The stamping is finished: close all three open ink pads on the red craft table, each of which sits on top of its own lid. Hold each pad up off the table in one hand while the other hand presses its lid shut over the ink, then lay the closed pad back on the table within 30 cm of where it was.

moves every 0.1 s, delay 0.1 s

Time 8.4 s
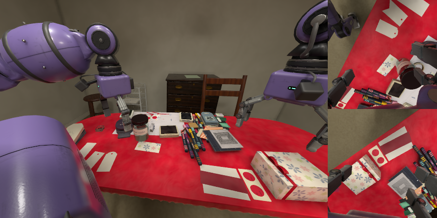C526 R574554313500600500439500579128e596505233 L461558337500600500439500579128e385521310

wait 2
L502501502501500499500
L504502505501499498500
L506504508502498497500
L508506511503497496500
L511507514504496495500e499508503
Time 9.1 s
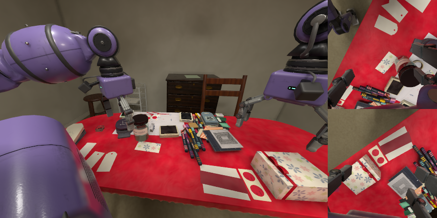C526 R574554313500600500439500579128e596505233 L463560339503600502437500578128e385521310

L514507518505496493500e501510505
L516508522507495492500e500511504
L518508524508495491500e500511504
L520508527508495490500e500512505
L523507530509494488500e501513505
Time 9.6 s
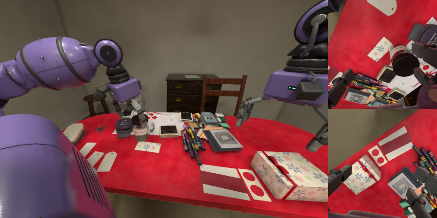C526 R574554313500600500439500579128e596505233 L472564351516598514431501572128e386526313

L525507532510494487500e501514505
L527506534511495486500e502516506
L529504535512496485500e503517507
L531502536512496484500e504518508
L533500536513496483500e506518509
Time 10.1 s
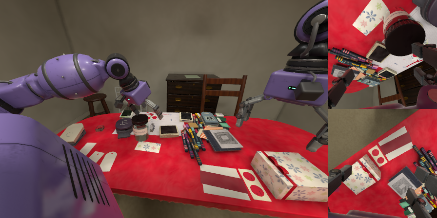C526 R574554313500600500439500579128e596505233 L486567369537587533425507566128e387533317

L535498534514498483500e506519509
L537494531514500482500e506520509
L540491528515502481500e508520510
L542489523515503481500e508518510
L543487516515506481500e509517510
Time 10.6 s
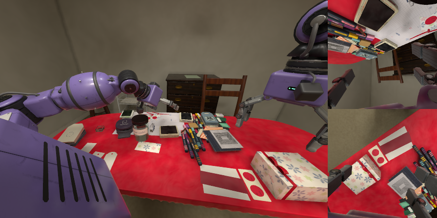C526 R574554313500600500439500579128e597505233 L507565386561560552429514568128e391543322

Re500501501 L545484509516509481500e511518511
Re500500500 L546482501517512482500e512518511
L545481492519515484500e513516511
L542482486521517486500e514513511
L539483481524520489500
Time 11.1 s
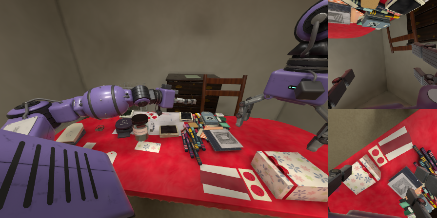C526 R574553313500600500439500579128e596505233 L531556387585520548450510586128e398550329

L534483477529521493500
L529485475534521496500
L525486473539522498500e516496512
L520489473543523500500e518490513
L515495474544523503500e519487513
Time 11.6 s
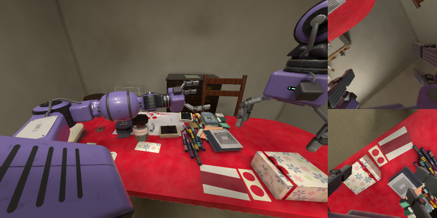C526 R574554313500600500439500579128e596505233 L548548374599493512486456589128e407552336

Re501502500 L511501479542521507500e519485512
L507507485540519510500e518481512
Re499496499 L502511491537518513500e518480510
L498519498535516516500e518481509
L495521505536516519500e518480508
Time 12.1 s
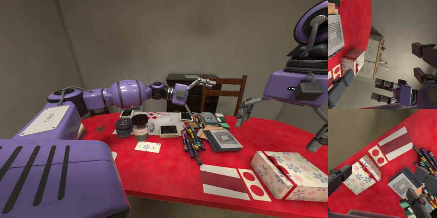C526 R574554313500600500439500579128e597506233 L552550366597512477520410538128e417544342

L490524508535516520500e518481507
L489521507530515517500e515483505
L489519502524515514500e513486504
L490515497520515511500e512490504
L491513495518515509500e509493503
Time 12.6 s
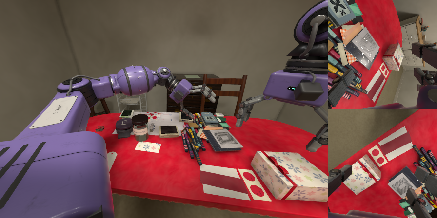C526 R574554313500600500439500579128e596505233 L546562368575559470550419468128e426535345

L490512495516516508500e509494503
L489509497515515508500e508492502
L487508499514514508500e506491501
L486507501514514508500e505494501
L485506503513514508500e505494501
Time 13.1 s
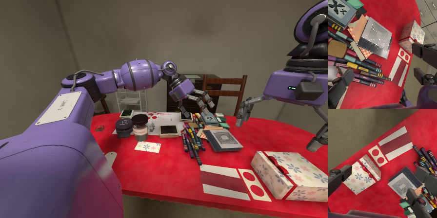C526 R574554313500600500439500579128e596505233 L541567367559576471547439436128e430531346

L484505504512513508500e505494501
L483502505511512508500e503493500
L482502506511512509500e503494500
L482501507510511508500e503494500
L482500508509510508500e503494500
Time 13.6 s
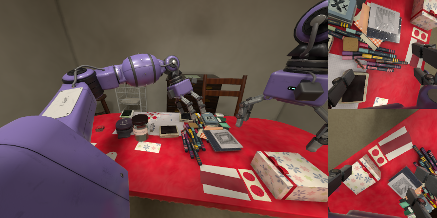C526 R574554313500600500439500579128e596505233 L532570369540589478535463414128e432528347

L482499508509510508500e502496500
L482497508508509508500e501498500
L482498508507508508500e501495499
L483497508506508507500
L484496507506507507500
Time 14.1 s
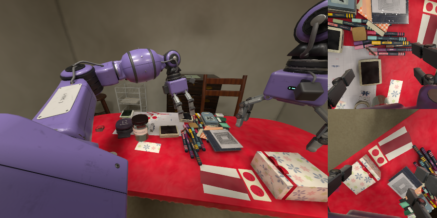C526 R574554313500600500439500579128e596505233 L521569374522597488521483404128e433525346

L484497507505506507500
L485497506504506506500
L485496506504505506500
L486496506504504506500
L488497505503504505500e499496498
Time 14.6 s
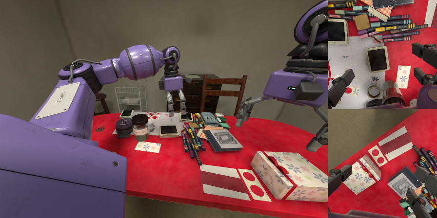C526 R574554313500600500439500579128e596505233 L513567378510599495511494401128e432524346

L490497504502504504500e499496498
L491496503502503504500e500498499
L491498503502503504500e500499500
L493498503502502503500
L494498502501501502500
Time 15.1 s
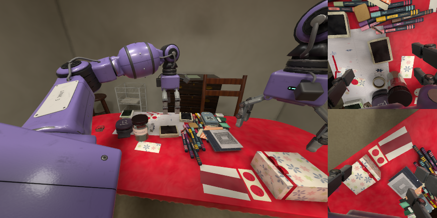C526 R574554313500600500439500579128e596505233 L507565380502600499505499400128e432522345

L496499502501501502500
L497499502
hold
hold
hold
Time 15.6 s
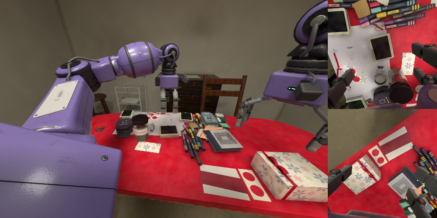C526 R574554313500600500439500579128e596505233 L506565381500600500504500400128e431522345

R500502500e502506501 L500502500
R501508500e506522505 L501508500e501507501
R501517501e510540509 L501517501499501501500e502516502
R501525501499500501500e511548511 L501524501e501521502
R501528501e511549511 L500527501e499520500
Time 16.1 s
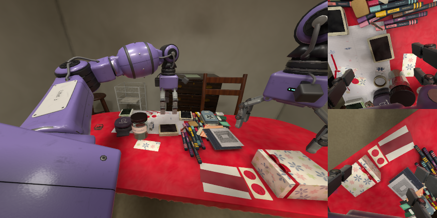C526 R573554312500600500439500579128e598510234 L505565380499600499503499400128e431520345

R500524500e509544510 L500524500e498517499
R499518500e506534508 L500518499e499513498
R499515500500500499500e505528507 L499515499e499506495
R499513499e505529508 L499513500e499502493
Re503525508 L500505499501500499500e500495491
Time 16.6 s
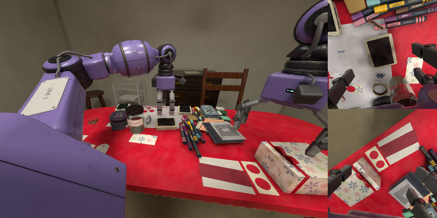C526 R570554309500600500439500579128e599519236 L501565377499600499503499400128e427516341

R499500499 Le500492493
hold
hold
R500502501500500500500
L500501500499500500482
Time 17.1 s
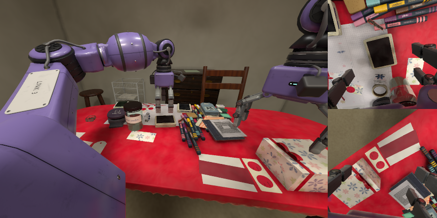C526 R568550308500600500439500579128e599522237 L500561376500600500503500400128e426511338

L501511500
L503527502500499500500
L504536503500498500500
R501501500 L504534502
L502526501500499500500
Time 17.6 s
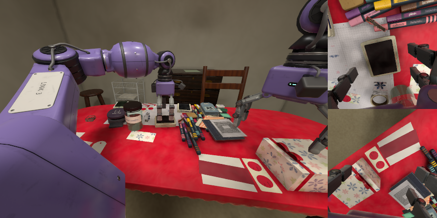C526 R568551308500600500439500579128e599522237 L501573377500600499505499400110e426512339

L500518500
L500511500
hold
hold
hold
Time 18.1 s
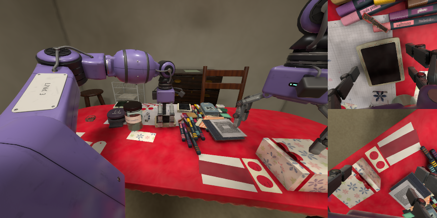C526 R568551308500600500439500579128e599522237 L502580377500600499506499400110e427513339

hold
L500499500
hold
hold
hold
L500500500500500500469
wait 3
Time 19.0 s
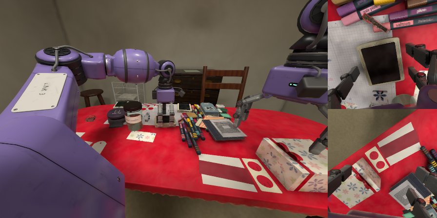C526 R568551308500600500439500579128e599522237 L502580377500600500506500400110e427513339

hold
hold
hold
hold
R501498498502505502500 L503492498
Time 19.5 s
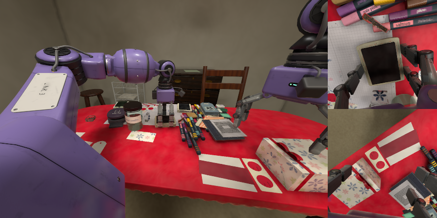C526 R568551308500600500439500579128e599522237 L502580377500600500506500400090e427513339

R502495493505515506500e511493478 L509477494500499500500
R503493489507524511500e516486464 L514468481500496500500
R503492489508531515500e518492459 L515470462500492500500
R503492489508534518500e518503461 L512480448500490500500
R504493489507534520500e517509461 L508489442499490501500
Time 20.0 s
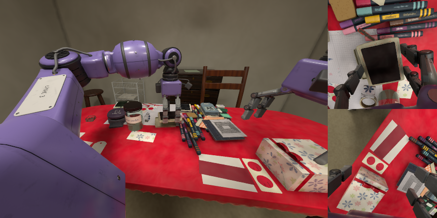C526 R569548304485598514476483595128e605519224 L507567365500600500514500401090e427515340

R503493489505533521500 L504498439498490501500
R503492490503532523500e513518464 L500505439499490500500e492482487
R503492489501531525500 L495515442499489499500e490481484
R504492489500530526500 L491523447498489500500e490481484
R503491489498529527500 L488527459498492500500
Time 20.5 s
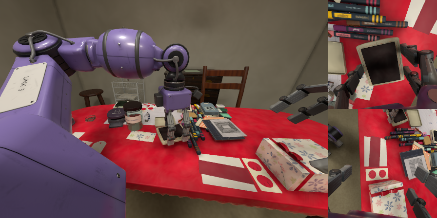C526 R571543298462585537544481588128e612526204 L507570334500600501534501406090e423506334

R503492489497527529500 L487527475498496500500
R504492489496525531500 L490523489498498500500
R504492489494523531500 L495517497499499500500
R503491489493521532500 L499510499
R503491489493520533500 L500504500
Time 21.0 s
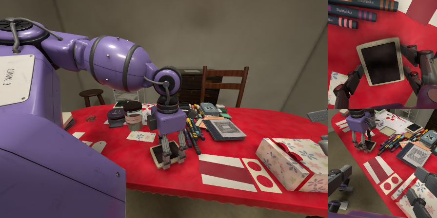C526 R573539293445564553579519559128e614532183 L503581324500600499539499408090e421500329

R504491489492518534500
R504491489490516535500e495506471
R504492489489513536500e494505471
R504492489490511536500
R504492490489509536500
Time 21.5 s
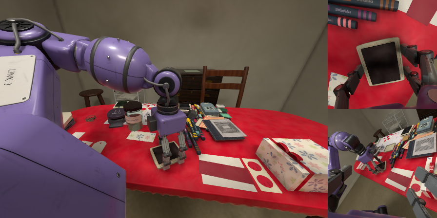C526 R575534286432531566557579522128e612536166 L503582324500600499539499408090e421501329

R503492490488506536500
R503492490490504533500
R504493490492502527500
R503495492495500517500
R501497496498500507500
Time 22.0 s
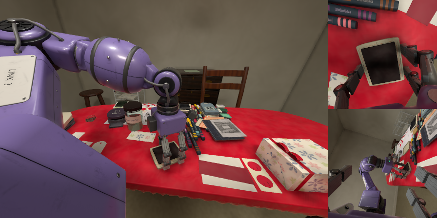C526 R577530281428502570503600501128e609541156 L503582324500600499539499408090e421501329

hold
hold
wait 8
L500501500500500500520
hold
hold
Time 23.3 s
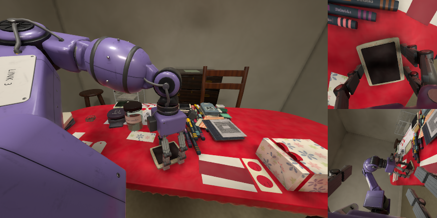C526 R577529280428500570500600500128e609541154 L503582324500600500539500408090e421501329

hold
hold
hold
L500491501
L500474503
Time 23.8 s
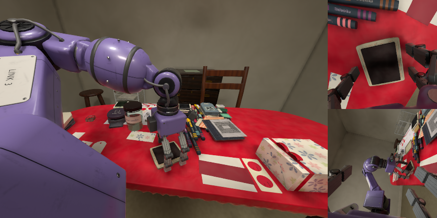C526 R577529280428500570500600500128e609541154 L503582324500600499539499408110e421501329

R500500500 L500463514500503500500
L499461531500507500500
L499468546500509500500
L499477555500510500500
L499486559500511501500
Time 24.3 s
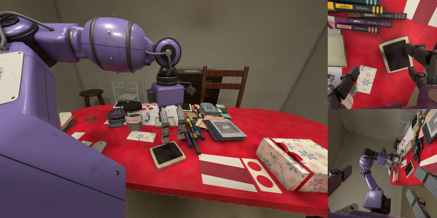C526 R577529280428500570500600500128e609541154 L503564339501600499529499404110e419499327

L498494562501511501500e511521520
L498503561501510500500e512525522
L498513559501510500500
L499521549502509501500
L499527532502506501500
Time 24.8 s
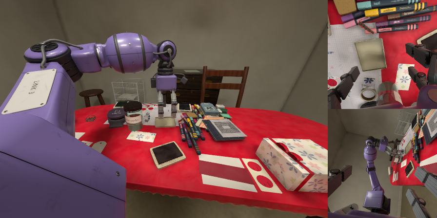C526 R577529280428500570500600500128e609541154 L502565371500600498510498400110e424511337

L500523516502503500500
L499512506
hold
L500500500
hold
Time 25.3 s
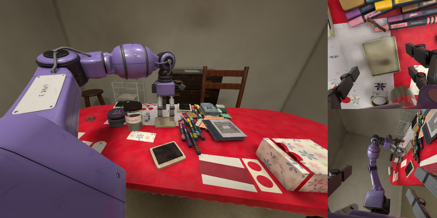C526 R577529280428500570500600500128e609541154 L502572377500600499505499400110e426515340

L500508500
L500521501
L500526501
L501522500
L500513499
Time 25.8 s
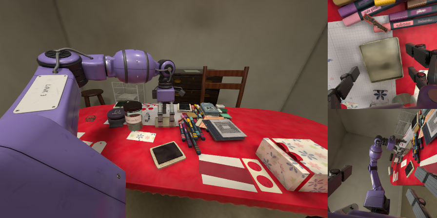C526 R577529280428500570500600500128e609541154 L502580377500600500505500400110e426515340

hold
hold
L500500500
hold
R500500500500500500482 L500500500500500500469
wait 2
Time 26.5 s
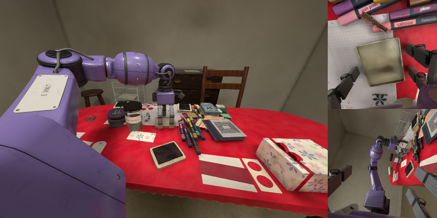C526 R577529280428500570500600500128e609541154 L502582377500600500505500400110e426515340

hold
hold
hold
hold
hold
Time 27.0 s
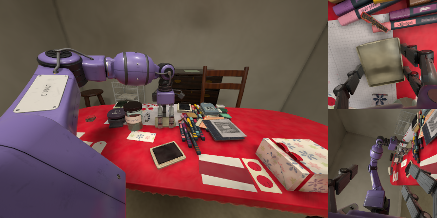C526 R577529280428500570500600500110e609541154 L502582377500600500505500400090e426515340

R496500503506500495500 L504491501
R490500510515500486500 L511476502498500498500
R483500517524500477500e506513516 L522463497493500493500
R476499523530500471500e508517524 L531457487486500486500
R471499527527500474500e509517530 L536457476481499481500
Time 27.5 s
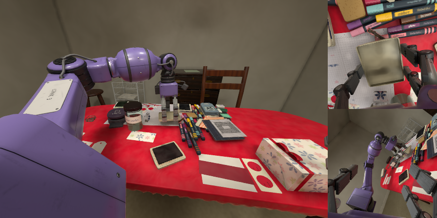C526 R571529286428500570525593526110e610545159 L509571376508599492505492400090e428519343

R470500529517500483500 L538460467478499478500
R473500525508500492500 L538462460478499477500
R480499518503500497500 L536463456477499477500
R488499510 L535466453477499477500
R496500504 L534469451477499477500
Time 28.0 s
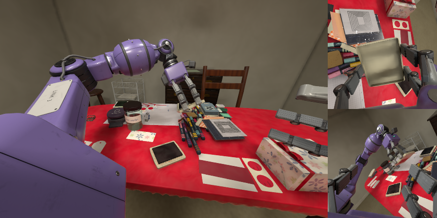C526 R558528298428500569545576547110e614550174 L526551358541582460498457410090e429521343

R499501501 L532470448477500476500
L530472447476499476500
R500500500 L527474447476499477500
L524477446476499477500
L519481445479499480500
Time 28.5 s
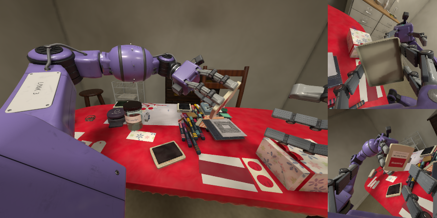C526 R557529299428500569545576546110e614550175 L543535330567535434473429435090e424512338

L512485445483499484500
L510490453490500490500
L514496468496500496500
L513500483
L506501493499500500500
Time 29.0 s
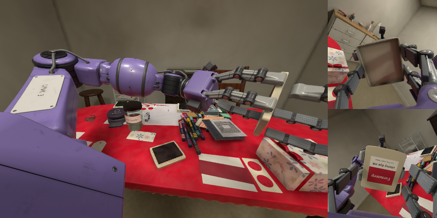C526 R557528299428500569545577546110e614549175 L552528304571500430455423454090e424515339

hold
hold
hold
hold
R500500500500500500469
hold
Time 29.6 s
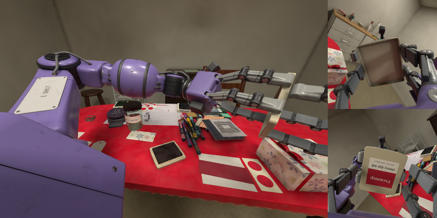C526 R557528299428500569545577546110e614549175 L553528303572500430455423454090e425517340

hold
hold
hold
hold
hold
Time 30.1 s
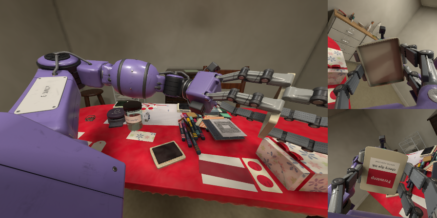C526 R557528299428500569545577546090e614549175 L553528303572500430456423454090e425517340

hold
L500500500500500500520
hold
hold
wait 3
L494500506501500500500
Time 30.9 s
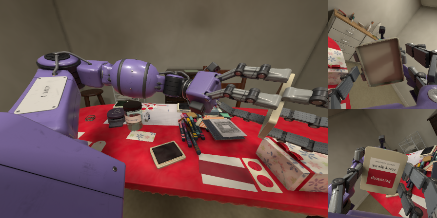C526 R557529299428500569545577546090e614549175 L553528303572500430456423454110e425517340

L482501518502500499500
R502501496501500498500 L472502530510500497500
R506505489501500494500 L466504539522499495500
R499510491502499485500 L464505543532500494500e480476474
R483514503504497472500 L463506544537501493500e483482477
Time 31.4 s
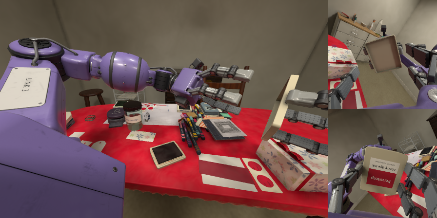C526 R559529297428502570548574547090e614549172 L542529315573508432453434442110e418507331

R471517514505495464500 L462507546538504493500
R469518516504493462500 L461508547538506494500
R470517515504490462500 L462507547539509496500
R469517515504487463500 L462507547538511497500
R469518516503485464500e493466550 L462507548537513498500
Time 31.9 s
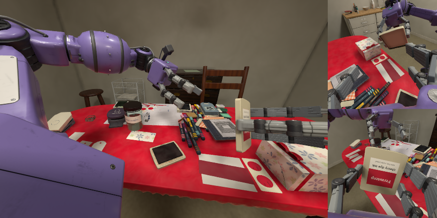C526 R547538301432536564574535558090e615534186 L524533337572540443443486419110e411501322

R468518517502483465500 L462507548537515499500
R468517516500481466500 L462507546536517501500
R468518516499479468500 L464507544535518502500
R469519516498476469500 L468506541530517503500
R469519516497474471500 L472505535522514503500
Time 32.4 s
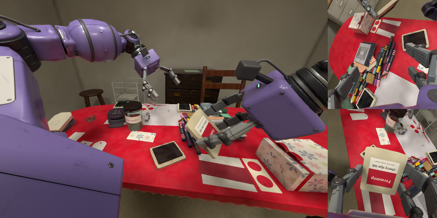C526 R528549311453577544552484584090e607517218 L501537364558573466422540453110e411502322

R469519516495474473500e455477561 L480504524513509503500
R470520515493473474500e450480557 L491502511
R471520514491471476500e446487554 L498501503502500501500
R472522514490470479500e443494550
R475524513490474483500
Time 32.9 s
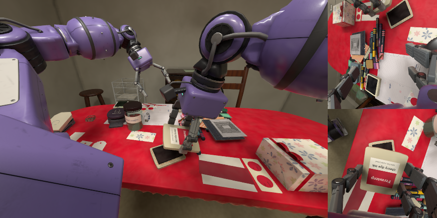C526 R513559319479596519499481598090e582507250 L493538375552582475415546474110e412503324

R480527510492481488500
R487521507495489493500
hold
R499501500
hold
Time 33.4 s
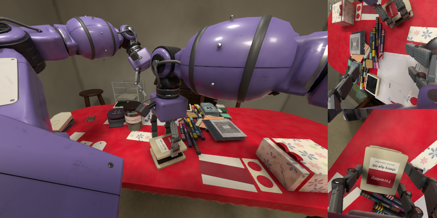C526 R503571324500600499461501592090e563510265 L493539375551582475415545474110e412503323

hold
R500510501500500500500
R500518500
R500519500
R500513500
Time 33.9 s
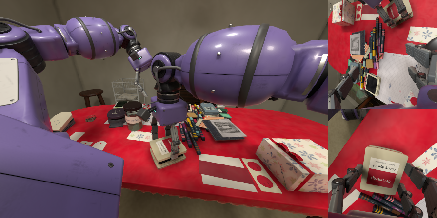C526 R503575324500600500461500592090e564512266 L493538375552582475415546474110e411503324

R500509500
R500507500
hold
hold
R500501500500500500520
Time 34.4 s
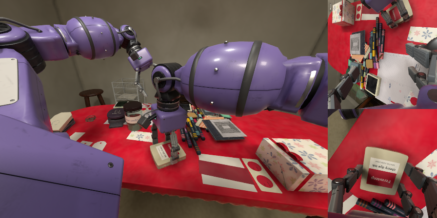C526 R503579324500600500461500592090e564514266 L493538375552582475415546474110e411503324

hold
hold
hold
hold
hold
R500497499 L502500498501501500500
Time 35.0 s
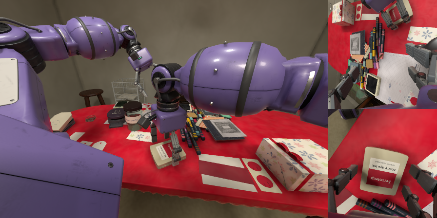C526 R503580324500600500461500592110e564514266 L493538375552582475415545474110e411503324

R502483497501502501500 L511505490505507501500
R505467493503506504500 L521510480511514503500
R513461484507515510500e534481471 L523515467517523505500
R521463474511525516500e555485453 L520519457521530507500
R525466468512529521500e565495440 L516522452521534508500
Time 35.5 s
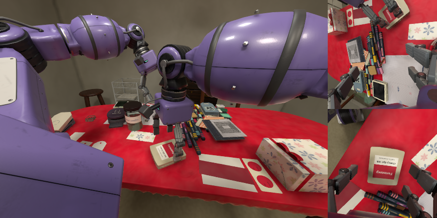C526 R506568321494600506472492596110e572508259 L500543367543588479410544499110e412502323

R526468466510530524500e561502434 L512524450519535509500
R527470465507529526500e555508428 L509526450516536510500
R528472464505527527500e550514421 L507527451514536511500
R529474464504526529500e540519419 L503529453512537512500
R527475465502524530500 L499529457510535512500
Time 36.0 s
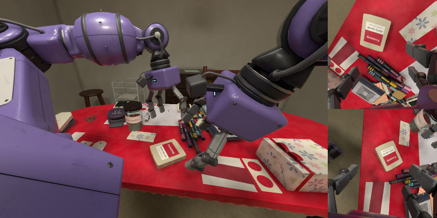C526 R520551302464586536533476591110e602509222 L506556340516598492429517568110e414503326

R523478469501519526500 L493527467506526509500
R519483476500513520500 L490524478503515506500
R510491486499507512500 L492514489500506503500
R504497496 L497505497499502501500
hold
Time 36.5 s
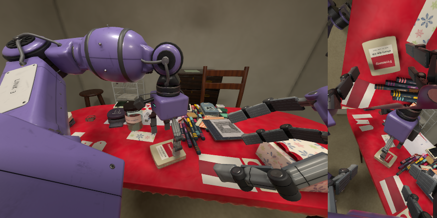C526 R531540288446566553567495574110e612518189 L503569324500600501461500592110e419508333

hold
L500511499
L501524500500499500500
L500526501
L500521500
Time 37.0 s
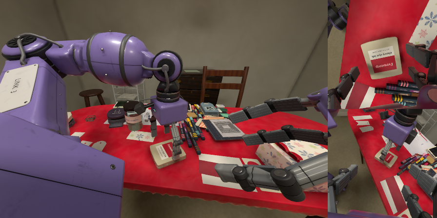C526 R531540288446566552566495575110e612519189 L503574324500600500461500592110e419508333

R500500499 L500515499
L500510500
L500505500
L500502500
hold
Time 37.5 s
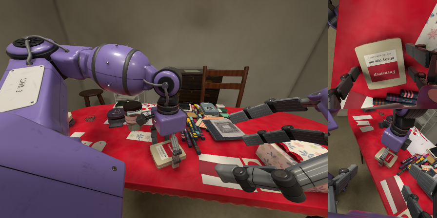C526 R531540288446566552566495575110e612519189 L503582324500600500461500592110e420508333

hold
R500500500500500500518 L500499500500500500468
hold
L500500500
hold
hold
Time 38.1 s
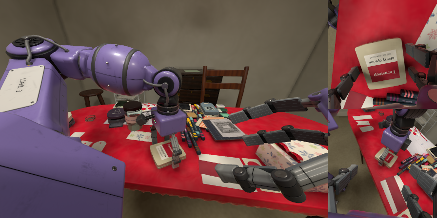C526 R531540288446566552566495575110e612519189 L503582324500600500461500592110e420508333

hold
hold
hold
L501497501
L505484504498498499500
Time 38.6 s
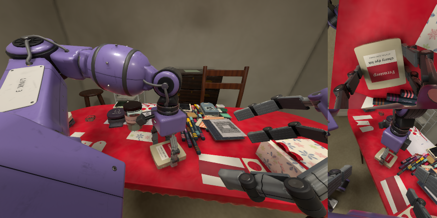C526 R531540288446566552566495575128e612519189 L503582324500600500461500592090e420508333

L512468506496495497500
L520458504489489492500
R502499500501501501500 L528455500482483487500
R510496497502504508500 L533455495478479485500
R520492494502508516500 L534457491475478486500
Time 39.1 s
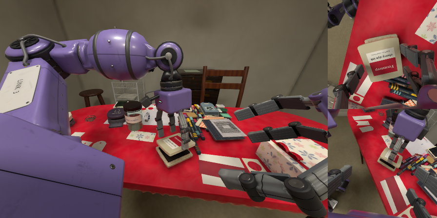C526 R531540288446566552566495575128e612519188 L510567326509599489450514586091e419508333

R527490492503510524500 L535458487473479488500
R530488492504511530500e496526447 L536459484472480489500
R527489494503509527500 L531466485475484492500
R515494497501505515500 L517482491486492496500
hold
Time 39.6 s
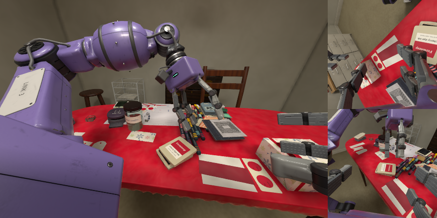C526 R544535284434537566575522562128e611530166 L529543319543577453432561540078e421511336

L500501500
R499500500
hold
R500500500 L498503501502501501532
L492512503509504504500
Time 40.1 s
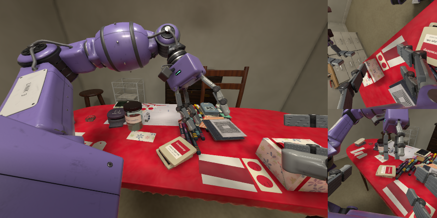C526 R545534284434534567575525561128e611531164 L530542318544575451432564536078e421512336

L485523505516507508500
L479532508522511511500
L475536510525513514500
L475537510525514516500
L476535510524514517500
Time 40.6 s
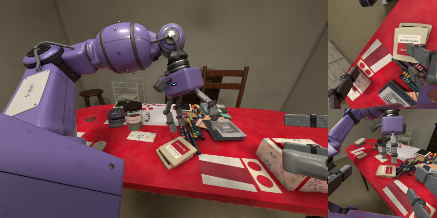C526 R545534284434534567575525561128e611531164 L522555322525593472432537563110e423513337

L479530509519512515500
L484522507513509511500
L491512503507505506500
hold
hold
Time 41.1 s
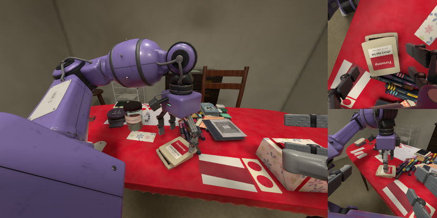C526 R545534284434534567575525561128e611531164 L512569326501600500442501581110e431521344

L500502500
L501513499
L502524499500501501500
L502523499
L500517500
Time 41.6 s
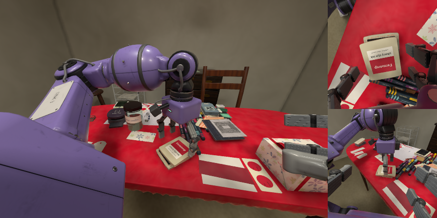C526 R545534284434534567575525561128e611531164 L512574325500600500443500582110e431523345

L500508500
hold
L500500500
hold
hold
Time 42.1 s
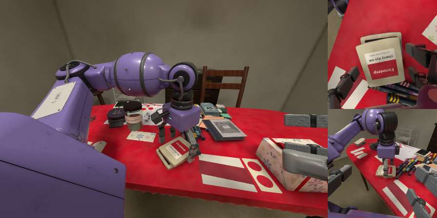C526 R545534284434534567575525561128e611531164 L512579325499600500443500582110e431523345

L500500500500500500469
hold
hold
hold
hold
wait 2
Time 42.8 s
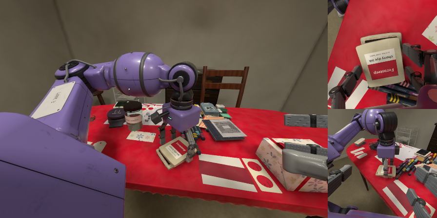C526 R545534284434534567575525561128e611531164 L512579325499600500443500582099e431523345

hold
hold
L500498500
L499496500
L494497499500505499500
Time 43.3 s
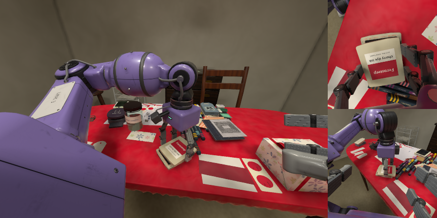C526 R545534284434534567575525561128e611531164 L512578325499600500443500582090e431523345

L489499498500509499500
L491502498500506500500
L497506499
L501506500
L501504500
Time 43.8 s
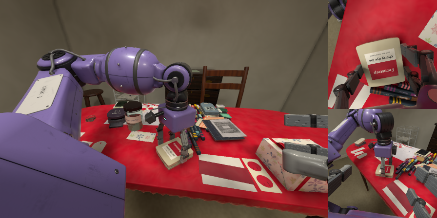C526 R545534284434534567575526561128e611531164 L509579325500600500450500586090e426515340

hold
hold
hold
L500500500500500500514
hold
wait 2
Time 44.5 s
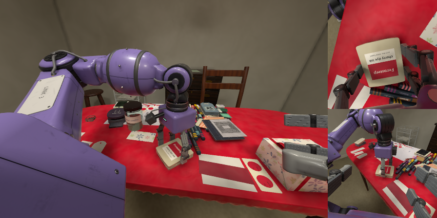C526 R545534284434534567575525561128e611531164 L509580325500600500450500586093e427516341

hold
hold
L500501500
L500503500
L500505500
L500505500
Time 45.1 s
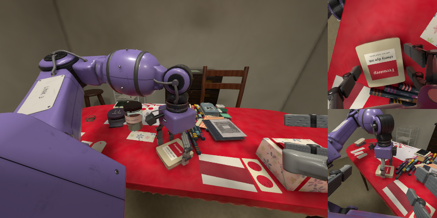C526 R545534284434534567575525561128e611531164 L509580325500600500450500586104e427516341

L500504500
hold
L500501500
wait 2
L500500500500500500475
hold
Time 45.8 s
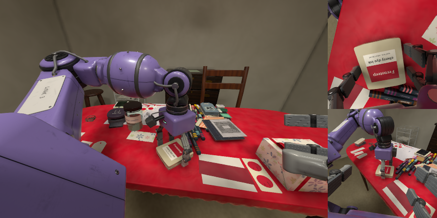C526 R545534284434534567575525561128e611531164 L509582325500600500450500586104e427516341

hold
hold
hold
hold
L500497500
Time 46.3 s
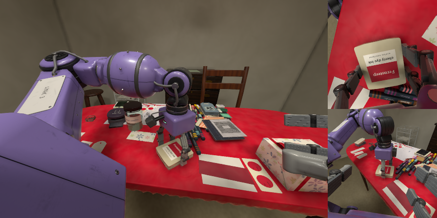C526 R545534284434534567575525561128e611531164 L509582325500600500450500586090e427516341

L502483498499499498500
L505467496496496496500
L511457492489490491500e488487488
L518455489482484487500e483483483
L523455487478481485500e484485484
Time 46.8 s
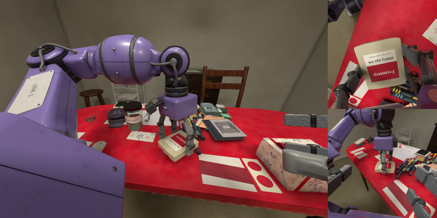C526 R545534284434534567575525561128e611531164 L513568322510599489441515580090e424512338

L525457484476481486500
L527458483474482487500
R502500500500501502500 L528459482472483488500
R510496497501502509500 L530460481471484490500
R520492494501504518500 L531461480471485491500
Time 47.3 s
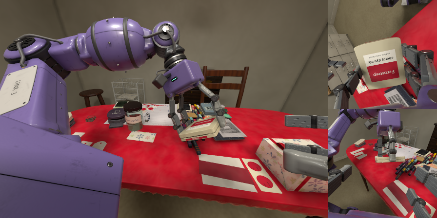C526 R546534284433532567574528561128e611531164 L527545313541579455429559538090e419509333

R528489492502505526500 L532463479470486492500
R531486492502504531500 L531465479468487493500
R531484495502502534500 L531468478467490493500
R527483500503501533500 L532472477469492494500
R508484514502500525500 L534480473475494496500
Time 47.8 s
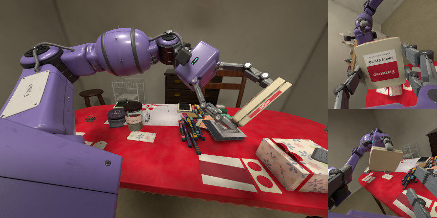C526 R561527280431494572555561557128e608544153 L544526301562539432435573482090e421513336

R486484528502499515500 L534488470482496497500
R474486533501499507500 L527497474490498498500
R473490530 L519502481
R478492521 L509502489
R484495514 L503501496
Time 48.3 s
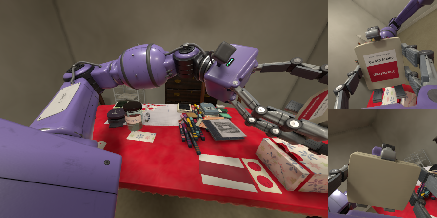C526 R553520294433479571541569559128e612554169 L558522288566521428438569463090e434525347

R491498508 L500501499500500500500
hold
hold
hold
R500500500500501500476
hold
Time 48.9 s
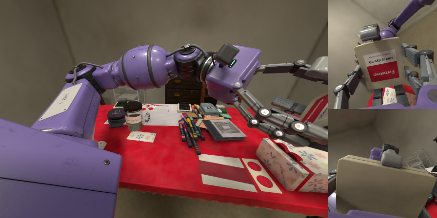C526 R550520297433479571541569559128e614554174 L558522288567521428438569463090e436525347

hold
hold
hold
hold
hold
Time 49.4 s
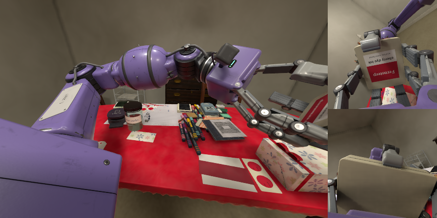C526 R550519297434479572542569559107e614554174 L558522288567521429438569463090e435525347

R500500500500499500495
hold
hold
hold
hold
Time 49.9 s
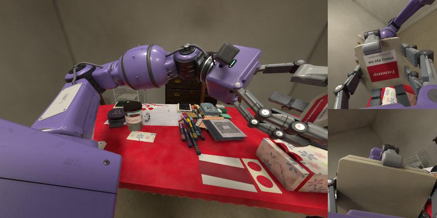C526 R550520297434479572542569559107e614553174 L558522288567521429438569463090e435525347

hold
hold
L500500500500501500511
hold
hold
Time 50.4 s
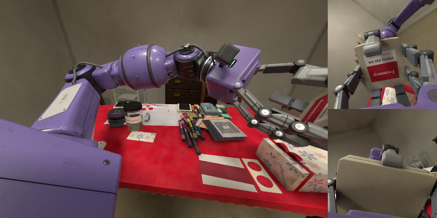C526 R550520297434479572542569558106e614554174 L558522288567521429438569463090e435525347

hold
hold
hold
hold
hold
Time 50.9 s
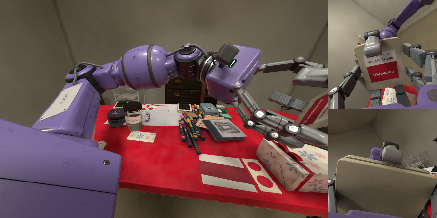C526 R550520297433479572541569559105e614554174 L558522288567521428438569463101e436525347

L495497504
L486493512
L484493513
L491496507
hold
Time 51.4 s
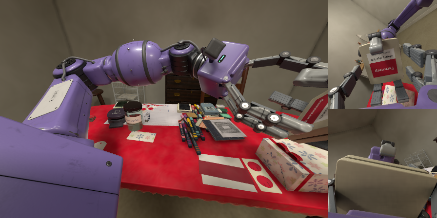C526 R550519297433479571541569559105e614554174 L554520292567521429438569463101e430520344

hold
L500500499
L500500499500500499460
L500500500500500499460
L500500500500500500460
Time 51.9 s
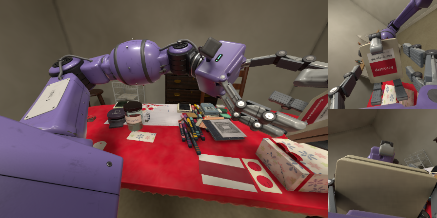C526 R550519297433479571541569559105e614554174 L553520292567521428438570463101e429520343

hold
L500500500500500500464
hold
hold
hold
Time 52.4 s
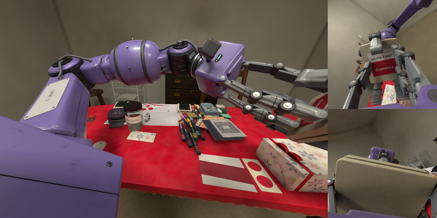C526 R550520297433479572541569559105e614554174 L553520292567521428438570463054e429520343

L501500498
L503499494
L505500491
L508501489
L510503487
L511504486
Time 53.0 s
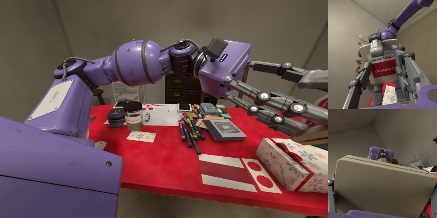C526 R551520296434479572542569559105e614554173 L555520290567521429439570463054e432522345

L509504487499501500500
L506503488
L502502493
L497500499
L493499504
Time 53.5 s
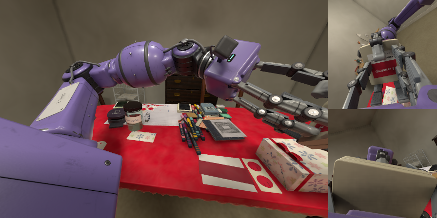C526 R552520295434480572542570558103e613553172 L557520288567522429438569463055e434524346

L491497507
R498499502501500500500 L492497507
hold
hold
R501500500500500500504
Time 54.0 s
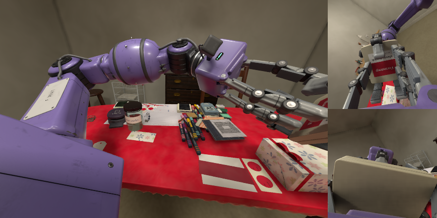C526 R550519297434479572542569559102e614554174 L553519291567521428438569463054e429520343

hold
hold
R499500500500500500504
L500500501
R500500500
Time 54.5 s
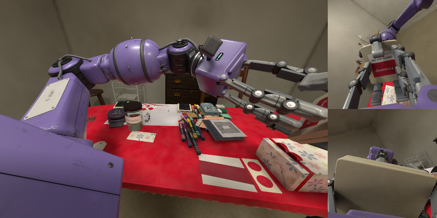C526 R550520297434479572542569559103e614554174 L553519291566521428438569463054e429520343

Re501494498
hold
hold
R500499500
L500500500500500500540
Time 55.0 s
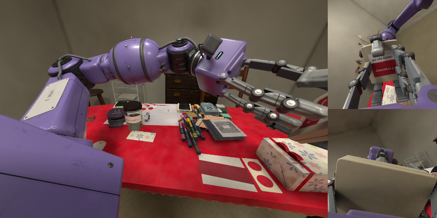C526 R550519297434479572542569559104e614553174 L553519292566521428438569463054e429520343

L500500500500500500540
L500500500500500500540
L500500500500500500540
L500500500500500500540
L500500500500500500533
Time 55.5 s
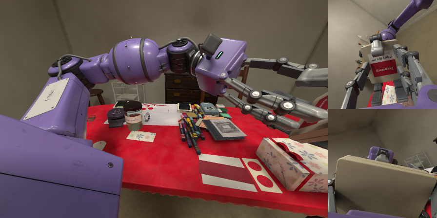C526 R550519297434479572542569559104e614552174 L553519292566521428438569463071e429520343

hold
hold
L501501498
L510506493501498501500
L518510488502497501500
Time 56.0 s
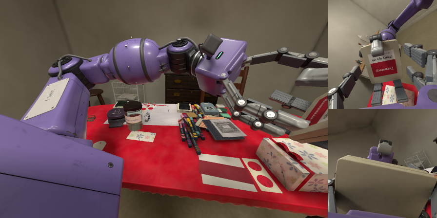C526 R550519297434479572542569559104e614552174 L553519292566521428438569463104e429520343

L514507491
L505502497
hold
hold
hold
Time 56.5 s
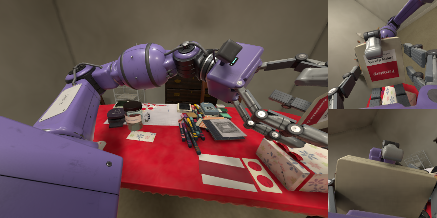C526 R550519297434479572542569559104e614552174 L558522288568523430439569463104e435526347

hold
L500500500500500501475
hold
hold
hold
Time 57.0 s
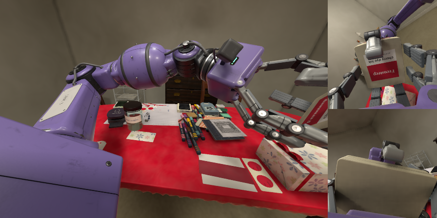C526 R550519297434479572542569559104e614552174 L558522288568523430438569462098e436526347

hold
hold
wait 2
R500500500500500500520
hold
hold
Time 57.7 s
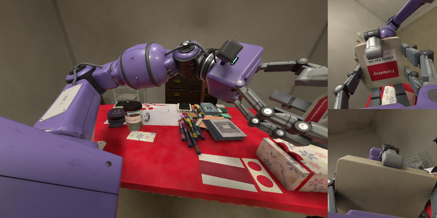C526 R550519297434479572542569559105e614553174 L558522288568523430438569463090e436526347

hold
hold
hold
R503501497 L497499503
R514505486 L486495515
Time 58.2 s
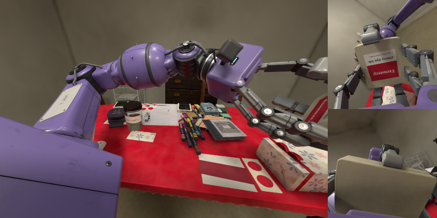C526 R550519297434479572542569559127e614552174 L558522288568523430438569463090e436526347

R526509473 L477493529500499502500
R535511462 L483498544500498509500
R539512458 L492508555499496518500
R536512463 L492519561498493527500
R526508471500499500500 L485524560499489533500
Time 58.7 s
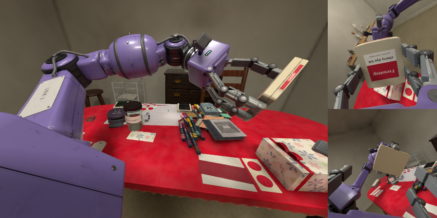C526 R564524282434479572542569559128e608553154 L551522306567532432431560460090e427517342

R512503483 L479526557500485536500
R504501495 L476529555500483535500e512510508
L475531555501481533500e508506505
L473531553503480531500
L471532550504478530500
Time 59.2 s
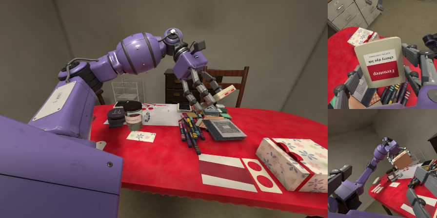C526 R572526274434479572542569559128e605550146 L538538340549571450424507435090e432523345

L469534549505476529500
L468535548507475527500
L467536546509474526500
L465538543510472525500
L463540538512472523500
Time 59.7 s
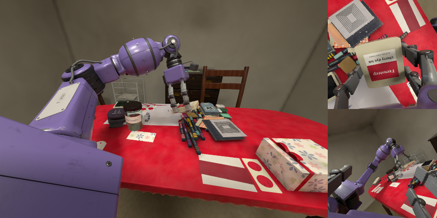C526 R571526274433479572542569559128e605551146 L521556365524594476463486408090e434524346

L462542532513473520500
L463541524512477516500
L469535511508485510500
L478526502504493504500
L488518499502498501500
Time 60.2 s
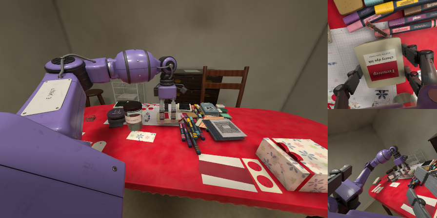C526 R572526274433479572542569559128e605551146 L503577377501600499504499400090e427519342

L496513499
L500507500
hold
hold
L500502500500500500520
hold
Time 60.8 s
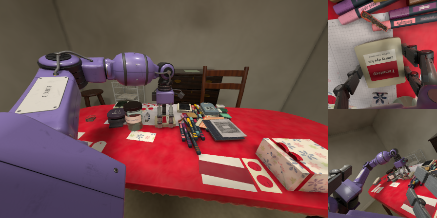C526 R571526274433479572542569559128e605551146 L501582377500600500505500400090e425517340

hold
hold
hold
hold
hold
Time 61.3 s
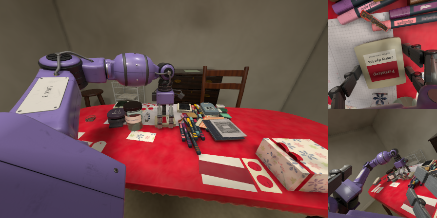C526 R571526274433479572542569559128e605551146 L501582377500600500505500400108e426517340

hold
L501496502
L501483508500499500500
L498471516500495500500
L485470530500484500500
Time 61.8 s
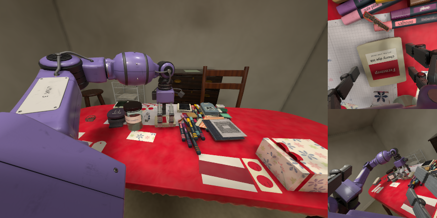C526 R571526274433479572542569559128e605551146 L501579379500600500506500400110e426517341

L471475541500473500500
L459481543500467500500
L453485541500466500500e493496495
L449488538500466500500e494495495
L447491536501467501500e495495495
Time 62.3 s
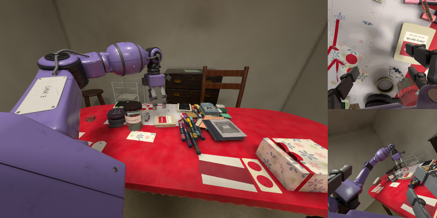C526 R572526274434479572542569559128e605551146 L485566398501600499551499414110e425517340

L445494533501467501500
L445494532501467501500
L442497530501467501500
L442500528500466501500
L441503524500466501500
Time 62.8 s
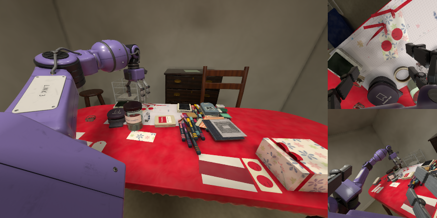C526 R571526274434479572542569559128e605550146 L455563416501600499592499460110e424516339

L443507518501468501500
R500500500 L452511508501477502500
L465511500501487502500
L481507498
hold
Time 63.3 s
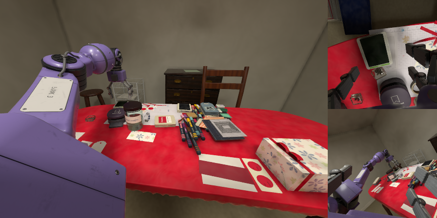C526 R572526274433479572542569559128e605550146 L430566423501600499600499506110e425517340

L500501500
hold
L499502502500500500495
L498511509
L497521514
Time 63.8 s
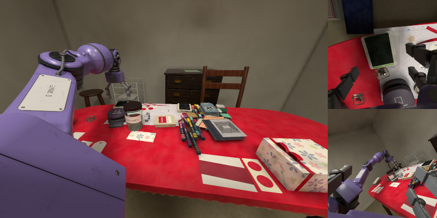C526 R571526274433479572542569559128e605551146 L427567423500600500600500508110e424517340

L498525511
L499521505
L500515501
L500511501
L500506501
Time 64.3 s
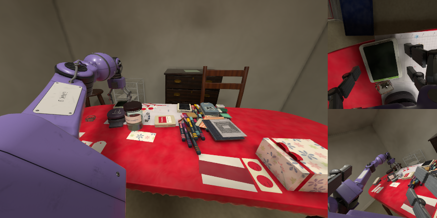C526 R571526274433479572542569559128e605550146 L426577427500600500600500508105e428523344

hold
hold
hold
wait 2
L500499500
hold
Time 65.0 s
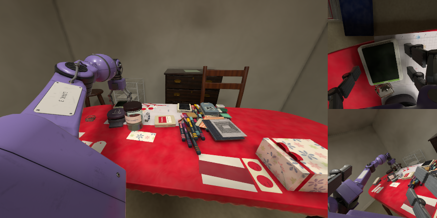C526 R572526274433479572542569559128e605551146 L426580428500600500600500508105e428523343

L500499500
hold
hold
L500500500500500500468
hold
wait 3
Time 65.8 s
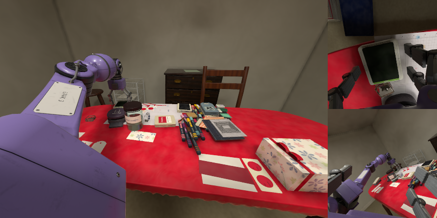C526 R572526274433479572542569559128e605551146 L426579428500600500600500508105e428523343

hold
hold
hold
L501498499
L506483496
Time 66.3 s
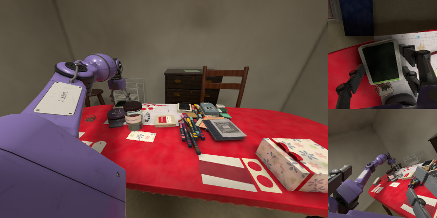C526 R572526274433479572542569559128e605551146 L426579428500600500600500508085e428523343

L512466491
L521455483500502500500
L528453477499504500500e489479486
L534455471499506500500e487480484
L537459468499507499500
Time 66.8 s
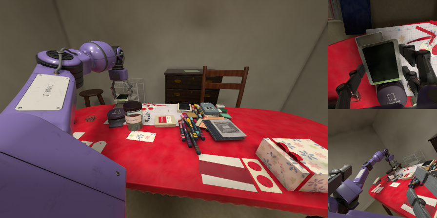C526 R571526274433479572542569559128e605551146 L435562421500600500600500505085e424515339

L539464464499508499500
L540469461499509499500
L542474458499509499500
L543478457499509499500e493491490
L544483456499510499500e495491491
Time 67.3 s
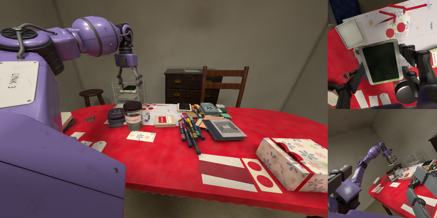C526 R571526274433479572542569559128e605551146 L456543401499600501600501490085e418503329

L544488454498510499500e499486489
L543493452498509499500
L543498451499509499500
L542503451499509499500
L540508450498510499500
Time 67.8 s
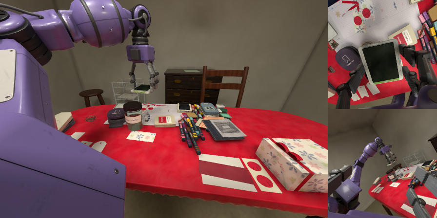C526 R572526274433479572542569559128e605551146 L479537376499600501596501473085e417498324

L539513450498510498500e503505507
L537519450498510498500e505508510
L532526450498510499500e507508510
L528532452498510499500e507509511
L523539455499510499500
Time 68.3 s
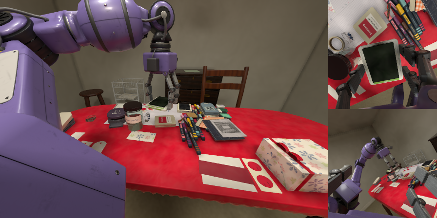C526 R572526274433479572542569559128e605551146 L499545349499600501590501456085e419499327

L516546458499509499500
L507551464498507499500
L501552470498505499500
L496544479498503499500
L494534487499502499500
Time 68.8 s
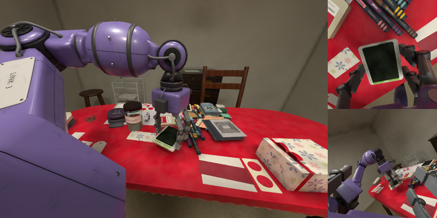C526 R572526274433479572542569559128e605551146 L505570328500600501583501444085e421503331

L496524494
L498516497
L500508499
hold
L500501500
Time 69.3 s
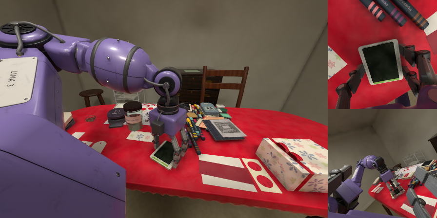C526 R572526274433479572542569559128e605551146 L503582324500600500582500442085e421502330

hold
L500501500500500500520
hold
hold
hold
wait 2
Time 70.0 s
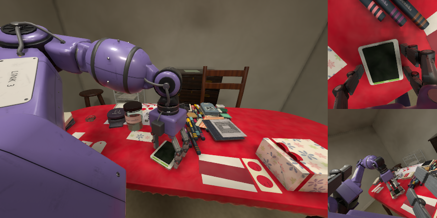C526 R572526274433479572542569559128e605551146 L503582324500600500582500442092e421502330

L500497501
L502482503
L505464506500499500500e498501500
L506451514500498500500e500503502
L505446523500497500500e503503504
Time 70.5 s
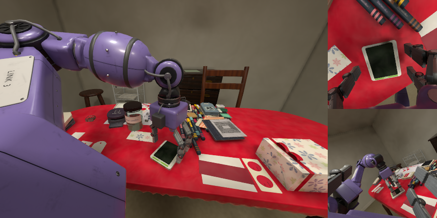C526 R572526274433479572542569559128e605551146 L504574326500600500582500443105e420502330

L499447531499494500500e502499500
L491450537500492501500e500496497
L483456542500491501500
L478462546500490501500
L472469548500490501500
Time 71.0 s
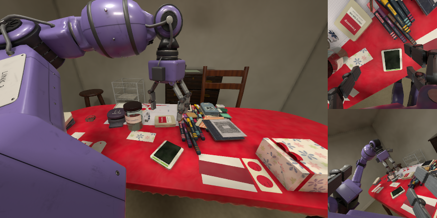C526 R572526274433479572542569559128e605551146 L502547343501600499588499452105e420500328

L468476550501490501500
L464482551501490501500
L461487550501490501500
L460492550501491501500
L458496550501491501500e500504503
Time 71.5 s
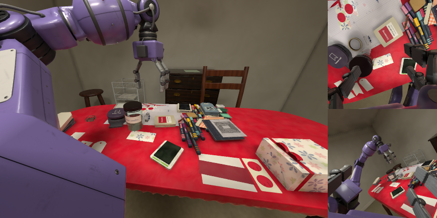C526 R572526274433479572542569559128e605551146 L484534370501600499595499469105e418498325

L457503549501490501500e503499501
L456508548501490501500e506497501
L456512546502491502500e506503507
L456516545502491502500
L456523543501490501500
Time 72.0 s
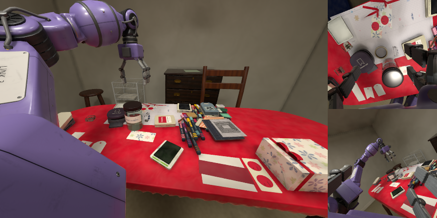C526 R572526274434479572542569559128e605550146 L462536396501600499599499486105e420499327

L456528540501490501500
L458534537501491502500
L460539533501491502500
L463545529501493501500
L466548524501495501500
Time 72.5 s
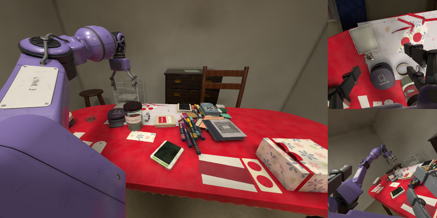C526 R572526274434479572542569559128e605551146 L439552416501600499600499503105e424509336

L474544516501497501500
L482536510501498502500
L490520505
hold
hold
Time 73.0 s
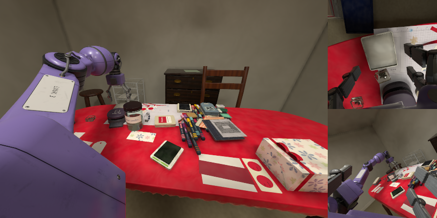C526 R572526274433479572542569559128e605551146 L427572424500600499600500509105e425517340

hold
L499509508
L498517514
L498522510
L499519503
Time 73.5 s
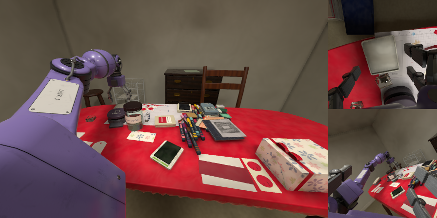C526 R572526274434479572542569559128e605551146 L426575427500600500600500509105e428522343

L499513500501500500500
L500510500
L500506501
hold
hold
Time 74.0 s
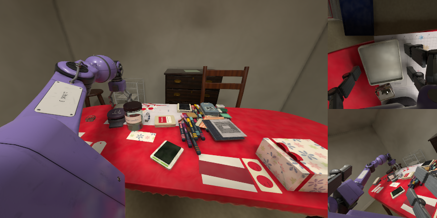C526 R572526274433479572542569559128e605551146 L426582427500600500600500509105e427523343

R500500500500500500477 L500500500500500500469
L500500500
hold
hold
hold
hold
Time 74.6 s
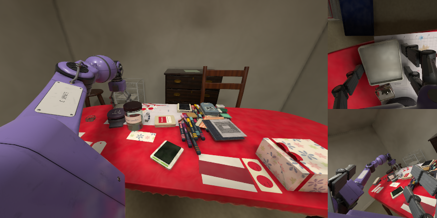C526 R572526274433479572542569559108e605551146 L426582428500600500600500509085e427523343

R500500501501500498500 L502498500
R500502508505501490500 L511487501500501499500
R499504516510503481500 L523474501500504498500
R497505523515503473500e511505526 L538469495500510495500
R493505527518502468500e512504532 L549470486501516491500
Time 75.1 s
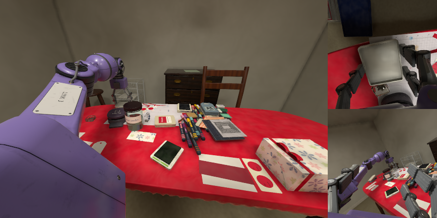C526 R571527276432482571549561562105e607553150 L429578428501600500600499508085e429524344

R488504529519501466500e512503536 L553472478502522487500e484471482
R483503529518501468500e510501536 L554474473503527483500e483473480
R479502528512500480500e508499532 L553477469504530482500e482478480
R478501524504500492500e506498526 L552479467505530482500e482484481
R482500518e504498519 L552480464505530483500
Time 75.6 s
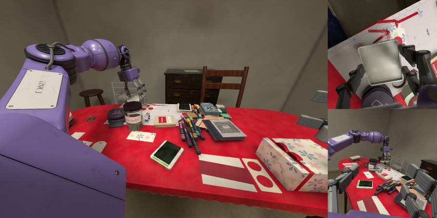C526 R565529291428499569569503572105e613554170 L456563418521598501593480469085e421511335

R487500512500501500500e502498512 L551481462505529484500
R493500506 L550482461505529484500
L549482460505529483500
L549483459505528483500
L548484458505527483500
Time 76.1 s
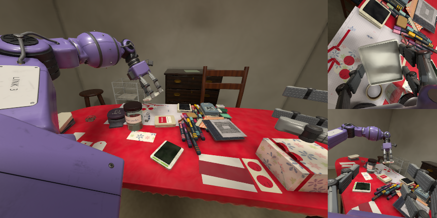C526 R558529298428500570570499572105e614554176 L484552398547588492554464424085e415507329

L548484456504526483500
R500500500 L547485455503525482500e501512507
L546486455502524481500
L545486454501524481500
L544486452500522480500
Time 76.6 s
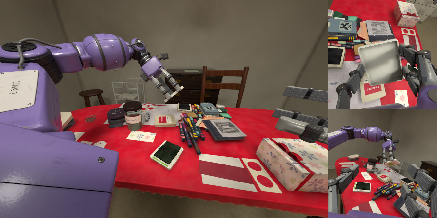C526 R558529298428500570570500572105e614554176 L512543372565570469494464407085e414512331

L543486451499521478500
L541486451498519476500
L540487449497517475500
L538487447496514474500
L535487446495512473500
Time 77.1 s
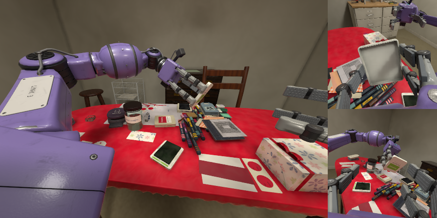C526 R558529298428500570570500572105e614554175 L534535346571541443448476418085e419516337

L531489445495509473500
L526490444495505476500
L516492443496502483500
L507495446497501489500
L508498460498500494500
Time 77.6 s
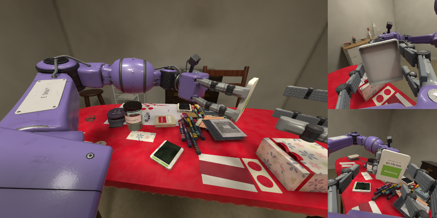C526 R558529298428500570570500572105e614554176 L549529315572505431431497428085e423519340

L513500476
L510501489
hold
L500500500
hold
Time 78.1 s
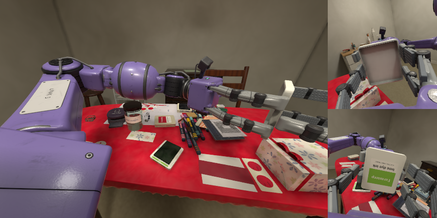C526 R558529298428500570570500572105e614554176 L553529303572500430430500428085e425520341

hold
hold
R500500500500500500469
hold
hold
hold
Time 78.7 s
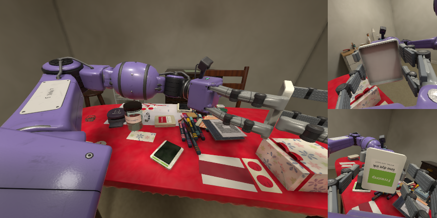C526 R558529298428500570570500572104e614554175 L553529303572500431431500428085e425520341

hold
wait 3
L500500500500500500520
hold
hold
hold
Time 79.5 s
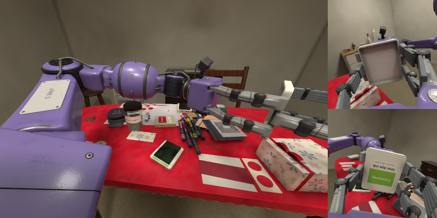C526 R558529298428500570570500572085e614554175 L553529303572500431431500428085e425520341

hold
hold
L494500507
L482500520502500500500
R502501496500500498500 L471502535508499500500e477492484
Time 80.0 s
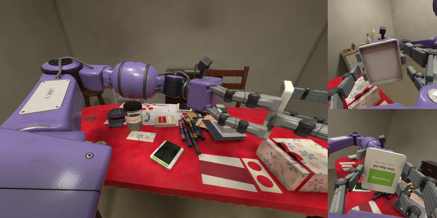C526 R558529298428500570570500572085e614554176 L552529304572500431431500428105e424520341

R506504489500500495500 L466505545516498501500e476493482
R500509491501499486500 L466507551523498502500
R484514503502497475500 L466509553526499503500
R472517514501496467500 L466509555527500504500
R469517517501494464500 L466509556527501504500
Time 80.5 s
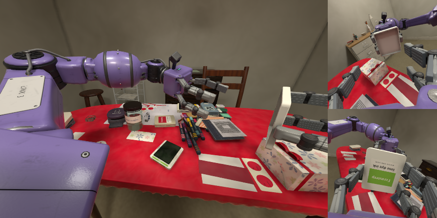C526 R558532296428510569568488572085e614548175 L537531325574519435432518429105e413515332

R469517515501492465500 L466508555527503505500
R469518516501490466500 L467509554526504505500
R468518517500487466500e493464553 L467509555526504506500
R468518517499485467500 L466509556526505507500e508504508
R468518517498483468500 L466509555526507507500
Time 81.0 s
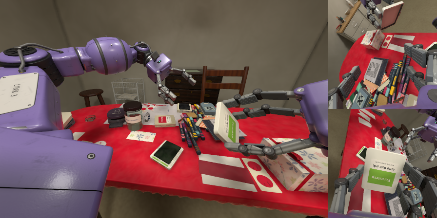C526 R539543305440556557529449581085e614530198 L517536358567556452426546451105e413514331

R468519517497482470500 L467509555526508508500
R468518517495480471500 L470508551523508508500
R468519516494478472500 L475507542517506507500
R469519516493477474500e455475560 L483505529510503505500
R470520515492476476500e450477555 L493503513
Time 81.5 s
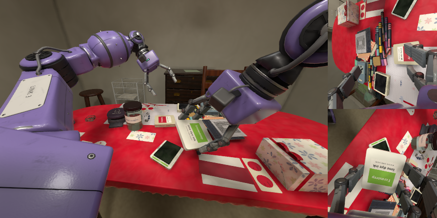C526 R522553315465588533469456584085e599515233 L500540385553580473416551482105e420516337

R471520514490476477500e445486554 L499501503
R472522514489475479500e441493551
R475524513489478483500
R480526510492485489500
R488520506496491494500
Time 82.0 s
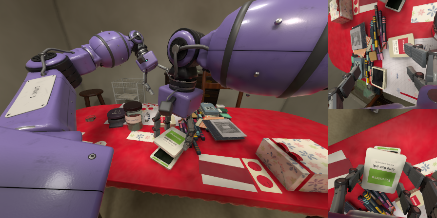C526 R507565323495600504423493564085e570508261 L498541389552582475414549485105e421517338

R495509503
R499502501
R500500500
hold
R500505500
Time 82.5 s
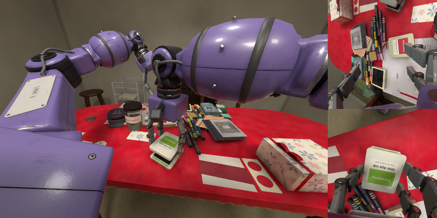C526 R503570324500600500418500557085e564511265 L498541389552582475414549485105e421517338

R500514500 L500500500
R500518500
R500516500
R500511500
R500508500
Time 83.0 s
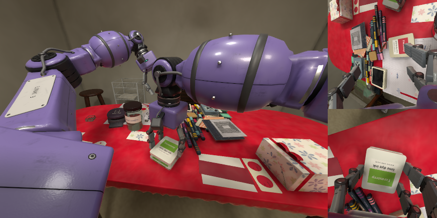C526 R503577324500600500418500557085e564514266 L498541389552582475414549485105e421517338

R500505500
hold
R500501500
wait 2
R500501500499500500520
hold
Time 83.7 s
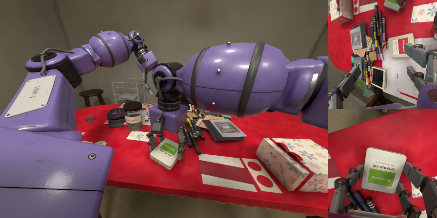C526 R503579324500600500418500557085e565515266 L498541389552582475414549485105e421517338

hold
hold
hold
hold
R502490498501501500500 L505501495501502501500
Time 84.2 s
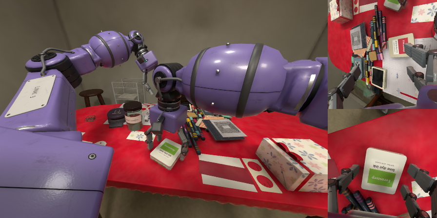C526 R503579324500600500418500557105e565516266 L498541389552582475414549485105e421517338

R504474495502502501500 L516505485504504502500
R512465484505508506500 L522509472508507505500
R523466469510518513500e555485455 L519512458511511508500
R532470459512525519500e572493435 L515515450512514509500
R535474454512526522500e572505424 L511517447512515510500
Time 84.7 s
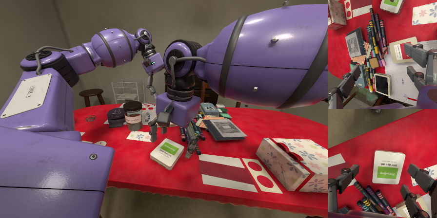C526 R509567317491599509427487568105e577509255 L506544377543588479410544499105e419515336

R536477453510525524500e565514415 L507518448511515510500e495499497
R536479453508524525500e555520408 L505518448510515510500e498502500
R536481453506523527500e543525401 L503519448509516511500
R536482452504521529500e530528392 L500521448508516512500
R534484456503518527500 L497522450508516512500
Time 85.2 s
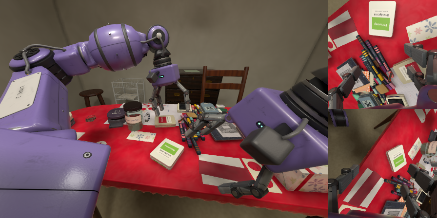C526 R528554292461583539479451584105e609517208 L509555349521597491408523533105e417514335

R528487463502514522500 L493524451507516512500
R518491475500508514500 L489524460505513510500
R508497490499503506500 L486522474502508507500
R501500499 L488516487500504504500
L493508495
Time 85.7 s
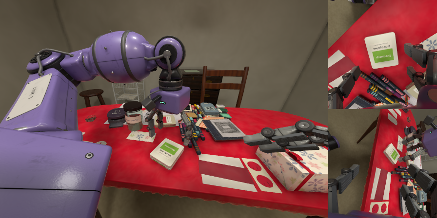C526 R540547276447566553515446583105e611525171 L506566327502600501417501555105e421516338

R501500500
L500500500499500500500
hold
L501506500
L500518500
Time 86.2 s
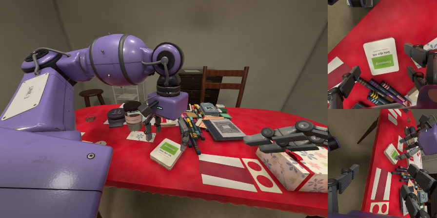C526 R540548276446566552515447583105e612525171 L503569324500600500418500557105e420515337

L500525500
L500523500
L500518500
L500513500
L500508500
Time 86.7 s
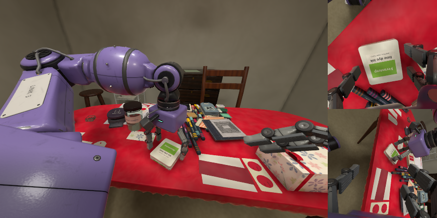C526 R540548276446566552515447583105e612525171 L503580324500600500418500557105e420515337

hold
hold
hold
R500500500500500500523 L500500500500501500469
hold
hold
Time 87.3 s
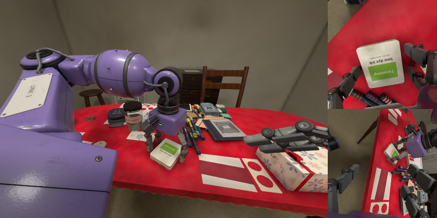C526 R540548276446566552515447583105e612525171 L503582324500600500418500558105e420515337

hold
hold
hold
hold
hold
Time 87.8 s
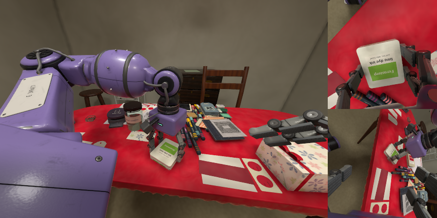C526 R540548276446566552515447583128e612525171 L503582324500600500418500558085e420515337

L502492502499499499500
L506478506498498498500
L514467509495495493500
L523462507489491486500
L529461504484488481500e486497490
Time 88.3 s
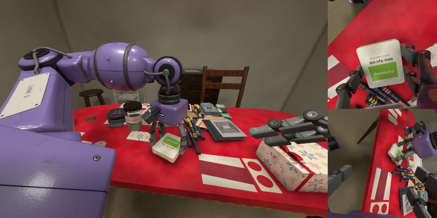C526 R540548276446566552515447583128e612525171 L506573326505600496416506555085e419514336

L531464500482487479500e486499490
R506497502499503506500 L532467497480487479500e489500492
R517491505495509515500 L534467494479487480500
R526487508491513525500 L535467492478487481500
R530485510488515532500 L536469490477488482500
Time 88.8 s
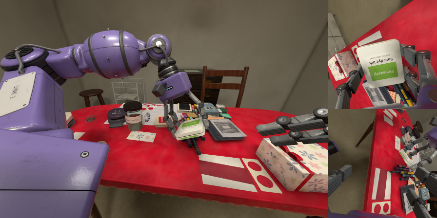C526 R544546277443562554526452584128e611526168 L523554326544585469417551524085e414514332

R532483512486516536500e499511490 L536470487476490482500
R533482513484514537500e500509495 L536471485475491482500
R532482513483511537500 L535473483474492483500e504507506
R532482513482509537500 L534474482474494483500
R531483514481506538500e504512511 L533476479473495484500
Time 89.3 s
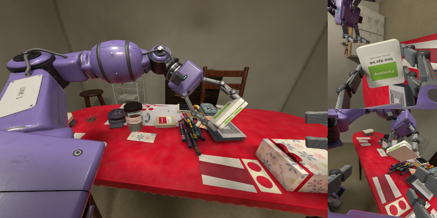C526 R561537283426534558563506577128e612533165 L543538319573546450438576479085e415517334

R529481514481504538500e504510514 L532477475473496484500
R516483518482502533500 L531482471477498487500
R499487527486500525500 L530489467484499491500
R481491531492499515500 L527494469491500495500
R467496529497500506500 L521499476496500498500
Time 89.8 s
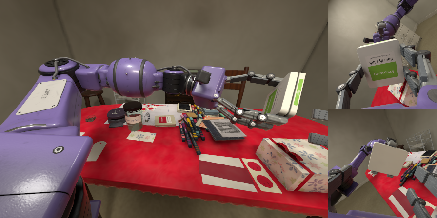C526 R571527293417503556544567560128e614539175 L560527305582503444459572444085e425521342

R466499523 L514500485
R473500517e501498516
R484500509
R492500503 L500500499
hold
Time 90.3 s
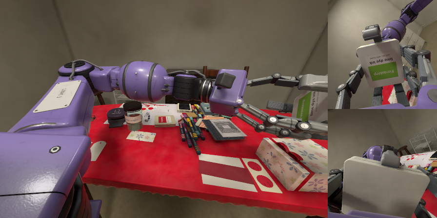C526 R558526304417500556539571559128e615540187 L567526298583500444460570441085e432522345

R500501500500500500500
hold
R500500500500500500467
hold
hold
hold
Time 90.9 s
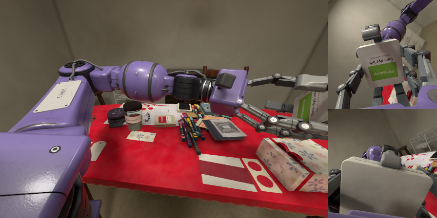C526 R557526305417500556540571559128e615540187 L567526298583500444460570441085e432522346

hold
hold
hold
hold
R500500500500500500495
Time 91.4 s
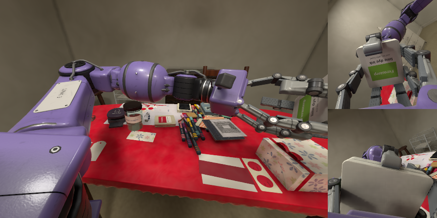C526 R557526304417500556540571558098e615540187 L567526298583500444460570441085e432522346

hold
hold
hold
hold
hold
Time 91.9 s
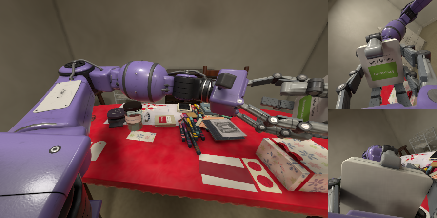C526 R557526305417500556540571558097e615540187 L567526298583500444460570441085e432522345

L500500500500500500511
hold
hold
hold
hold
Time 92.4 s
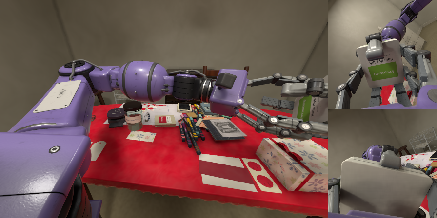C526 R557526304417500556540571558096e615540187 L567526298583500444460571441088e432522345

hold
L494499503
L483498509
L481498510
L490499505
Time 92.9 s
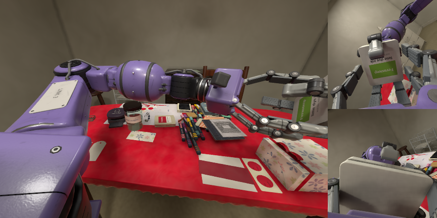C526 R557526305417500556540571558095e615540187 L563526300583500444460570441096e428522344

hold
hold
hold
hold
hold
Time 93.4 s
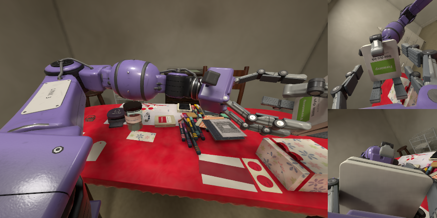C526 R557526304417500556540571558095e615540187 L561525301583500444460570441096e426521342

L500500500500500500460
L500500500500500500460
L500500500500500500460
L500500500500500500460
hold
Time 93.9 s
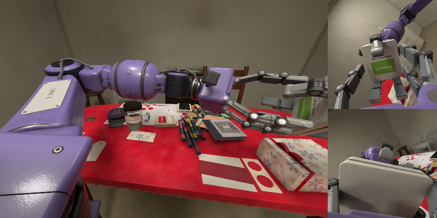C526 R557526305417500556540571558095e615540187 L561525301583500444460570441089e426521342

hold
L500499499
L503498496
L506498493
L509499492
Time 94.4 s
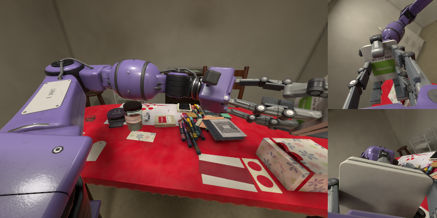C526 R557526305417500556540571558095e615540187 L562525300583500444460570441054e427521343

L511499490
L513499489
L513499489
L510499490
L506499492
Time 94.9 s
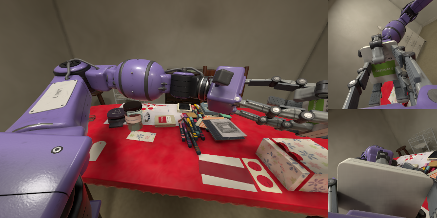C526 R560526304418500557541571558093e615539185 L565525298583501445460570441055e430522345

L499499497
L493499501
L490499505
R496500502 L490500506
L494500505
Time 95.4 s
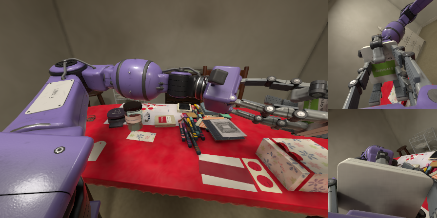C526 R557526304417500556540571558092e615540187 L563525299583501444460571442054e428521343

hold
hold
L500500500500500500540
L499500500500500500540
L499500500500500500540
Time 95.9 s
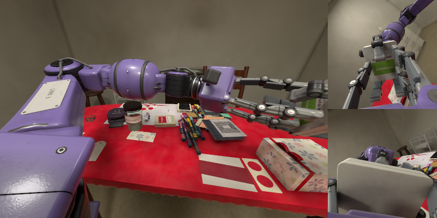C526 R557526305417500556540571559092e615540187 L561525300583500444460570441054e426521342

L500500500500500500540
L500500500500500500540
L500500500500500500538
hold
hold
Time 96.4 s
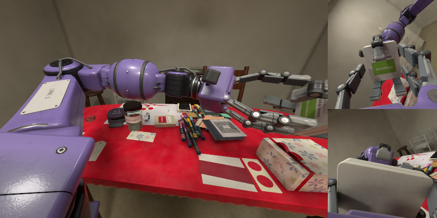C526 R557526304417500556540571558091e615540187 L561525300583500444460570441086e426521342

hold
L508502496501499500500
L520504492501498501500
L520504492501498502500
L510502496
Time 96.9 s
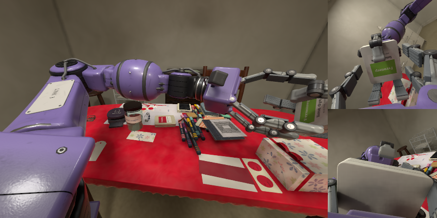C526 R557526304417500556540571559091e615540187 L565525299583501445460571442098e430522344

hold
L499500500
hold
hold
hold
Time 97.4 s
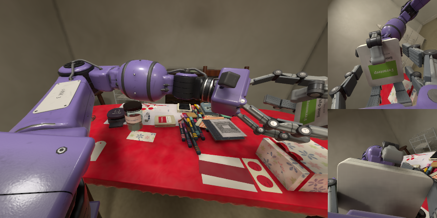C526 R557526304417500556540571558091e615540187 L567526298584502446460571441098e432522345

L500500500500500500475
hold
hold
hold
hold
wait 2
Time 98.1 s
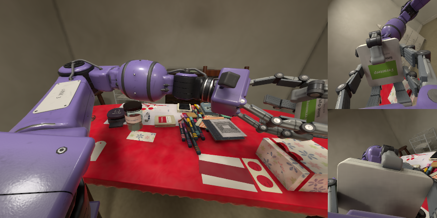C526 R557526304417500556540571558091e615540187 L567526298584502446460571441085e432522345

hold
R500500500500500500527
hold
hold
hold
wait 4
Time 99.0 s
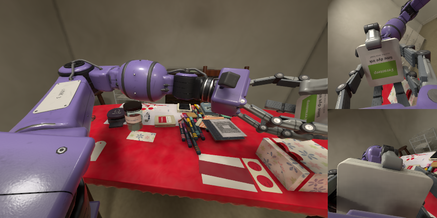C526 R557526305417500556540571558126e615540187 L567526298584502446460571441085e432522345

R503500497 L496499502
R517500489 L483499511
R533501479 L474499523
R544500470 L485500539500500502500
R548500467e497497473 L500501554499500505500
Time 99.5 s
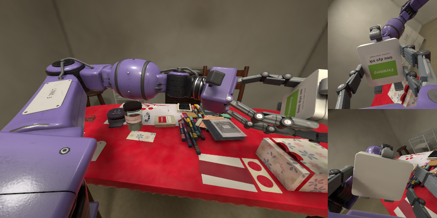C526 R565526300417500556540571558128e615540182 L561526303584502446460571441085e425521342

R545501471e497494479 L502503561498499509500
R534500478 L494503562497498512500
R517499487 L485503561496496516500
L480504560496494520500
L475506558495491522500
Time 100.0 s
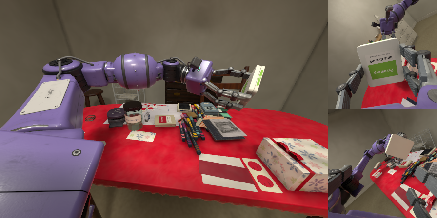C526 R584526286418500557540571558128e613538171 L557527334583516447449560438085e425521342

L470507556494489523500
L466507553494487522500
L463507551494485521500
L460508549493483520500e493500497
L458508548492482519500
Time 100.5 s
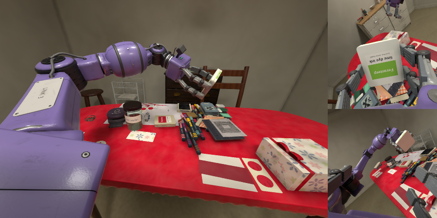C526 R584526286417500556540571558128e613538171 L541530363581544461446530422085e423519340

R500500500 L456508546492481518500
L454511544492480518500
L453510541491479516500
L451510540491478515500
L449510538490477514500
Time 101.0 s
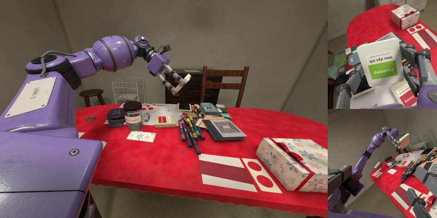C526 R584526286417500556540571558128e613539171 L517535387573565479472502404085e419518337

L448511536490476514500
L447512534490475514500
L446513532489474514500e499500499
L445513530489474513500e501500501
L445514529489473513500e503499501
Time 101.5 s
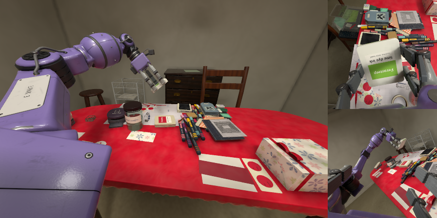C526 R584526286417500556540571558128e613539171 L488541406560580495518481404085e417516336

L443516526489472513500e503500502
L443517523490472513500
L442517520490472513500
L441519516490471513500
L440520513490470514500
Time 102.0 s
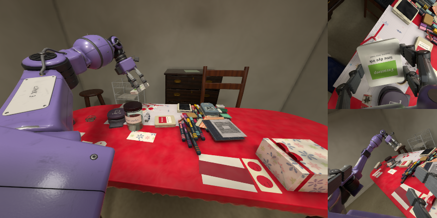C526 R584527286417500556540571558128e613539171 L458550419541591503567473431085e420517337

L440521509490470514500
L441523504491470514500
L441525498493471515500
L442526491495475514500
L445527485496479511500e481493485
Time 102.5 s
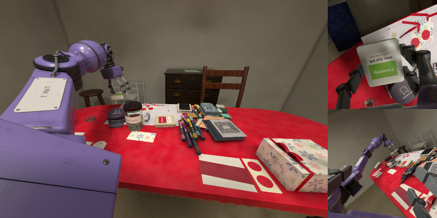C526 R584527286417500556540571558128e613539171 L426562423515599502597486481085e422517339

L451528478498485508500e474490480
L459528474498490506500
L469522474499494504500
L481516480
L491513489
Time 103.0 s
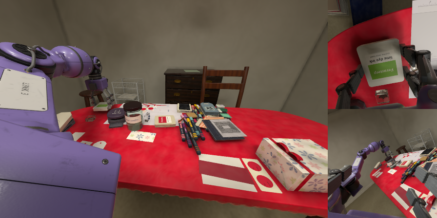C526 R584526286417500556540571558128e613539171 L402577411500600500600500508085e410511327

R500500500 L498511497
L501507501
hold
hold
L500500500
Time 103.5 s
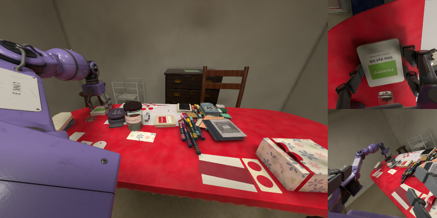C526 R584526286417500556540571559128e613539171 L400581409500600500600500508085e407511325

L500501500499500500540
L500501500500500500540
L500501500500500500540
L500501500499500500540
L500500500499500500540
L500499500500500500528
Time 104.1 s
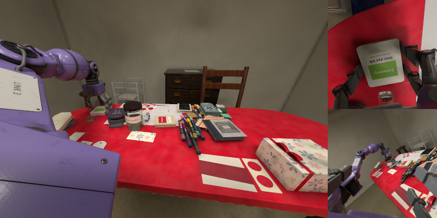C526 R584526286417500556540571558128e613539171 L400582409500600500600500508100e408511325

hold
hold
L500498501
L502486507
L508475514500502501500
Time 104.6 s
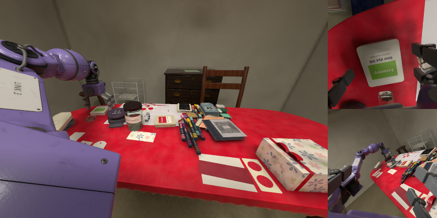C526 R584526286417500556540571558128e613539171 L400581409500600500600500508128e408511325

L525474522500509501500
L542480526500515500500
L553487523500521500500
L557490517500524500500
L559491513500525500500
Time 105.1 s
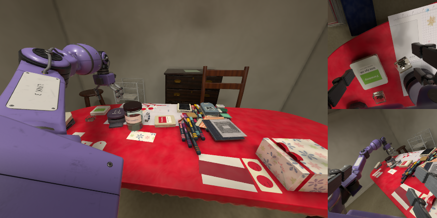C526 R584526286417500556540571558128e613538171 L415569419500600500599500487128e418515335

L560493510500525500500
L561495508500525500500
L561495506500524500500
L561495504500524500500
L561496503500523500500e531512514
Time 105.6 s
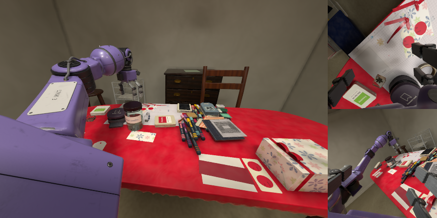C526 R584526286417500556540571558128e613538171 L444566424500600500585500448128e430523344

L562497502500523499500
L563497500501524499500
L561499499501523500500
L561500498500523500500
L561500496500523500500
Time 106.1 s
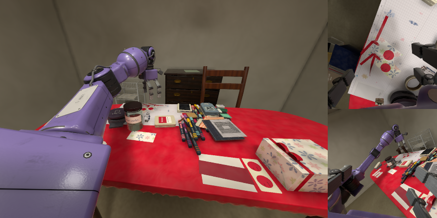C526 R584527286417500556540571558128e613539171 L480564425500600500551500414128e448529352

L560501494500524500500
L559502493500524500500
L560504491500524500500
L558506486501523500500
L552508483501520500500
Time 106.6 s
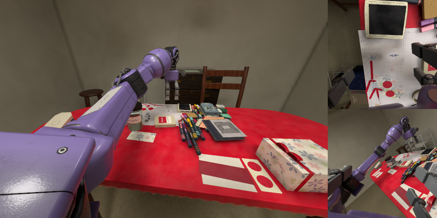C526 R584526286417500556540571558128e613539171 L510565422500600499513499401128e473530353

L538510480500513499500
L525510480500507499500
L510506488
hold
L499500500
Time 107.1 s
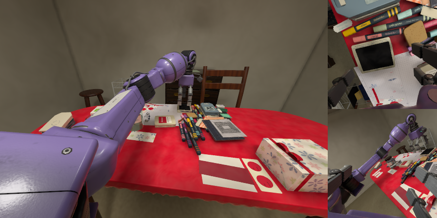C526 R584526286417500556540571558128e613539171 L532569412499600500485500401128e477534353

hold
L500500500
R500500500
L503506506
L508515515
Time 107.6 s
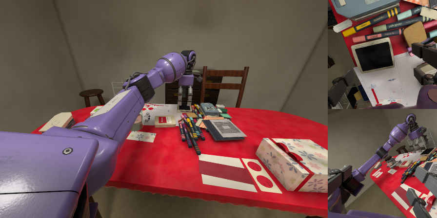C526 R584526286417500556540571558128e613539171 L532569412500600500486500401128e477534353

L509521516500499500500
L505522509
L501519503
L500515501
L500509501
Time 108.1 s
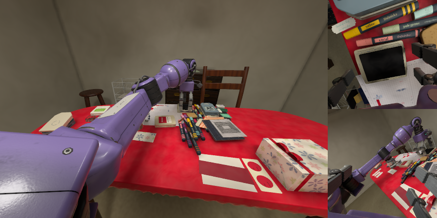C526 R584526286417500556540571558128e613539171 L535580417500600500487500401128e485536352

hold
L500500500
hold
L500500500500500500472
hold
hold
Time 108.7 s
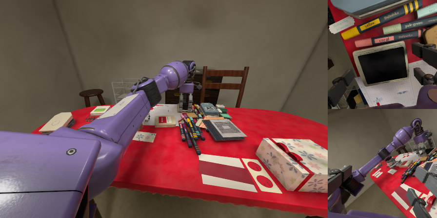C526 R584526286417500556540571558128e613539171 L535582417500600500487500401128e484538353

hold
hold
hold
hold
L501491495
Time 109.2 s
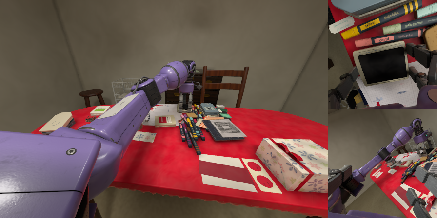C526 R584527286417500556540571558128e613539171 L535581418500600500487500401111e484538353

L503476487501500500500
L503467477503501498500
L502466469506502496500
L500469463508503495500
L498472458510504495500
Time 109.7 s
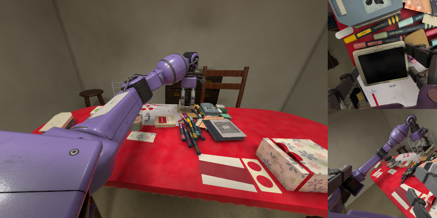C526 R584526286417500556540571559128e613539171 L536569408503600506486507401111e472535354

L496474452511505494500
L493477447511506494500
L490481443510507495500
L488487441508506496500
L486492440505506498500
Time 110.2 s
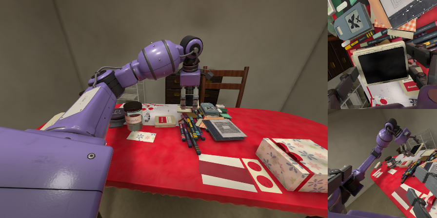C526 R584526286417500556539571559128e613539171 L533556382515595528478531407111e447529351

L483497439502506501500
L481502440498506503500
L479508442494506505500
L477514444491506507500
L474521447487507509500
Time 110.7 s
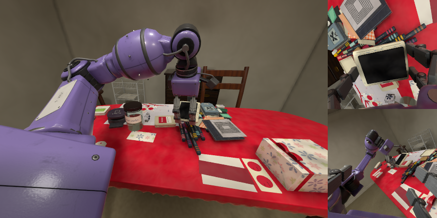C526 R584527286417500556539571559128e613539171 L525555352517593531470535412111e434522346

L472528451484507510500
L471536461484506510500
L471542472485505509500e478491486
L475539484489503506500
L482531494494501502500
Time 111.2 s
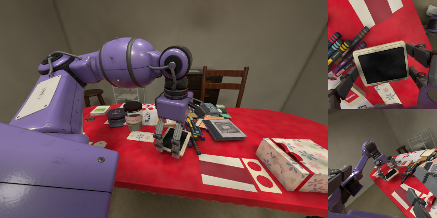C526 R584526286417500556540571559128e613539171 L510570327504600508455509411111e424517340

L490523499
L496516500
L499508500
L500502500
hold
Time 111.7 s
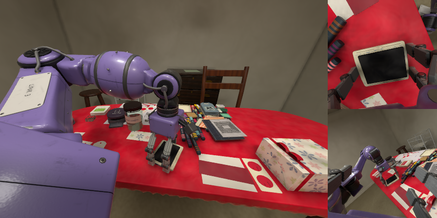C526 R584526286417500556540571558128e613539171 L503584324500600500454500411111e419514336

hold
hold
L500500501500500500517
hold
hold
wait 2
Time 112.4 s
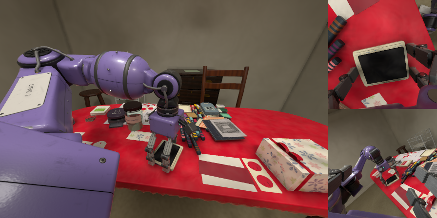C526 R584526286417500556540571558128e613539171 L503584325500600500454500411114e419514336

hold
hold
L505488500
L511473501501500500500
L522466512507498497500
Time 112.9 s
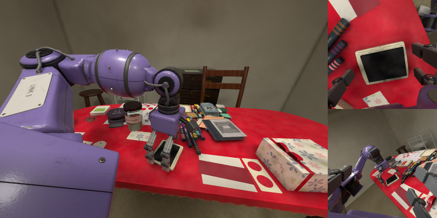C526 R584526286417500556540571558128e613539171 L504580325501600500454500411128e420514336

L532468527513496493500
L535474541515494491500
L532480550516493490500
L528485555514493490500
L525489557511494492500
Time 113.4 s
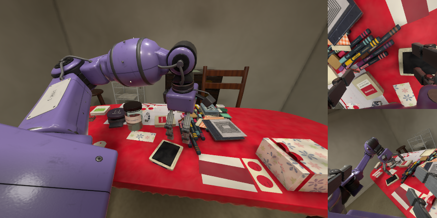C526 R584526286417500556540571558128e613539171 L520566344513596524464527411128e430520344

L522493559506494494500
L521495560502494496500e518510509
L518498560498494499500e524512511
L516500560495494501500
L512504560491493503500
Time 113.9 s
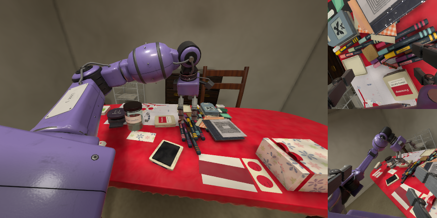C526 R584526286417500556540571558128e613538171 L532562375516595528476531408128e439526349

L510507559488493505500
L506511553488494507500
L502514544489495507500
L499515539490496506500e546500500
L495516535493497505500e539494498
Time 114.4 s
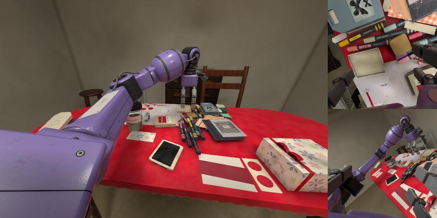C526 R584526286417500556540571558128e613539171 L535567403504600505484506401128e465534354

L493518529497498503500
L494514519
hold
hold
hold
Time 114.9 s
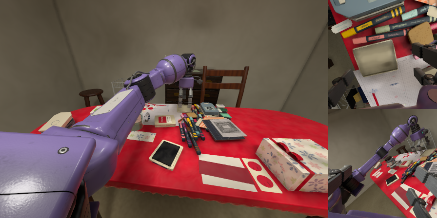C526 R584526286417500556540571558128e613538171 L533573413500600499486500401128e478533353

hold
L499501500500500501500
L501503503
L505511510
L507518513
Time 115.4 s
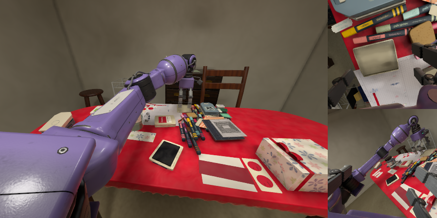C526 R584526286417500556540571559128e613539171 L533574414500600500486500401128e479533353

L504519509
L501516503
L500513500
L500510500
hold
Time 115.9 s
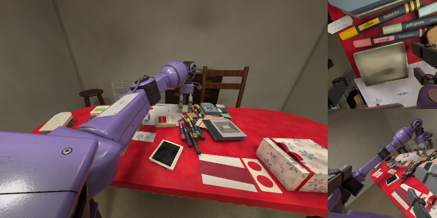C526 R584526286417500556540571558128e613539171 L535582417499600500486500401128e483536353

hold
hold
R500500500500500500482 L500500500500500500471
hold
hold
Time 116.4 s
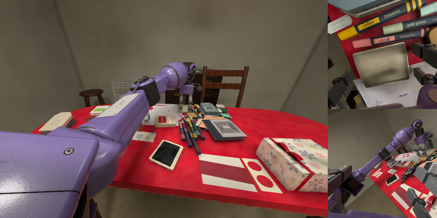C526 R584526286417500556540571558128e613538171 L534584417499600500486500401128e483537353

hold
hold
hold
R497500502499500501500 L500495497500500499500
R490500508495500503500 L498482491499501498500
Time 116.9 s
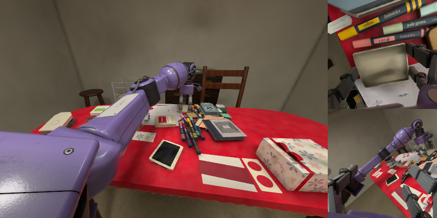C526 R584526286417500556540571558110e613539171 L534584417499600500486500401111e483537353

R482500512493499504500 L497470481498503496500
R477500515 L499464466495507492500
R477500515 L502464455492511487500
R482500512500501500500 L505466450489515482500
R489500508 L507469448489517479500
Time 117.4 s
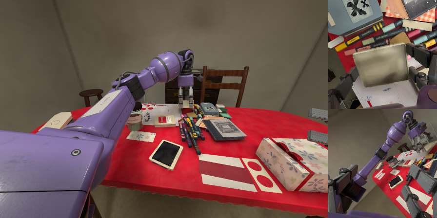C526 R574526293417500555536576554110e614539176 L535567401514599492474496404111e467534354

R495500503 L509471447490516478500
L511473446491516477500
R500500500 L512474446492516477500
L512474446493514476500
L513475445494513476500
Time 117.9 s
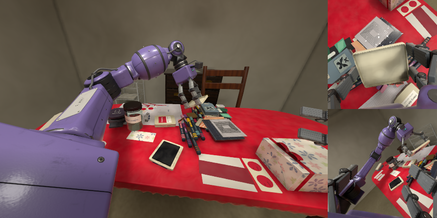C526 R572526295417500556536576554110e614539177 L540552372546583470445500416111e445531351

L513475445496513475500
L514476445497512474500
L515477446497511474500
L516478447498509474500e480478483
L517479447499508473500
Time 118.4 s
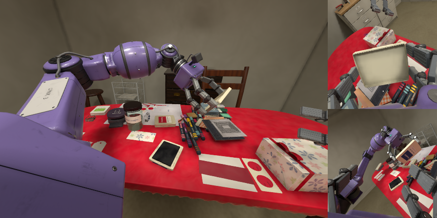C526 R572526295417500556536576554110e614539177 L548540342570554453434524429111e427518342

R500500500 L517479447499507471500
L518481447500506471500
L519481448500504471500
L521483450500503473500
L524487455501501480500
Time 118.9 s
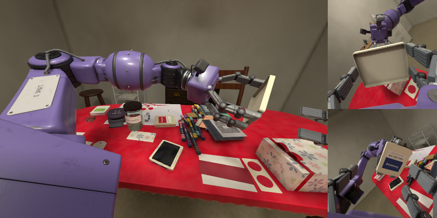C526 R572526295417500556536576554110e614539177 L556530315582518445445554436111e422516338

L526491463501500488500
L523495475500500494500
L518498486
L509499494
L503499499
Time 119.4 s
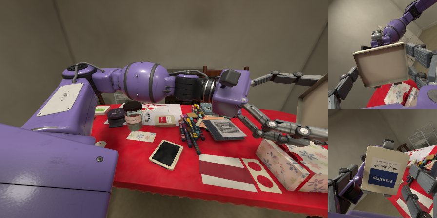C526 R572526295417500556536576553110e614539177 L569526297583501444457564437111e434524346

hold
hold
hold
R500500500500500500469
hold
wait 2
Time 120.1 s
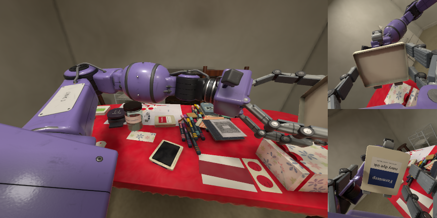C526 R572526295417500556536576553108e614539177 L569526297583501445457564437111e434525347

hold
hold
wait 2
L501501500500500500517
hold
hold
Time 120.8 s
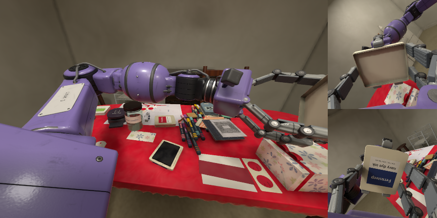C526 R572527295418500557537576553090e614539177 L569526297583501444457564437111e434525347

hold
hold
hold
L495500504
L483500512501500500500
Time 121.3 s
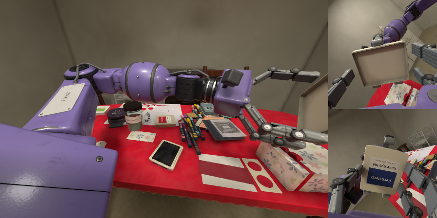C526 R572526295417500556536576554090e614539177 L569526297583501444457564437128e434525347

R501501498500500499500 L472500523504500502500
R505504494502500495500 L464499532510499506500
R502509494506499487500 L461500538515499509500
R486513503511497475500e500489506 L460500540518500511500e471475470
R470516512515495466500e501484516 L461501542519501512500e479478474
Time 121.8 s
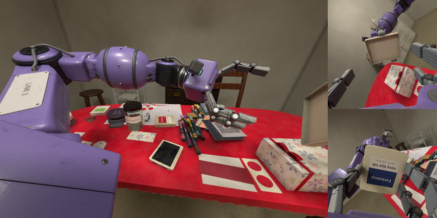C526 R572529293417508556546567559090e614539176 L551526313583517447452570447128e418513335

R465517516516493463500e501484521 L460501544519501512500
R466516515516490464500e500482525 L461500543519501512500
R467516514515488464500 L461499542519502512500
R465516515514485465500 L460500543518503513500
R464518516512483466500 L460501544518503513500
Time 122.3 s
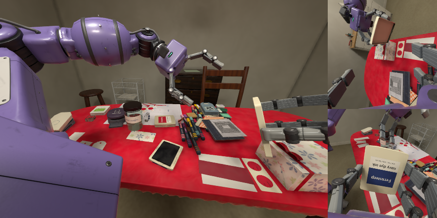C526 R554538301426547549558507581090e614530188 L530526336574552457435572474128e411503323

R465517517511480467500 L461500544518504514500
R465517515510478467500e487475547 L461500543518505514500
R464517515509476469500e482473550 L464500541517505513500
R464518515507474470500 L470500534513503510500
R465519516505472471500 L478500525508502507500
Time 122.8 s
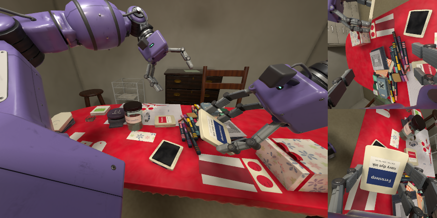C526 R536547309445575536517468593090e608518214 L511526356557577471420560500128e413499322

R466518516504471472500 L489500513
R466518515502470474500
R467519514499469476500e454484553
R468520514497467477500e449486550
R469521514495467478500
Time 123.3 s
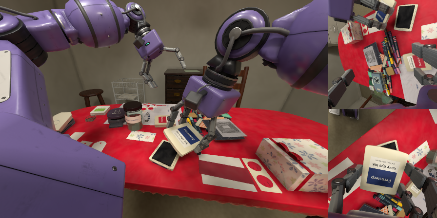C526 R516558318477596514442475578090e588508244 L506526363552582475416555505128e414499323

R471523513495470481500e448508545
R475525511495477487500e461518534
R483523507496486493500e474516522
R492512503e488508510
R498503501
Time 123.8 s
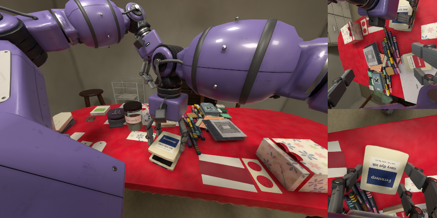C526 R503571324500600499411501546090e564512265 L506526363552582475416555505128e414499323

hold
hold
R500509501500500500500
R501518502
R501519502
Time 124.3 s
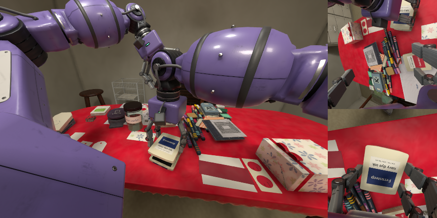C526 R503573324500600500411500546090e564513266 L506526363552582475416555505128e414499323

R501514501
R500510500
R500507499
R500504500
hold
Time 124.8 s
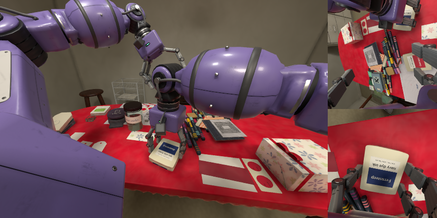C526 R503580325500600500411500546090e565518267 L506526363552582475416555505128e414499323

hold
R500501500500500500520 L500500500500500500482
hold
hold
hold
hold
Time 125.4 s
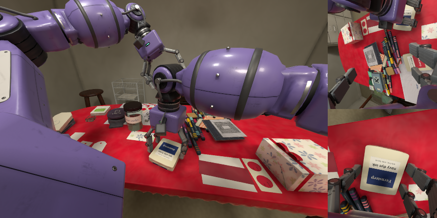C526 R503580325499600500411499546099e565518267 L506526363552582475416555505121e414499323

hold
R501492500
R502478498
R510469491502507504500 L499507493502501503500
R522468480505517509500 L499519479506504507500
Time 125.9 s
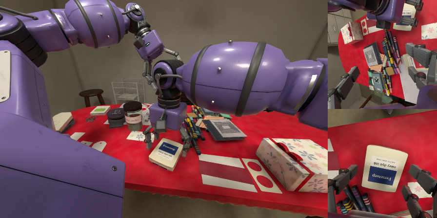C526 R504576324500600500411500546110e565516266 L506526363552582475416555505110e414499323

R533470472506523513500e555490456 L500530466509507511500e490497488
R536474468505525515500 L498537458512509514500e490506495
R537478467504525517500 L497542456513510516500e494504498
R538481467502525518500 L497545456512511517500e501503503
R539482466501525518500 L498545457510512517500e508507513
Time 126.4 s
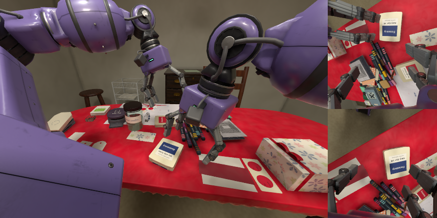C526 R520560310479597515439476576110e592512242 L505543345531594486409534525110e410498319

R538483466500525519500 L497546460510512517500e517509521
R534485470499521518500 L497544467508510515500e521508523
R529489474498515514500 L498538476505507511500e519506519
R519493483498509509500 L499526487502504506500e513502511
R508497493499504504500 L499511495
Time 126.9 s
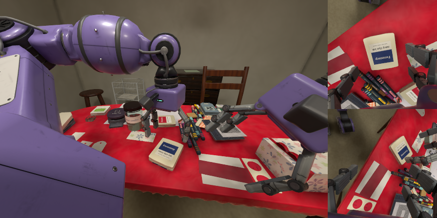C526 R538551293459587529484462591110e610518208 L503566326502600500411502545110e417502328

L500502499
hold
hold
hold
L499512500
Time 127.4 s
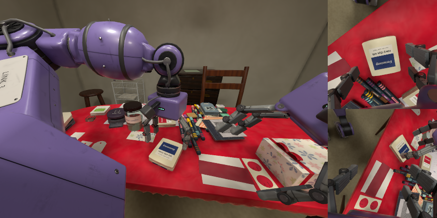C526 R541551292457585530489462592110e611519204 L503569324500600500411500546110e419502329

L499524500
L500526500
L500521500
L500515500
L500511500
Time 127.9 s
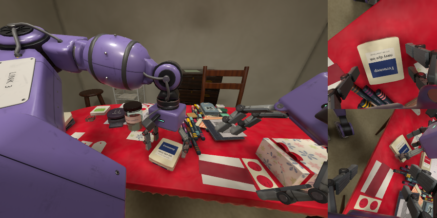C526 R540551292457585529489463592110e611519204 L503578324500600500411500546110e420503330

L500506499
hold
L500500500
hold
R500500500500500500518 L500500500500500500469
hold
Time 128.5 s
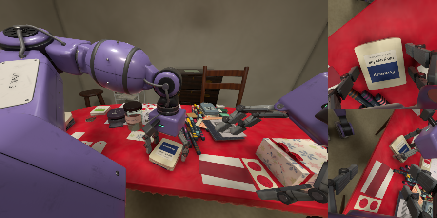C526 R541551292457585529489463592110e611519204 L503582324500600500411500546110e421503331

hold
hold
hold
hold
L501497501
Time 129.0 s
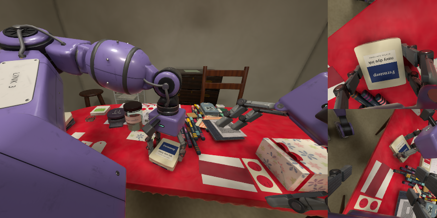C526 R540551292457585529489463592128e611519204 L503582324500600500411500546090e421503331

L504483505498499498500
R501500500500502502500 L509468508494497495500
R506495500499509508500 L516461507487495488500
R512490500498518516500 L522461505481492482500
R515487500498524523500 L526462503478491480500
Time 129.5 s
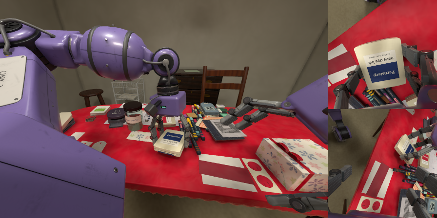C526 R542549292453582533501463593128e611520202 L508569327513598486410518540090e417502327

R515486501497527528500 L528464500477491480500
R516485502495526531500e503513461 L529466497476491481500
R516485502493524533500e501511463 L530466495475492482500
R516485502492522535500 L531467493474493482500
R516485502492520536500 L531469491473494483500
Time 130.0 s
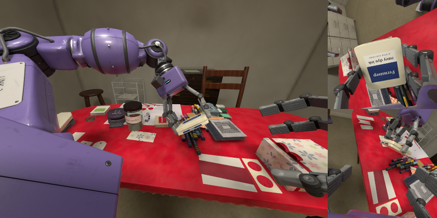C526 R551541292436554554559490580128e614527182 L524549326550572452420560507090e413506327

R515484503491517537500 L531470488473495483500
R514484503491514538500 L530471485472495483500
R513484504490511538500 L529474482472496484500
R510485506490509538500 L528477478473498485500
R499487516492506532500e502518510 L529482471477499487500
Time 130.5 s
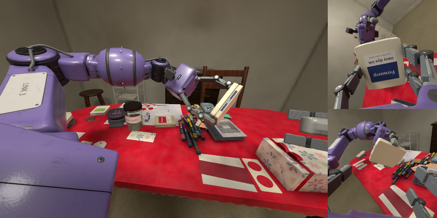C526 R558532294428517567565550557128e613536171 L540533318570522432442573465090e416513333

R485490526495503524500e505515524 L528488465483499491500
R472494532498501513500e505507537 L523494469491499496500
R467499532 L518498477
R472499525 L509499487
R481501517 L502501495
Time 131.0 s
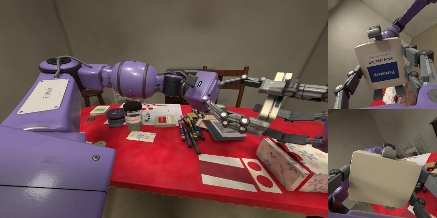C526 R548529309428500570549571551128e615542184 L553528304572500431451570449090e424520341

R490500508
R496500502
hold
hold
R500500500500500500476
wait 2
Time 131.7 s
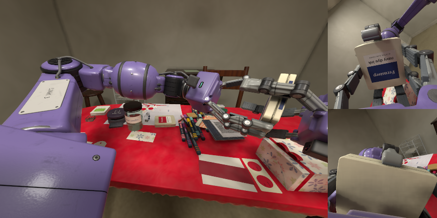C526 R544529312428500570549571551128e615541190 L553529303572500431451570449090e425520341

hold
hold
hold
hold
L500500500500500499500
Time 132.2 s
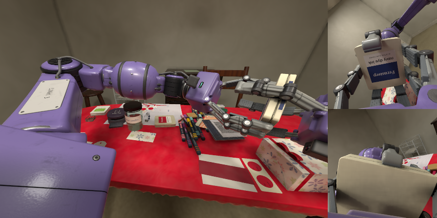C526 R544529312428500570549571551108e615541189 L553529303572500431451570449090e425520341

hold
hold
L500500500500501500511
hold
hold
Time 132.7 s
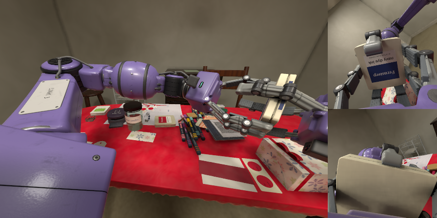C526 R544529312429500570550571550107e615541189 L553529303572501430450570449090e425520341

hold
L499500501
L490498508
L482497514
L486498510
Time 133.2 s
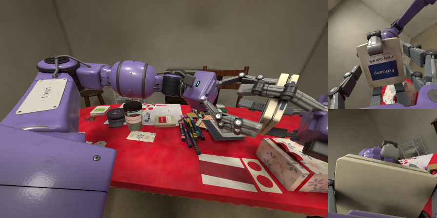C526 R544529312428500570549571551106e615541190 L550528306572500430450571449101e423519340

L495499503
hold
L500500500
L500500500500500500460
L500500500500500500460
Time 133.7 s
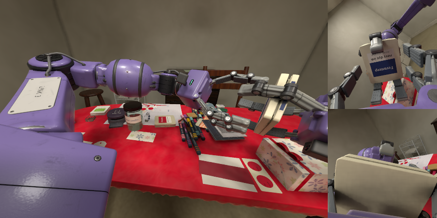C526 R544529312428500570549571551106e615541190 L548528307572500430450571449101e421517338

L500500500500500500460
L500500500
L500500500500500500461
hold
hold
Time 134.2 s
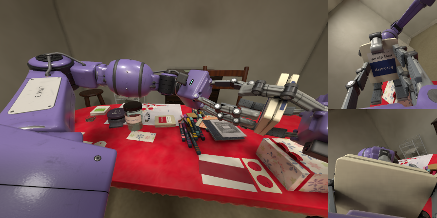C526 R544529312428500570549571551106e615541190 L548528307572500430450570449061e421517338

hold
L500500499
L502499496
L504497493
L507498491
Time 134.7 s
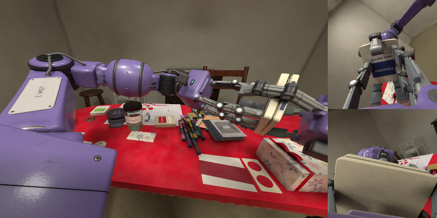C526 R544529312428500570549571551106e615541190 L548528306572500430450570449054e421517338

L510498488
L512499486
L511499486
L509499488
L506499490
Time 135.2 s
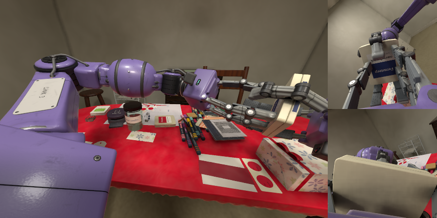C526 R547529310429500570550571550105e615541187 L551527304573501431450571449055e423518340

L500500495
L495500501
L492499505
L491499507
L494500505
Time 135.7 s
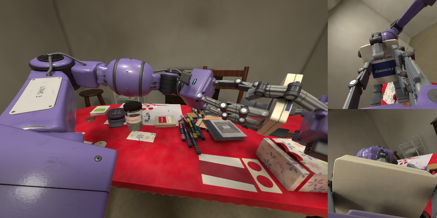C526 R545529311428500570549571551104e615541189 L549527305572501431450570449054e422517339

hold
L500500501
hold
hold
hold
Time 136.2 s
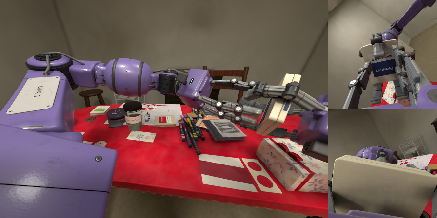C526 R544529312428500570549571551103e615541190 L548527307572500430450571449054e420517338

L500500500500500500540
L500500500500500500540
L500500500500500500540
L500500500500500500540
L500500500500500500540
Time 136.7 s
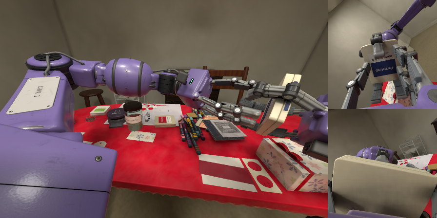C526 R544529312428500570549571551103e615541190 L548527307572500430450571449067e420517338

L500500500500500500528
hold
hold
hold
hold
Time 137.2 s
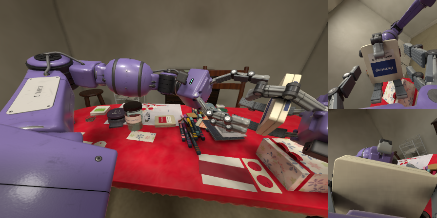C526 R544529312428500570549571551103e615541190 L548527307572500430450571449104e420517338

L506502496501499500500
L517504489502497501500
R500500500 L519504488
L510502493500499501500
hold
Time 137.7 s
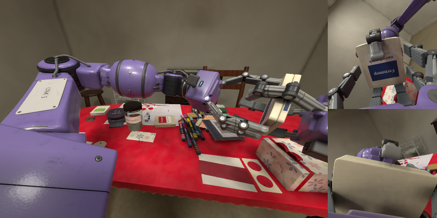C526 R544529312428500570549571551103e615541190 L553529303573502432451571449104e424519340

hold
hold
L500501500500500500475
L500500500
hold
hold
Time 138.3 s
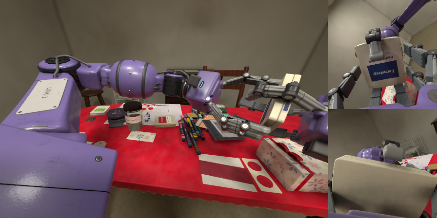C526 R544529312428500570549571551103e615541190 L553529303574502432451571449104e424519340

hold
hold
hold
hold
hold
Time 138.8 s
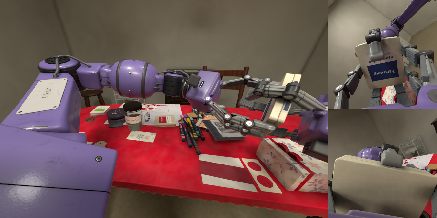C526 R544529312428500570549571551103e615541190 L553529303574502432451571449090e424519341

hold
R499500500500500500517
hold
hold
hold
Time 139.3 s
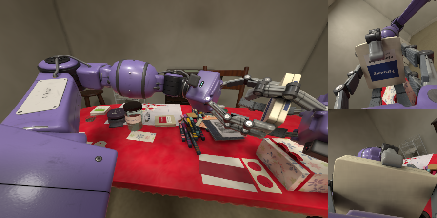C526 R544529312428500570549571551103e615541190 L553529303574502432451571449090e424519340

hold
hold
R508500493 L493500507
R522501481 L479500519
R534501469 L469502533503500503500
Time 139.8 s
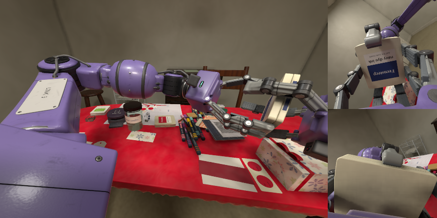C526 R545529311428500570549571551127e615541188 L552529304574502432451571449090e423518340

R541500461 L468507545508500507500e483489484
R541500461 L470514553514501512500e491493491
R535500466 L473518556518501516500
R523499476 L474520557520501518500
R510499489 L475522557521501519500
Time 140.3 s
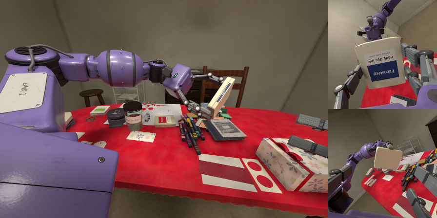C526 R565529292429500570550571550128e612543165 L536534328571526435439570462090e416513333

L476523559520501518500
L476523559520501518500
L476524558520501518500
R500500500 L477525557519501518500
L477526557519502519500
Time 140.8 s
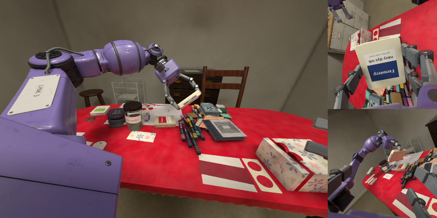C526 R568529289428500570549571551128e611542163 L524545357556566449419557486090e424516339

L477528557520502519500
L478529556520502519500
L478530555520502520500
L479533553520502520500e524512511
L481537550519502519500
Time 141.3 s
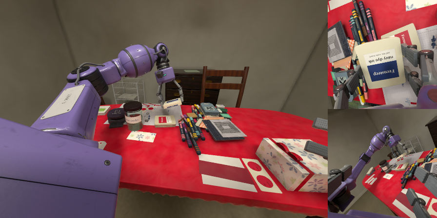C526 R568529289428500570549571551128e612542163 L510561390523595479403525507090e437527348

L485536540515502515500
L490533525509501509500
L495527513505501504500
L498519505
L500511501
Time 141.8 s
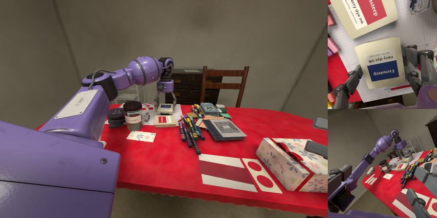C526 R568529289428500570549571551128e612542163 L503579408500600499401500512090e443532351

L500505500
hold
hold
L501502500501500500523
hold
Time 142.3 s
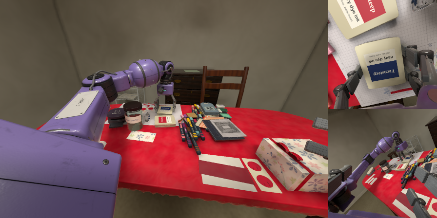C526 R568529289428500570549571551128e612542163 L503581408500600500401500513090e443533351

hold
L500502500
hold
hold
hold
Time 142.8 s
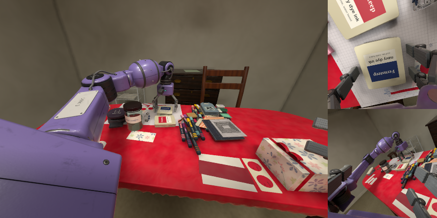C526 R568529289428500570549571551128e611542163 L503582408500600500401500513114e442532351

hold
L500490500
L500471499
L498454494504500498500
L496445486510500496500
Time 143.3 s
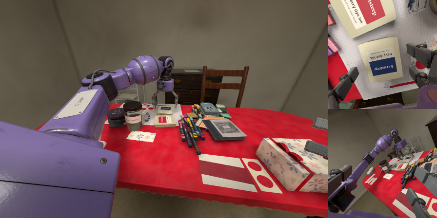C526 R568529289428500570549571551128e611542163 L503576408500600500401500513113e443532351

L493447480513500496500
L493457479512500497500
L496474485507500498500
L498490494502500499500
L500499500500500499500
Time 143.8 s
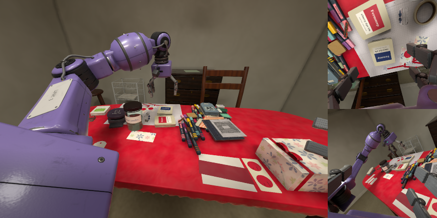C526 R568529289428500570549571551128e612542163 L500552399506598520401503513113e430521344

hold
hold
hold
hold
L500500500
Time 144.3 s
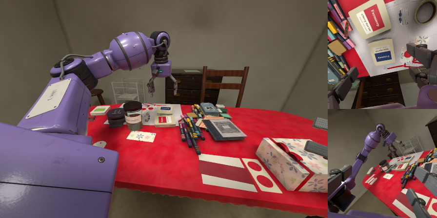C526 R567529289428500570549571551128e612542163 L500552399507598520401504513113e430520344

hold
hold
hold
hold
hold
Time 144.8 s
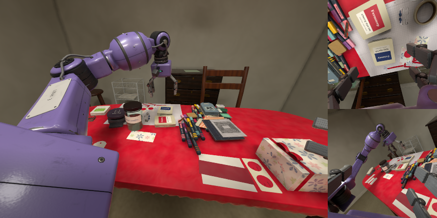C526 R568529289428500570549571551128e612542163 L500552399507598520401504513113e430520344

done
